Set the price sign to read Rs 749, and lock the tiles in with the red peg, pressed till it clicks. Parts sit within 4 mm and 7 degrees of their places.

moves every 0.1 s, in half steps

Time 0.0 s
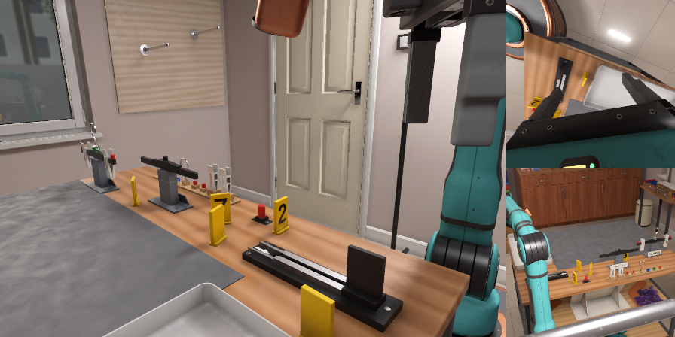C515 R535510312500600500479500402110

R502498501500500500460
R500500506500500500460
R495502517500498500460
R485510537500496500460
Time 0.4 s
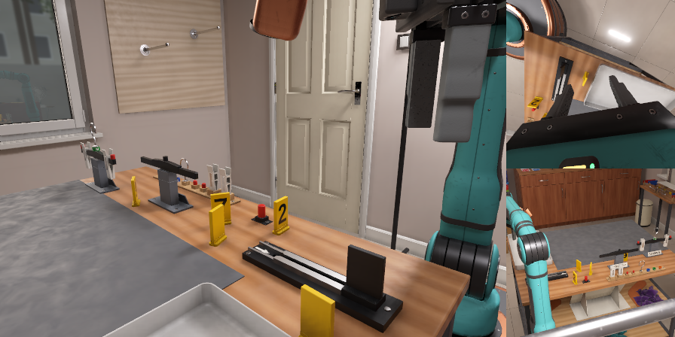C515 R534510313500600500480500402057

R472516560500492500465
R459526584500490500500
R448532604500486500500
R441538614499486502500
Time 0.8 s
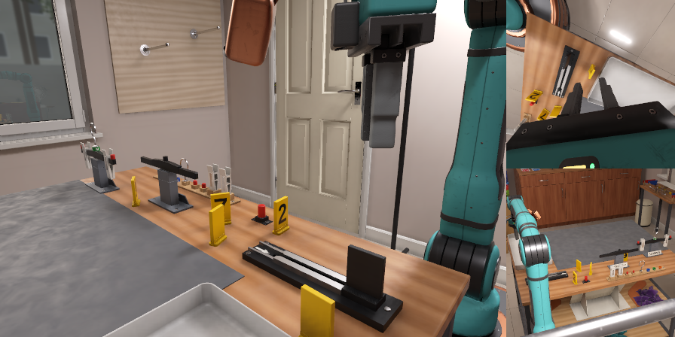C515 R527515327501600500486500401032

R438540619499484502500
R439540622499484502500
R437540621501484502500
R437538621502484501500
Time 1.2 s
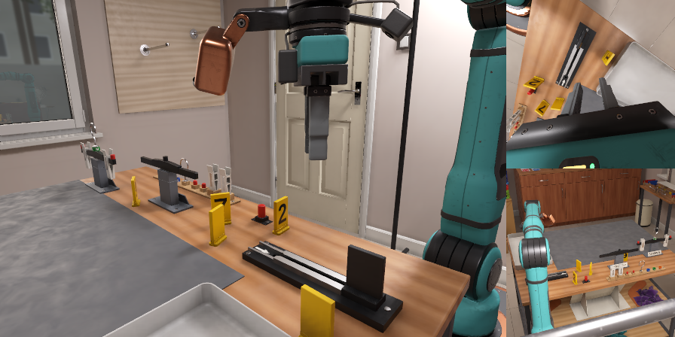C515 R516522347500600499495499400032

R439538622502484501500
R439538622502484501500
R439540622501486502500
R437540621501486502500
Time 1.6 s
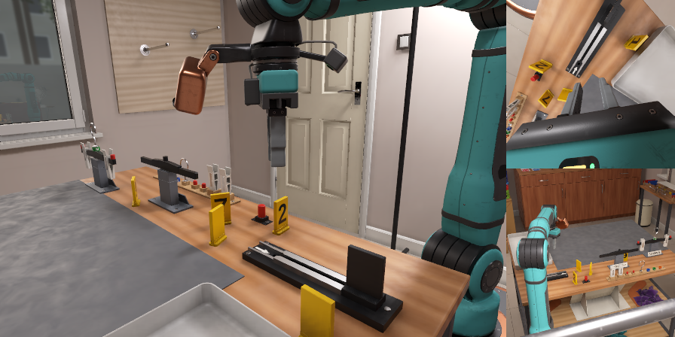C515 R505529368501600499505499400032

R437540621501484502500
R437540621501484502500
R437540621501484502500
R437540621502484501500
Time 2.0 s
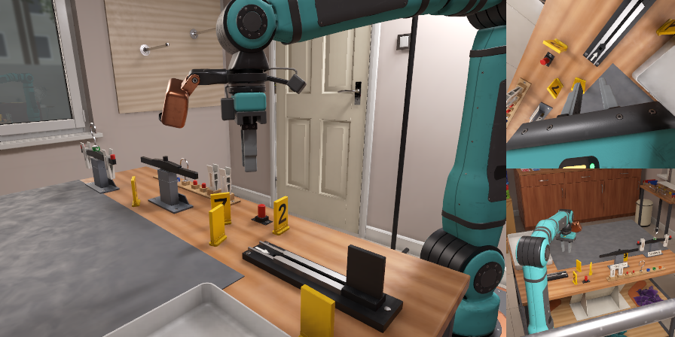C515 R495537388500600499514499401032

R437540621500484500500
R437542621500484500500
R438546619502486501500
R445552609502486501500
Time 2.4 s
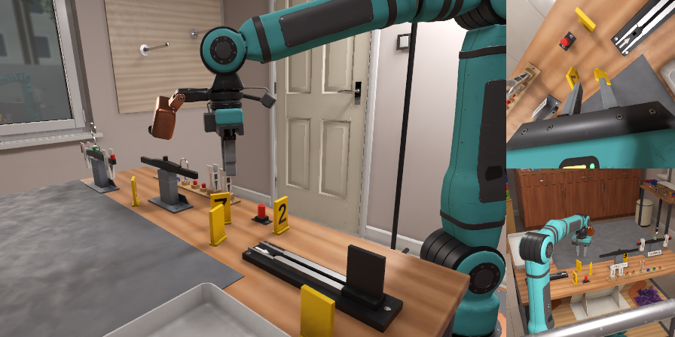C515 R484544408501600499523499403032

R454558591502488501500
R469556564
R481548536
R491530516501498502500
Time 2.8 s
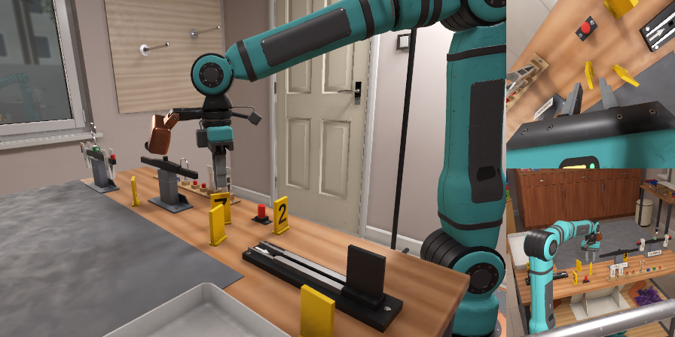C515 R479554419501600499527499404032

R498514506
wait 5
R502496501
hold
hold
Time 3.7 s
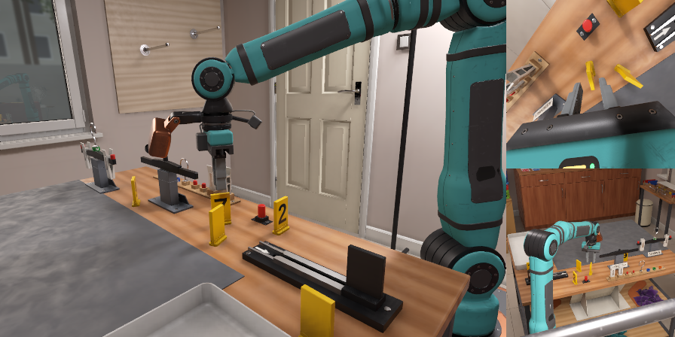C515 R478555419500600500527500404032

hold
R502506501
R502520499
R502542499
R500558500
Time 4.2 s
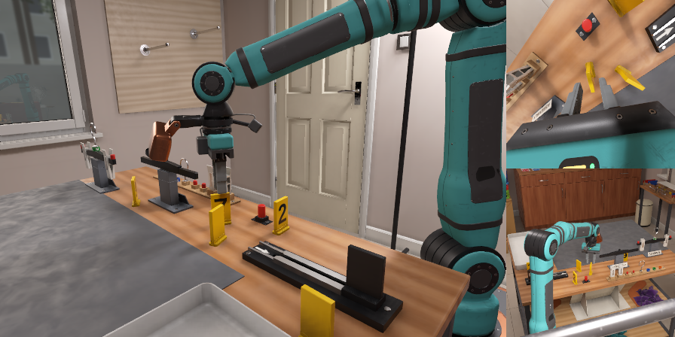C515 R479558419500600500527500404032

R500556500
R502544501
hold
R502508501500500500500
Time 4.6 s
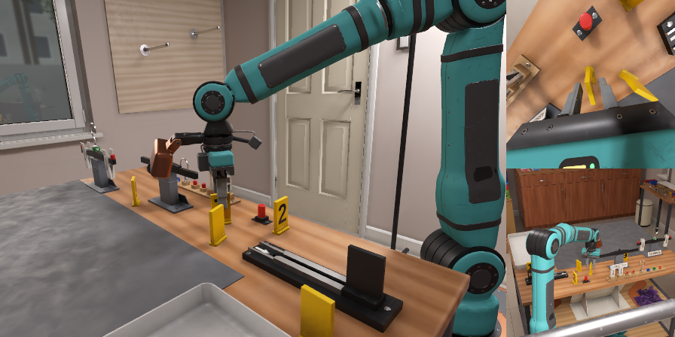C515 R478566419500600500527500404032

R502500501
hold
hold
R502498501500500500468
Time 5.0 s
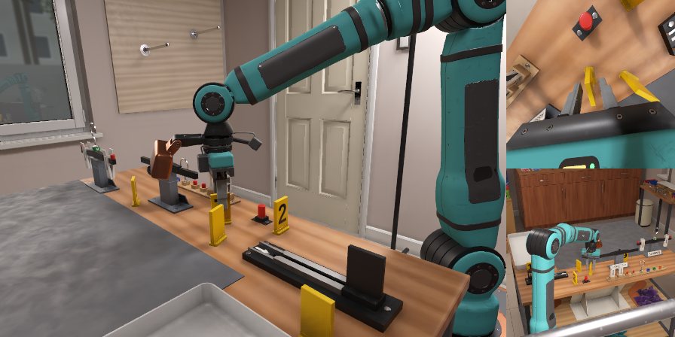C515 R478567419500600500527500404031

hold
hold
hold
R502496501
R502488501
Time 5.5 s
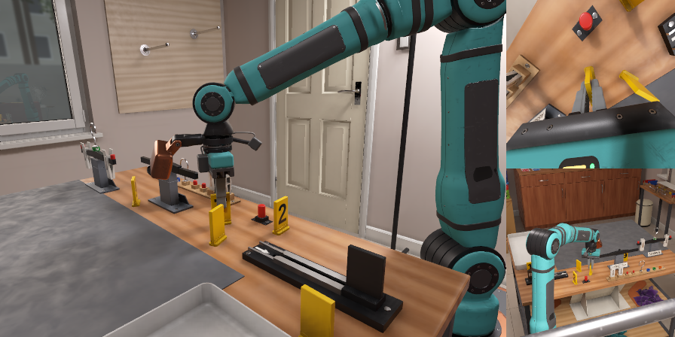C515 R478567419500600500527500404007

R502474501
R502450501500498500500
R502428499500496500500
R507408492500484500500
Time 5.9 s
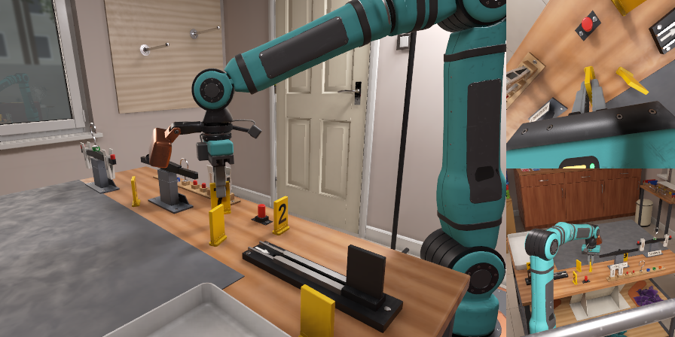C515 R478558419500600500529500404007

R512400481500468500500
R520414468500444500500
R527438458500424500500
R532470449500408500500
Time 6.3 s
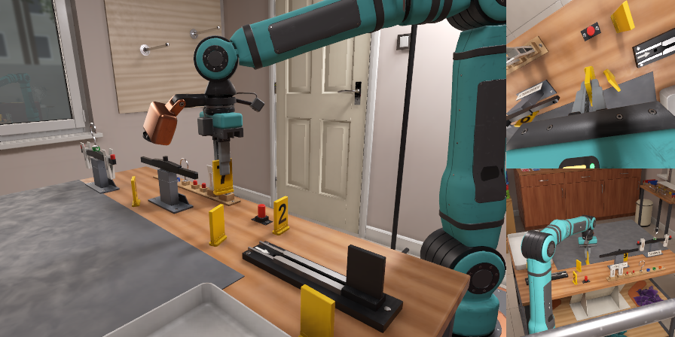C515 R482545413500600501559500420007

R535490444498400499500
R537500440498394499500
R537504440498394499500
R537504440498392499500
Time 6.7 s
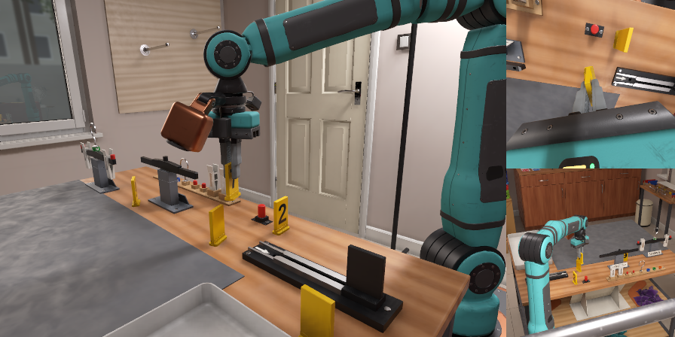C515 R487545403500600500595500469007

R537504440500394500500
R538506440500392500500
R537508440500394500500
R535518444499398498500
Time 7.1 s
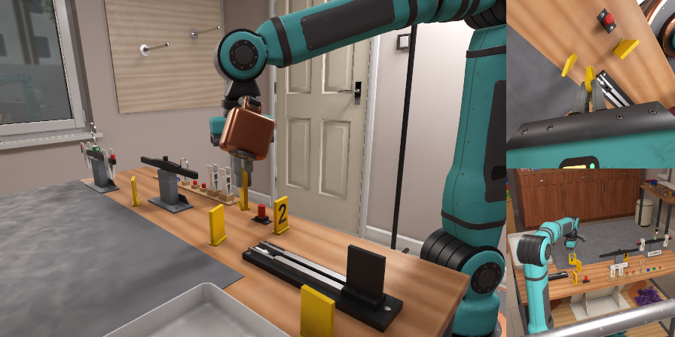C515 R493547393499600501595500532007

R532532447499406498500
R526550460499426498500
R519560472500448500500
R510556486500472500500
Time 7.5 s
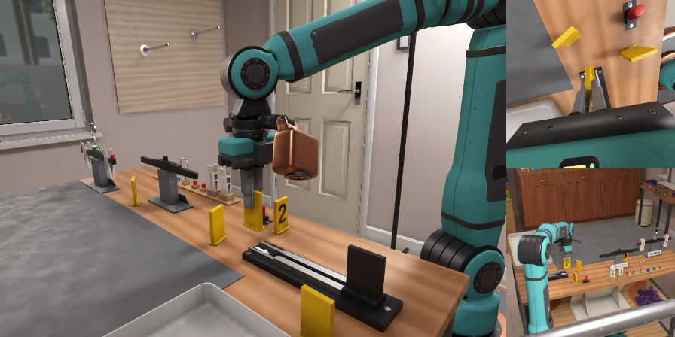C515 R497556386500600501573499568007

R506540493
R502522499
hold
hold
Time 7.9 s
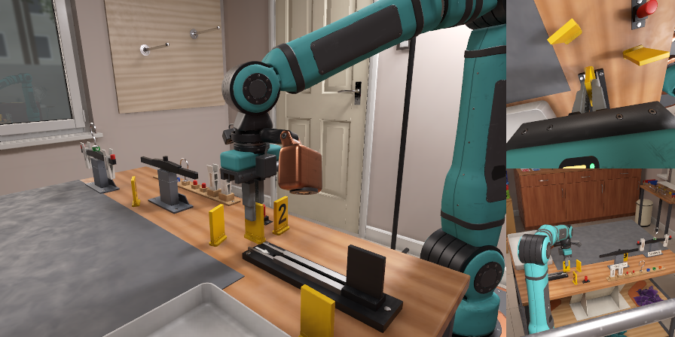C515 R497560385500600500571500570007

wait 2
R502508501
R504516499
R513522491
R522518482
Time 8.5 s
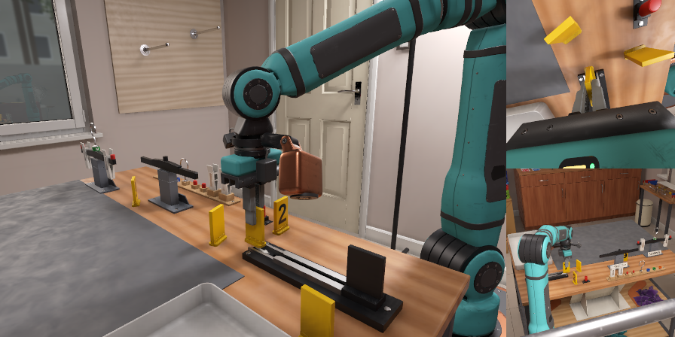C515 R498562385500600501571499570007

R534510468
R544502459
R552500451498498499500
R560498445
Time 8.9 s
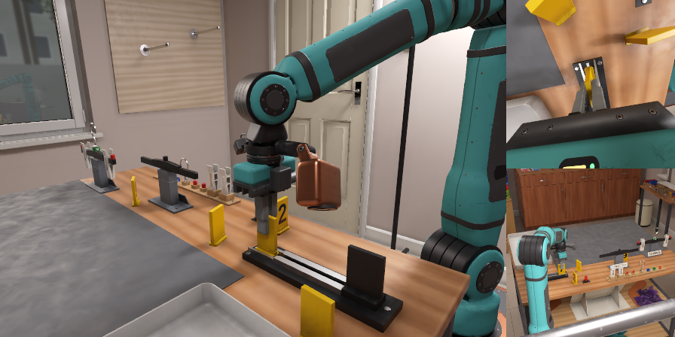C515 R504564378500600501571499570007

R567498436
R573498430
R578498425
R578498425
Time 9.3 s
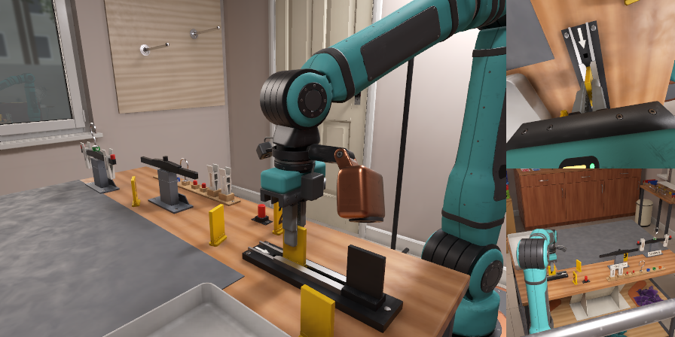C515 R516564367500600500571500571007

R570498433
R560498445
R543498461
R528498475
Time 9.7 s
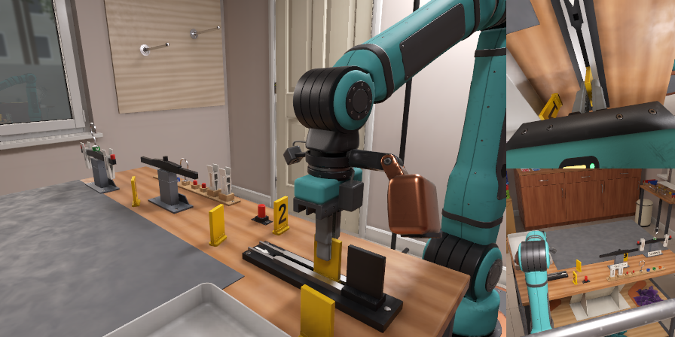C515 R526564357500600500571500571007

R514498487
hold
R504498499
hold
hold
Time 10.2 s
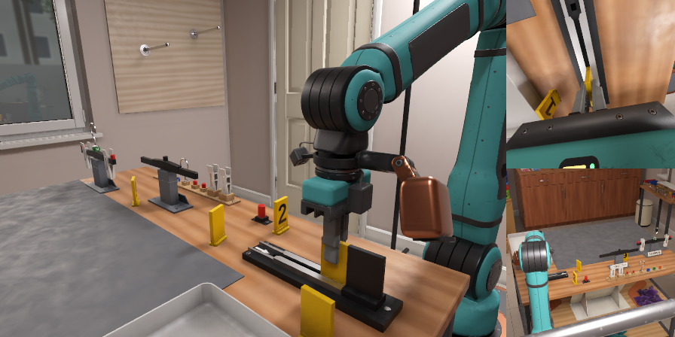C515 R527564355500600500571500570007

R502498499500500500525
hold
hold
hold
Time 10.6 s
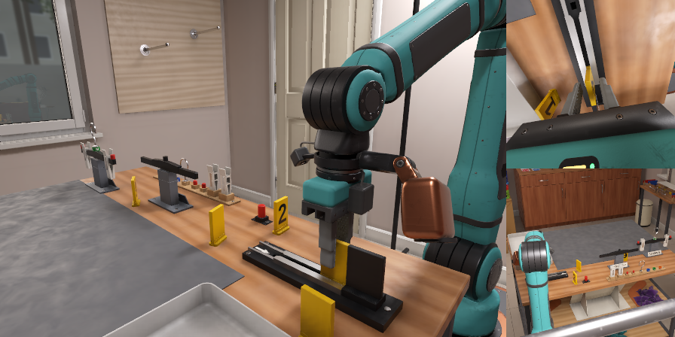C515 R528564355500600500571500570032

R501492502
R501482502
R498462506500504500500
R493438510500508500500
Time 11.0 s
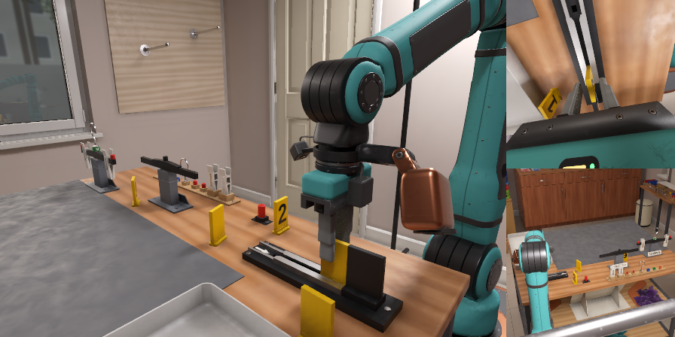C515 R527560355500600500572500570032

R477426522500518500500
R460428538500530500500
R437450557500546500500
R418476572500560500500
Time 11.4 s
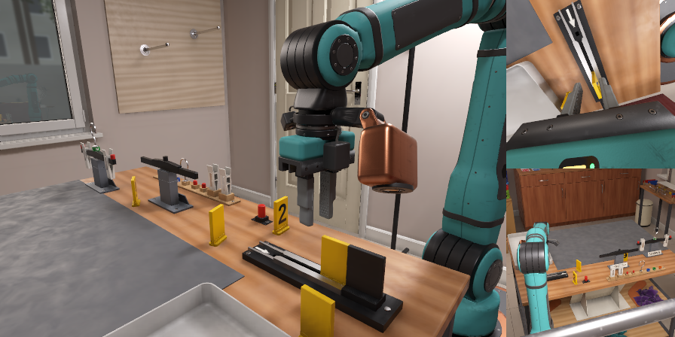C515 R520550362501600500584500555032

R405496582500568500500
R399508589502572501500
R398512591501574502500
R398514591501574502500
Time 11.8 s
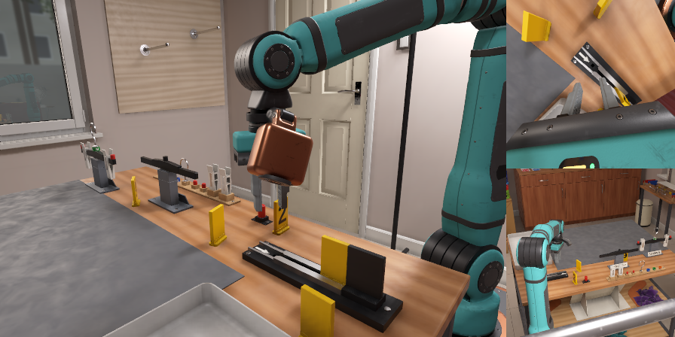C515 R503551376501600500599499515032

R399514589501574502500
R399514589502572501500
R409514582502566501500
R421512570501558502500
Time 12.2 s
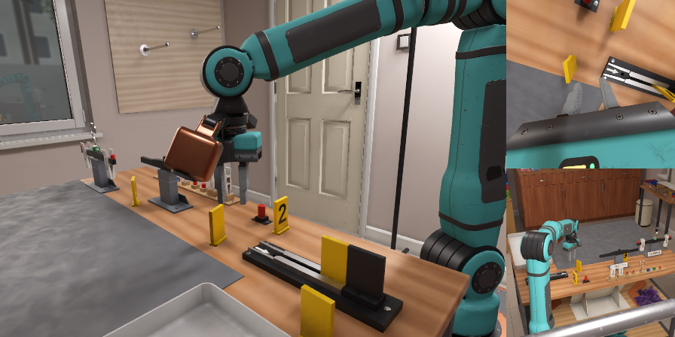C515 R486554391501600499596499474032

R440508555501544502500
R457504539501532502500
R476502524502518501500
hold
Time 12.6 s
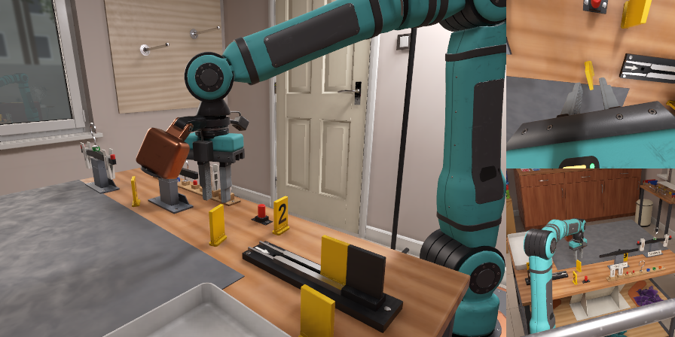C515 R479555398501600500590499456032

hold
hold
hold
R502506501
R502514501
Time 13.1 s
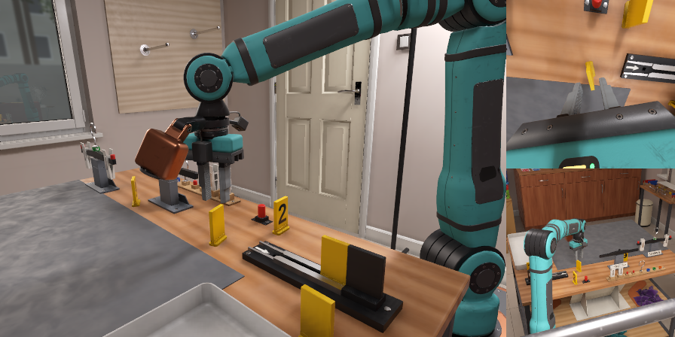C515 R479555398501600500590500456032

R502532501
R502546501
R502556501
R502558501
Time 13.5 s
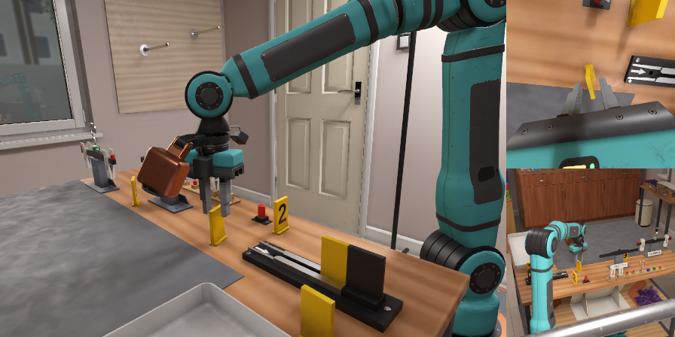C515 R478564398501600500590500456032

R502546501499500502500
R502532501
R502516501
hold
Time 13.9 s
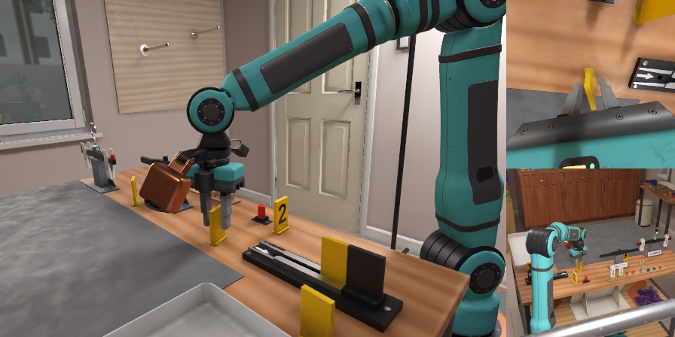C515 R478569398500600500590500456032

hold
hold
R502496501500500500468
hold
hold
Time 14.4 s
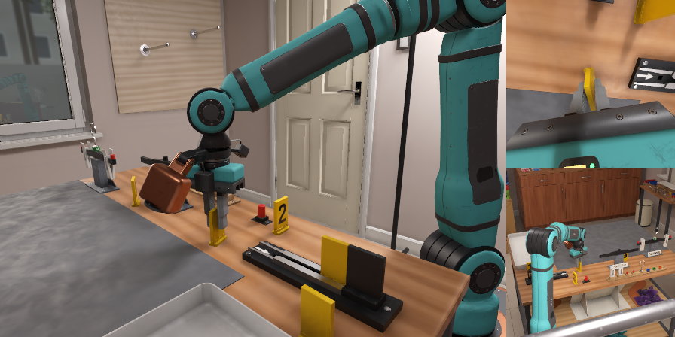C515 R479569397500600500590500456007

hold
hold
R502488501
R502476501500504500500
R506456500500514500500
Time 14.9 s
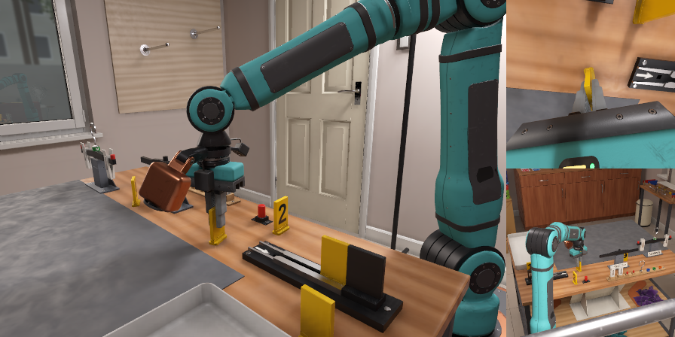C515 R478568397500600500590500456007

R512442495500528500500
R520440489500552500500
R530450484500576500500
R535468479500594500500
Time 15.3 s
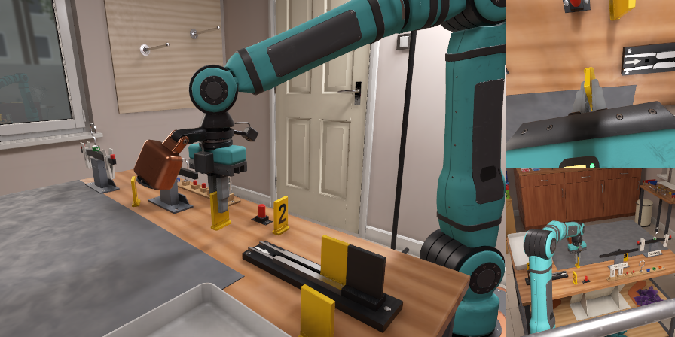C515 R481559396500600500575500434007

R538484478500604500500
R538492478500606500500
R540498478500606500500
R540498478500606500500
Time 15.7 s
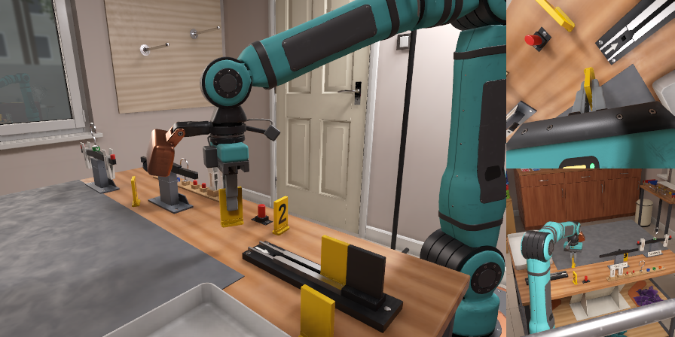C515 R486557392500600500530500405007

R540498478502608501500
R540498476502608501500
R538502478500604500500
R533510481500592500500
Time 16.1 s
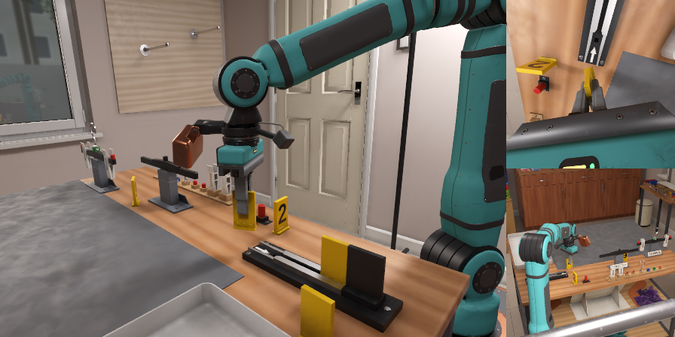C515 R494558388500600500461500408007

R527516485500576500500
R520522489500552500500
R512522493500530500500
R507516498
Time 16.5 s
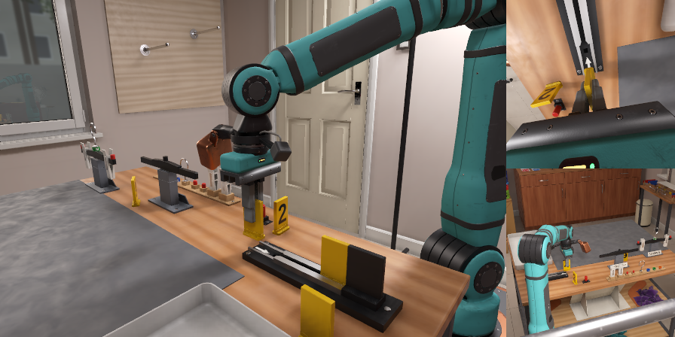C515 R497561386500600500430500428007

hold
hold
hold
R502506501
R502516499500502500500
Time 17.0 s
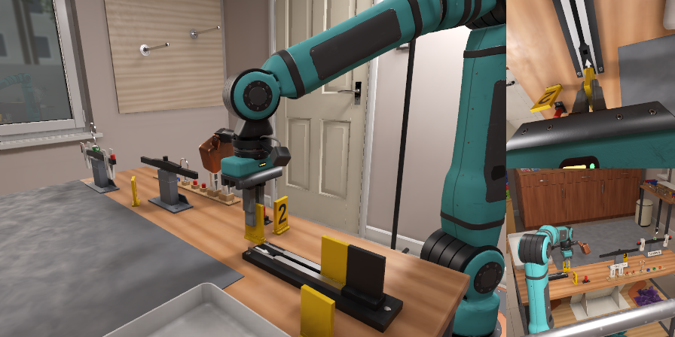C515 R497563385500600500429500429007

R511522493
R520518483
R534510470
R543504461
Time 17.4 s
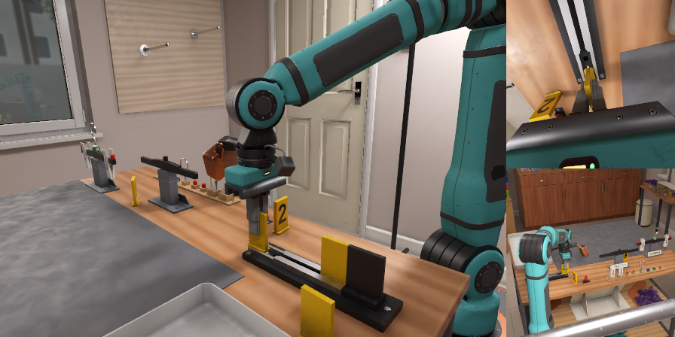C515 R500566383500600500429500430007

R552500453
R555500448
R564500440
R570500433
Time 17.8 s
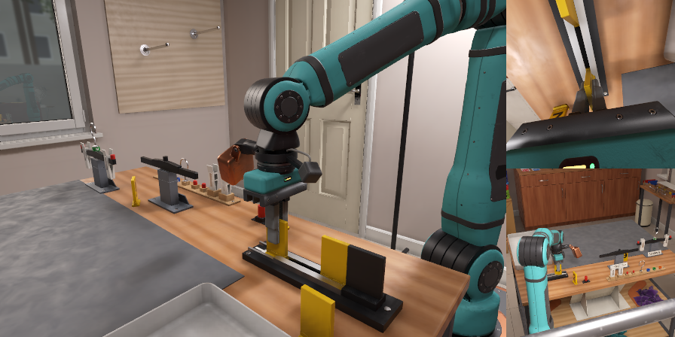C515 R509566374500600500429500430007

R567500436
R558500446
R542500462
R528500475
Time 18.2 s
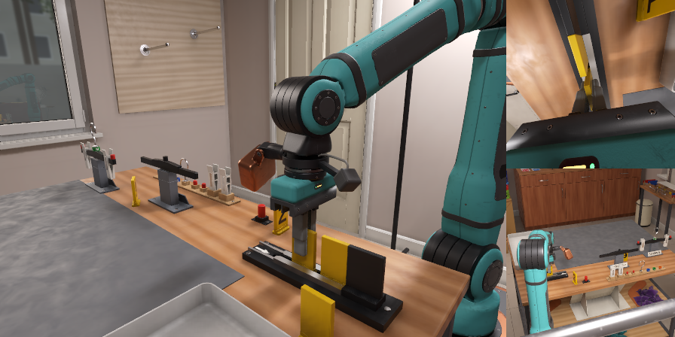C515 R518566365500600500429500430007

hold
hold
hold
hold
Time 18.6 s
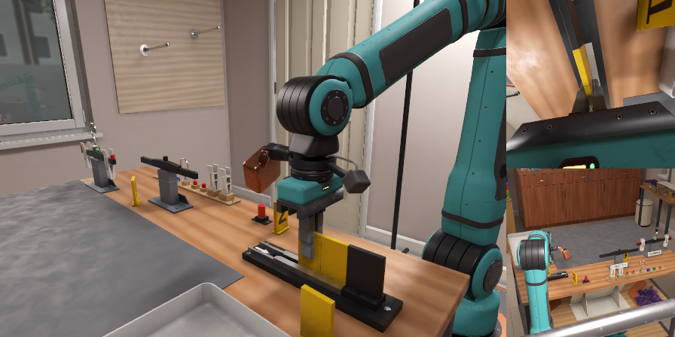C515 R520566363500600500429500430007

R502500499500500500525
hold
hold
hold
R501492504
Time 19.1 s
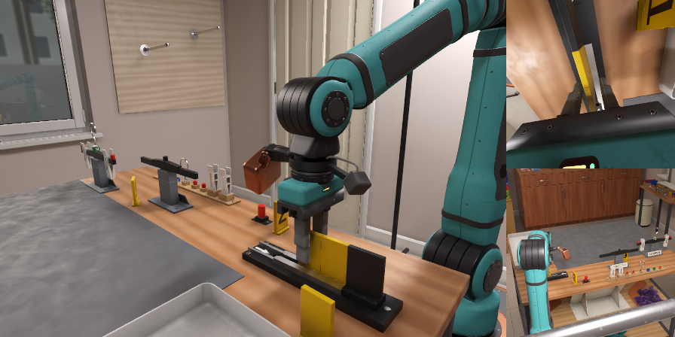C515 R520567362500600500429500430032

R498484506
R485472516500502500500
R466462530500504500500
R443460550500508500500
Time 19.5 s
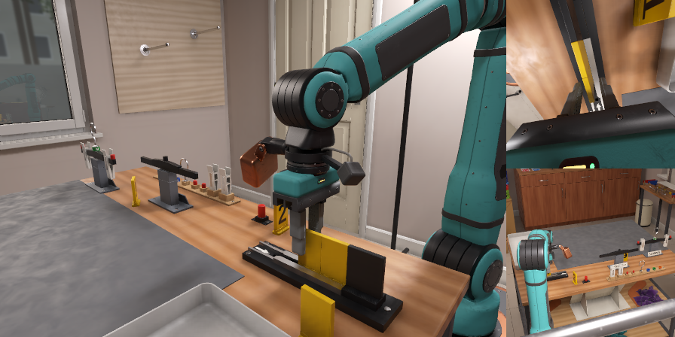C515 R518563365500600500428500431032

R425462570500512500500
R411466582499514502500
R404470586499514502500
R402472590502514501500
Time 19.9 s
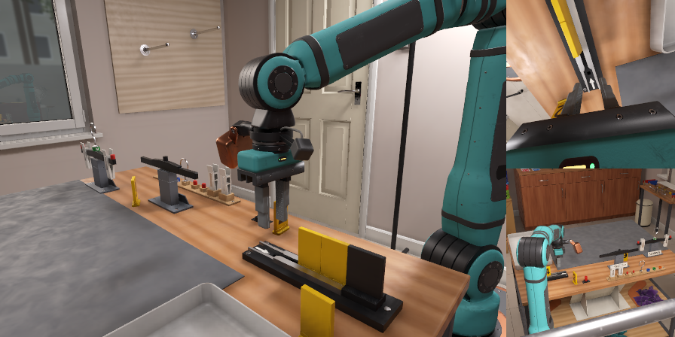C515 R504557377500600499423500436032

R401472589502514501500
R401472589502514501500
R401472589501514502500
R401474589501514502500
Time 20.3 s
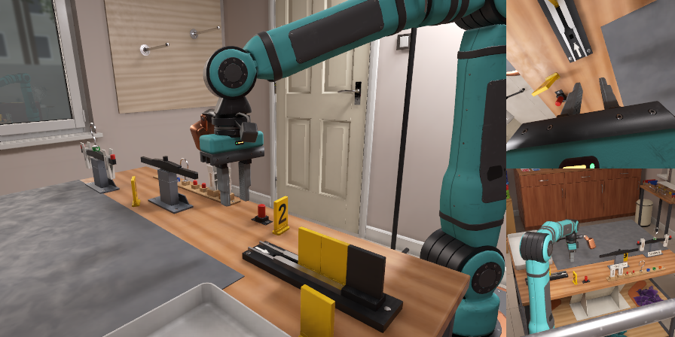C515 R487553392501600500418500443032

R401474589502514501500
R401474589500514500500
R401472589500514500500
R401472589501514502500
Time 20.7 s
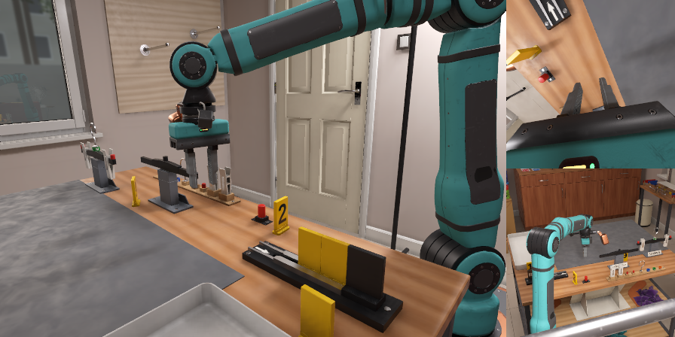C515 R469549407501600499414500449032

R402474590502514501500
R403474588502514501500
R401474588500514500500
R401472588499514502500
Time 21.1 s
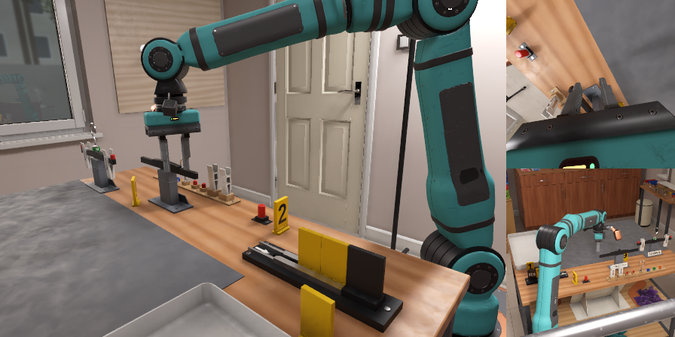C515 R452544422501600500410501457032

R401472588501514502500
R403474588502514501500
R403474588502514501500
R403478588500514500500
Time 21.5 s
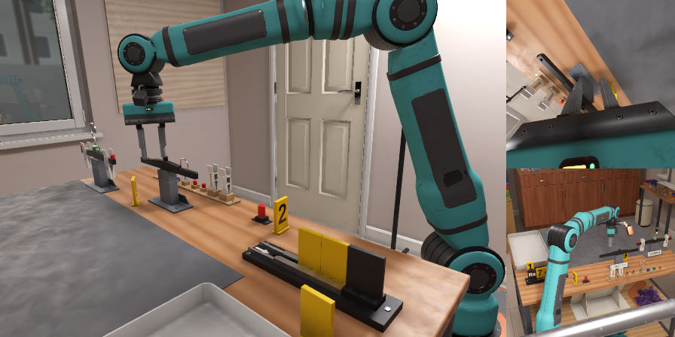C515 R435540438501600500407500464032

R403484588499514502500
R412504580500512500500
R424532567502510501500
R446558549502508501500
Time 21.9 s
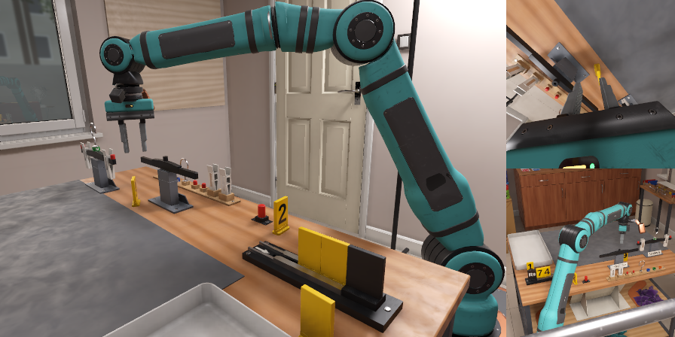C515 R420540452501600500404501472032

R466576530
R485574516
R494560507
R499536502
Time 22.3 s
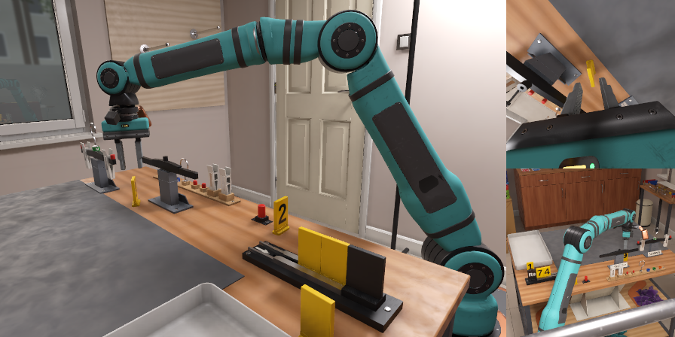C515 R415553456500600500404501474032

hold
hold
R502498501
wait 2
R502506501
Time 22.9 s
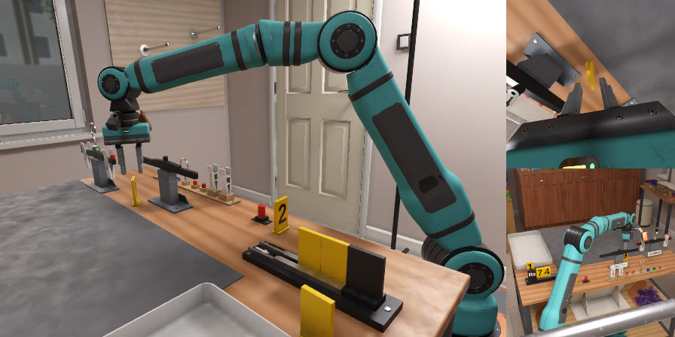C515 R415555456500600500404500474032

R502516501
R502534501
R502546501
R502544499
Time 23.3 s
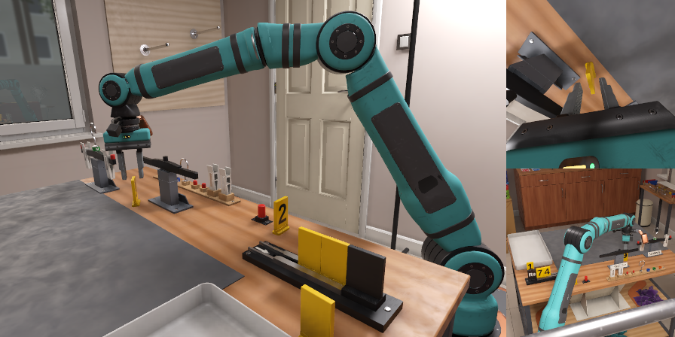C515 R415560456500600500404500474032

R502534499
R502518499
hold
hold
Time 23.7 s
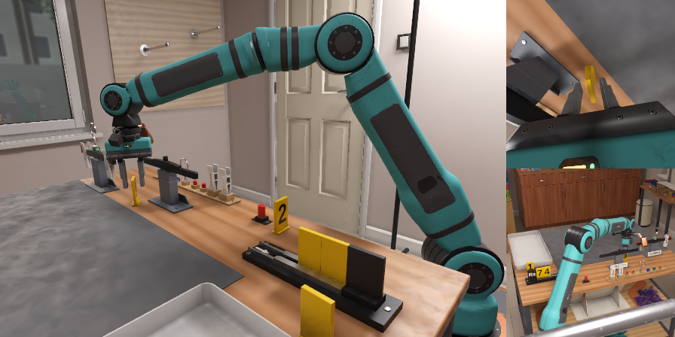C515 R415565456500600500404500474032

hold
hold
R500498500500500500468
hold
hold
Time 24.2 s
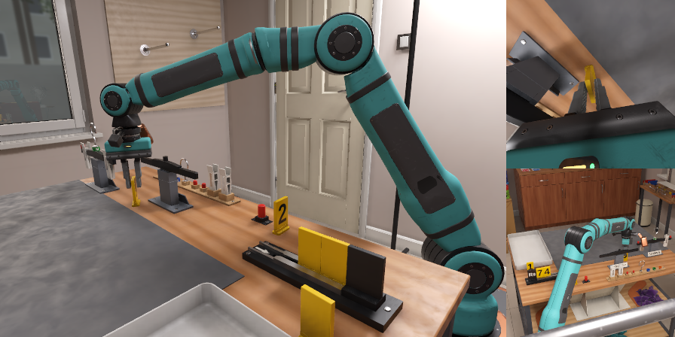C515 R415565456500600500404500474016

R502496501
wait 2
R502490501
R502480501
R502460499
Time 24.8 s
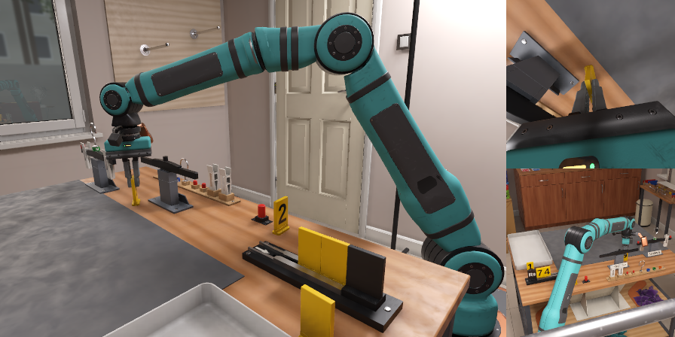C515 R415564456500600500404500474007

R502436499
R511428491500498500500
R527436481499496502500
R549456460500492500500
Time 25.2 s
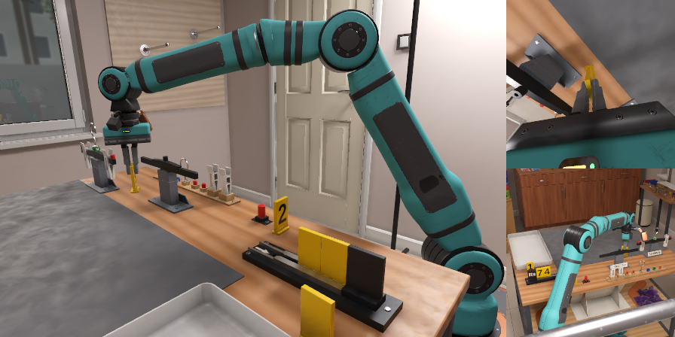C515 R417554455500600500404500473007

R574476441500488500500
R592492423500484500500
R605498414500482500500
R610498411498480499500
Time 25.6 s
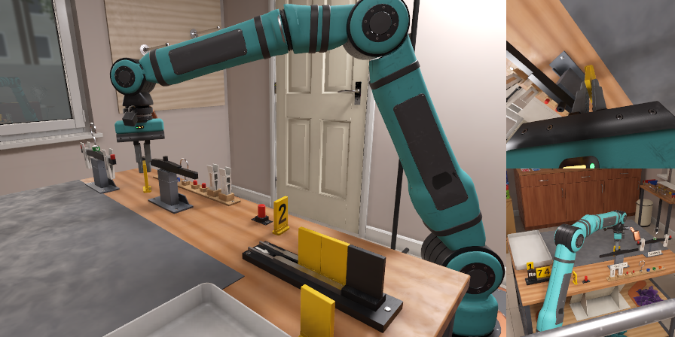C515 R430552443500600501406500465007

R610500410498480499500
R610500410498480499500
R611500408500482500500
R613498408500482500500
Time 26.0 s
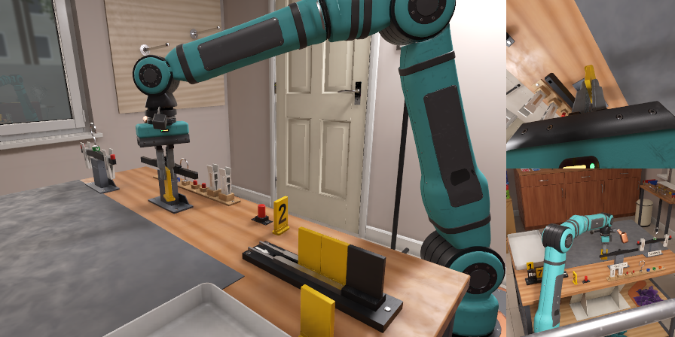C515 R449552427500600500411500454007

R613498408500482500500
R612500410498480499500
R610500410499480498500
R610500410499480498500
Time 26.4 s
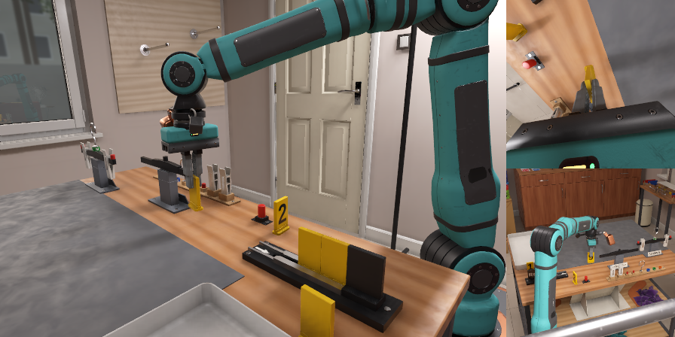C515 R467553411500600500417500444007

R610500410500480500500
R610498410500480500500
R610498411498482499500
R599502421498484499500
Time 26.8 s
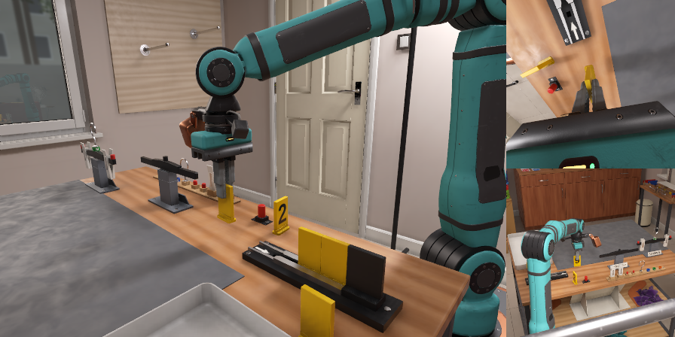C515 R486553395500600501424500435007

R582512435498486499500
R558520452498490499500
R535526473
R517524486
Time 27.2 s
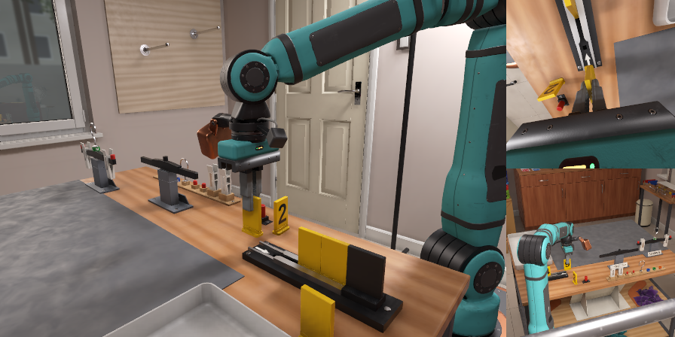C515 R497556386500600500428500430007

hold
hold
hold
hold
R501506502
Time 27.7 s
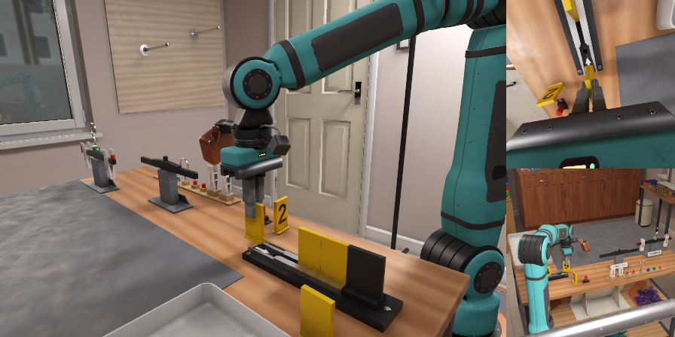C515 R498558385500600500428500430007

R502516501
R508522494
R517520484
R531512474
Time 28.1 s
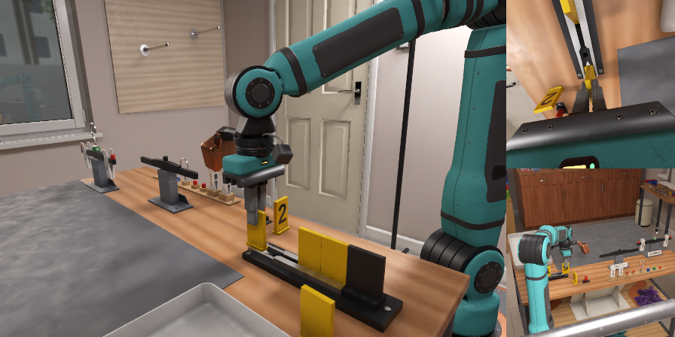C515 R499562384500600500428500430007

R542504462
R548498456
R552498453
R549498454
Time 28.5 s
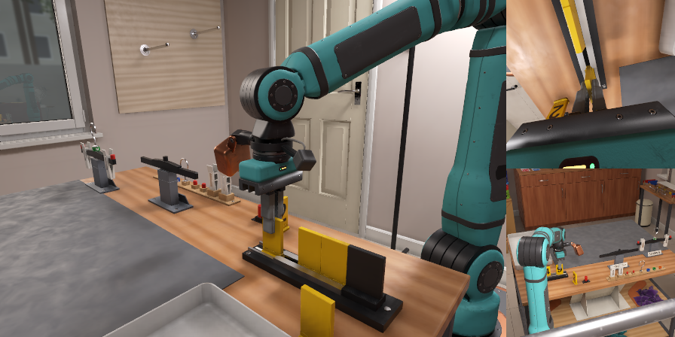C515 R507562376500600500428500430007

R544498459
R534498468
R525498478
hold
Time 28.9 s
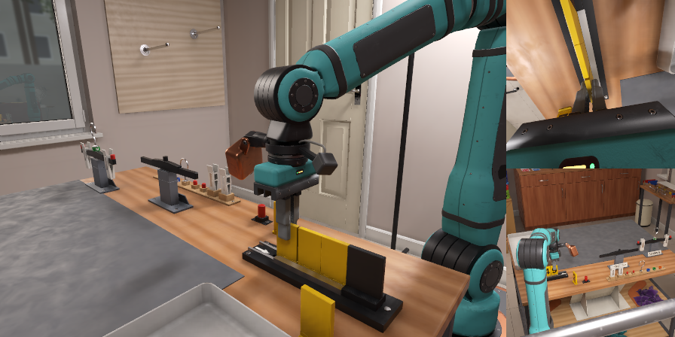C515 R512562371500600500428500430007

R507498496
hold
R502498499
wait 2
R502498499500500500531
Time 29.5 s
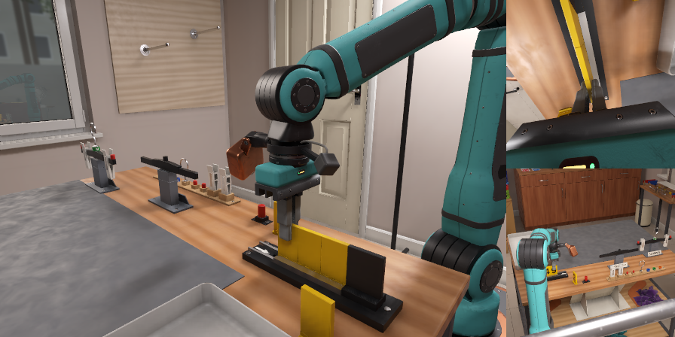C515 R512562371500600500429500430011

hold
hold
hold
R501492502
R501480502
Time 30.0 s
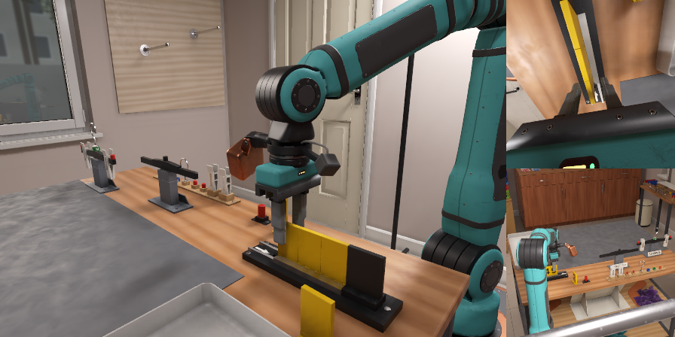C515 R512562370500600500429500430038

R503458503
R501432504500502500500
R500414515500512500500
R495410530500526500500
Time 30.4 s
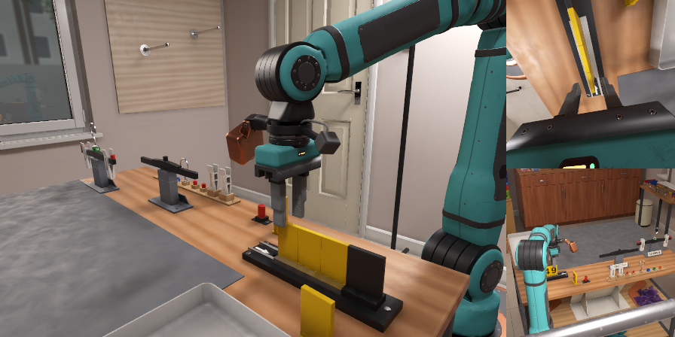C515 R512553371500600500427500431038

R491430552500544500500
R487464573500562500500
R482498595500582500500
R479526613500598500500
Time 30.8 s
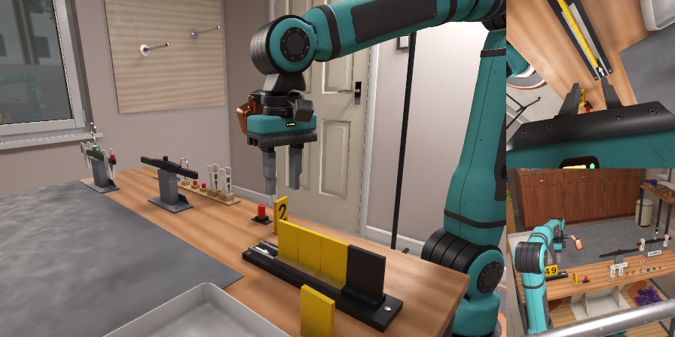C515 R510545382500600500409500459038

R476538624500608500500
R475546628502612501500
R475546628502610501500
R476546622502606499500
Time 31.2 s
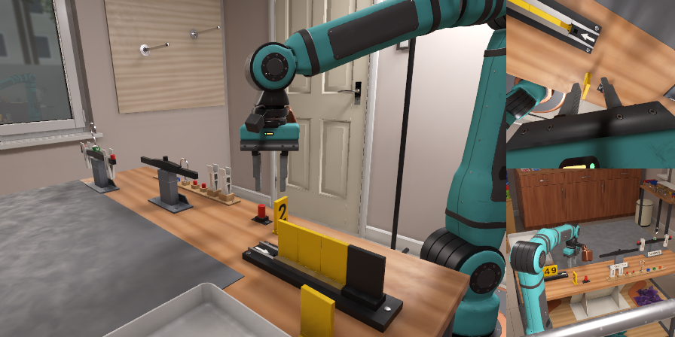C515 R506552403500600499402500522038

R480544609502594499500
R484544589502578499500
R489538566502556501500
R494534542502536501500
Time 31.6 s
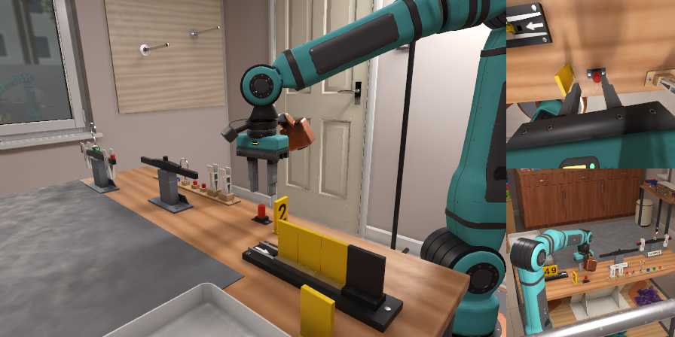C515 R502560419500600499424501565038

R498524522502518501500
hold
hold
hold
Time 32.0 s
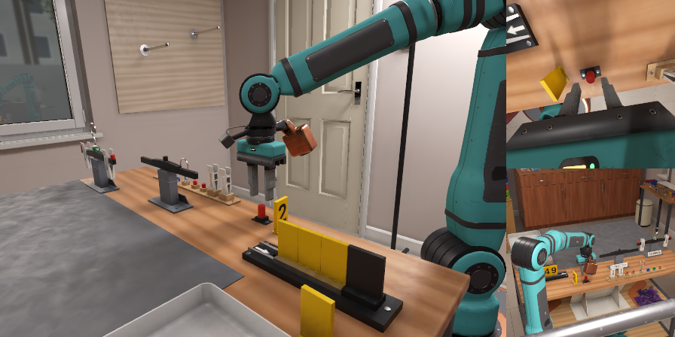C515 R502563422500600500430500571038

hold
R502506501
R500516500
R500532500
R500542500
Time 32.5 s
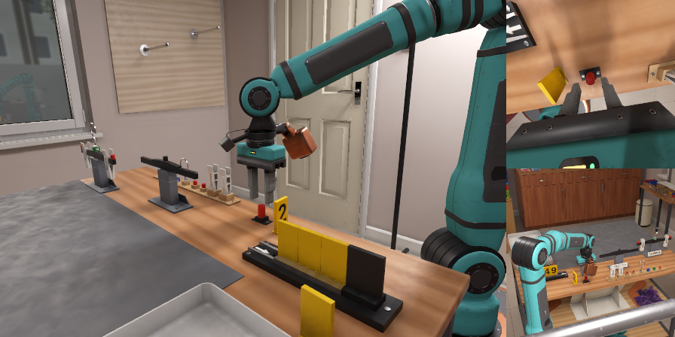C515 R502566422500600500430500571038

R502540499
R504530499
R502516499
R502506501
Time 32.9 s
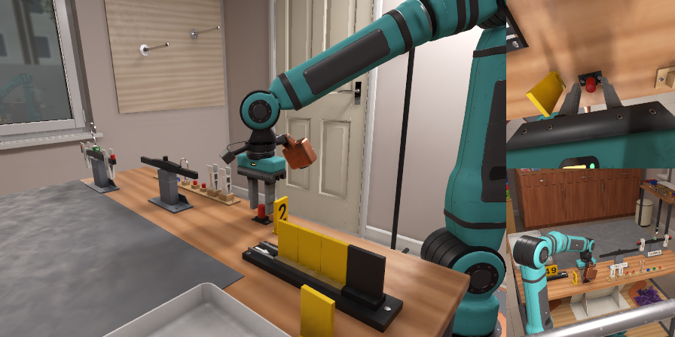C515 R502572422500600500430500571038

hold
hold
R502498501500500500462
hold
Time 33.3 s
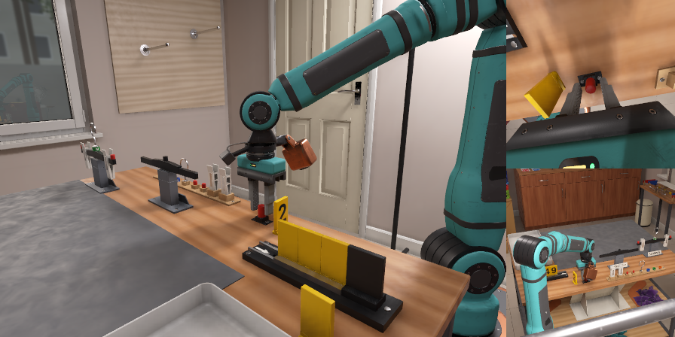C515 R502572422500600500430500571024

hold
hold
R502496501
R501488498
R501476496500498500500
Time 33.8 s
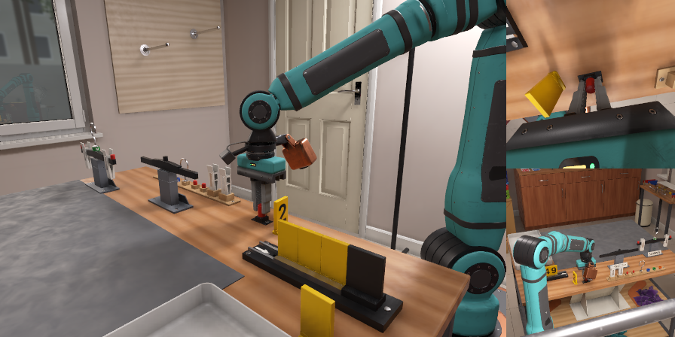C515 R502571422500600500430500571016

R502458486500486500500
R504444474500472500500
R505444449499448502500
R507456427500426500500
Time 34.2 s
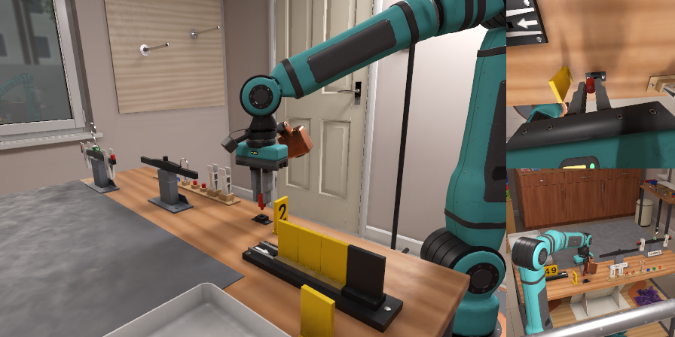C515 R502563416500600501417500556016

R508472409498406499500
R509484400498396499500
R510490397498392499500
R510492395498392501500
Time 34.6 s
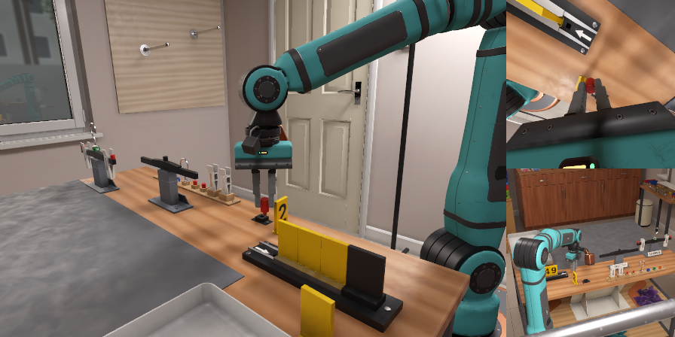C515 R503560400500600501400500498016

R510494397498396501500
R508494402498402501500
R506496416498414499500
R505500433498430499500
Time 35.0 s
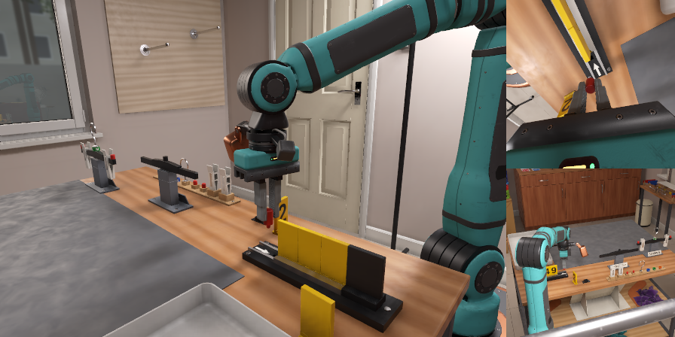C515 R504560385500600500414500449016

R505506454498450499500
R505508470499468502500
hold
R504502495
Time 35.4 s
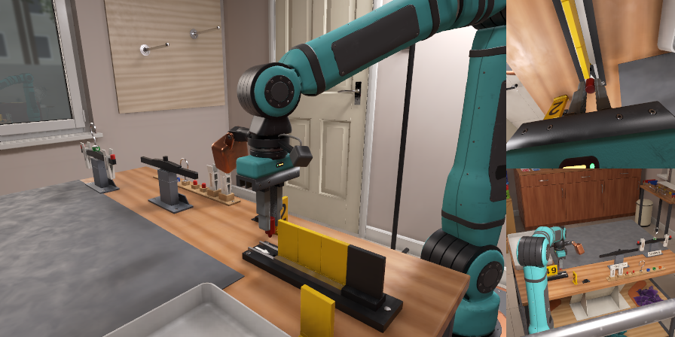C515 R504561378500600500429500430016

hold
R502498501
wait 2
R504506499
R507516496
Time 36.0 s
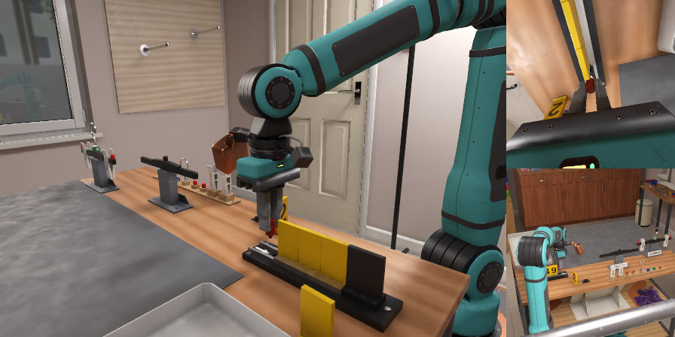C515 R505562378500600500429500430016

R511530493
R511538491
R509538492
R507534496
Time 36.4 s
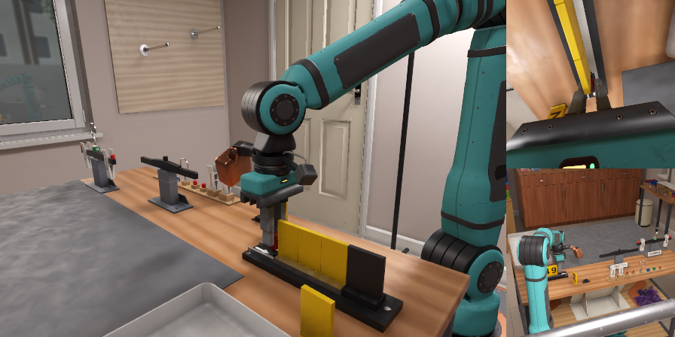C515 R506567377500600500429500430016

R504526499
R502522501
R501520502
R502524501
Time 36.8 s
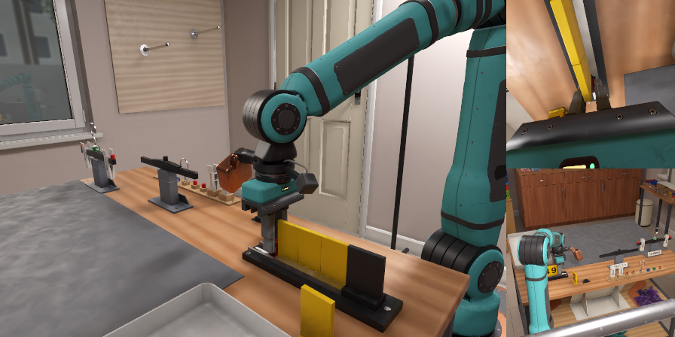C515 R506571376500600500429500430016

R502526501
R502530501
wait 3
R502516501
R502510501
R502502501
R502496501
hold
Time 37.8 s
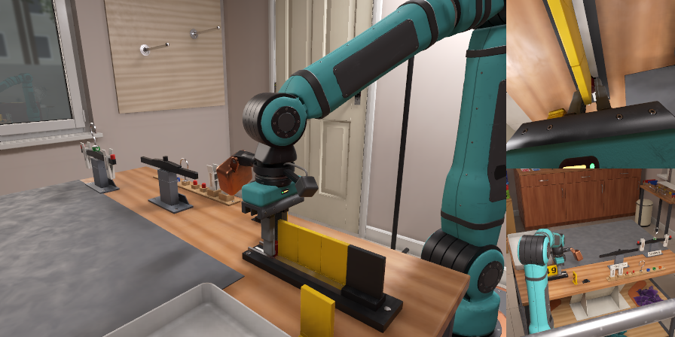C515 R506572376499600500429500430016

hold
hold
R502496501500500500528
hold
R502496501
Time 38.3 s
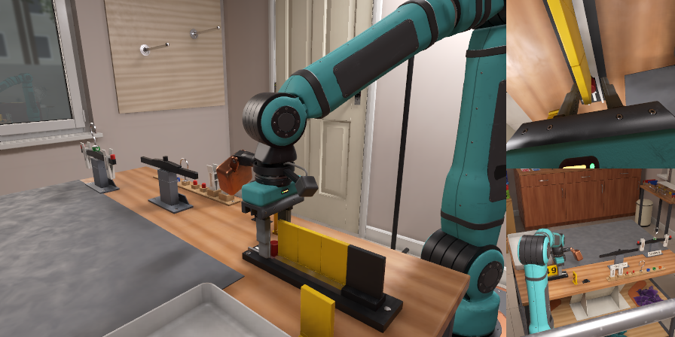C515 R506572376500600500429500430039

hold
R502490501
R502480501
R502458501
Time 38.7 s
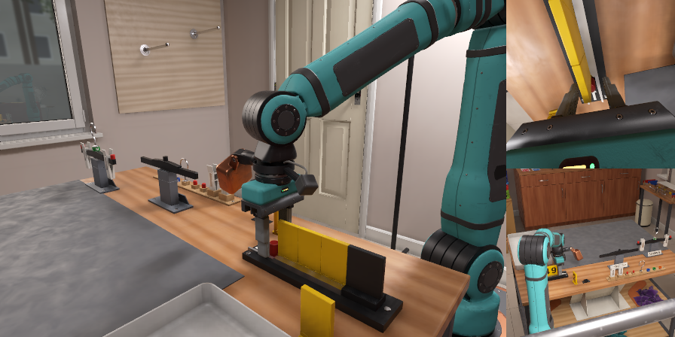C515 R506571376500600500429500430044

R502432501
R507404504
R517382511
R536376521
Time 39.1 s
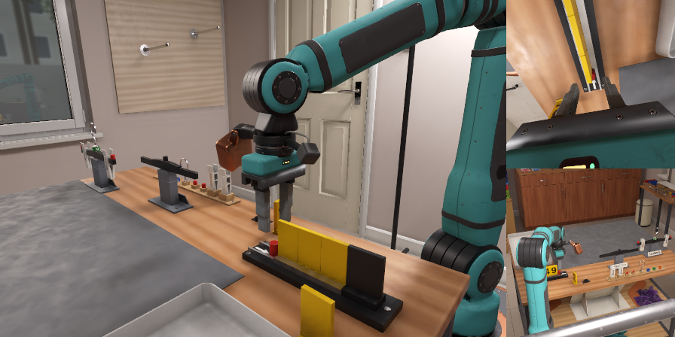C515 R507557377499600500429500430044

R559380534
R572394540
R574408541
R561428535
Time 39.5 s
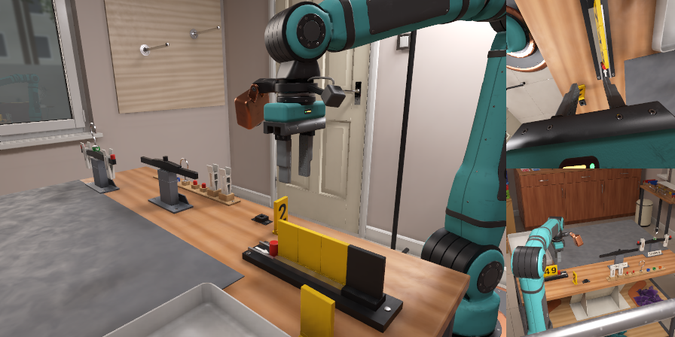C515 R517538383499600500429500430044

R543450525
R527470514
hold
R508492502
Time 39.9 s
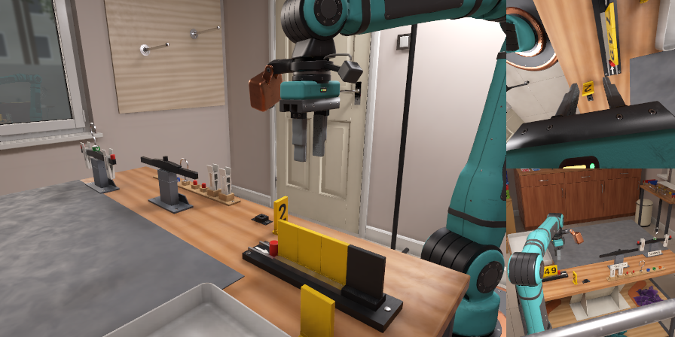C515 R523532386499600500429500430044

hold
R502498501
hold
hold
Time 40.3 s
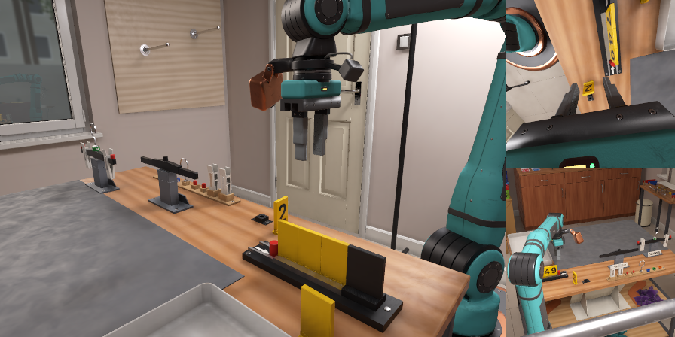C515 R523531386500600500429500430044

hold
hold
hold
hold
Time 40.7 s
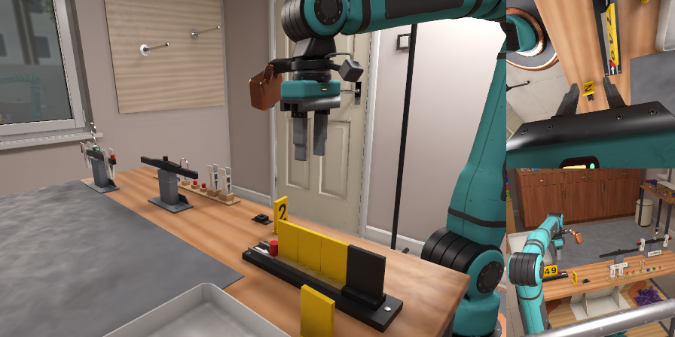C515 R523531386500600500429500430044

done
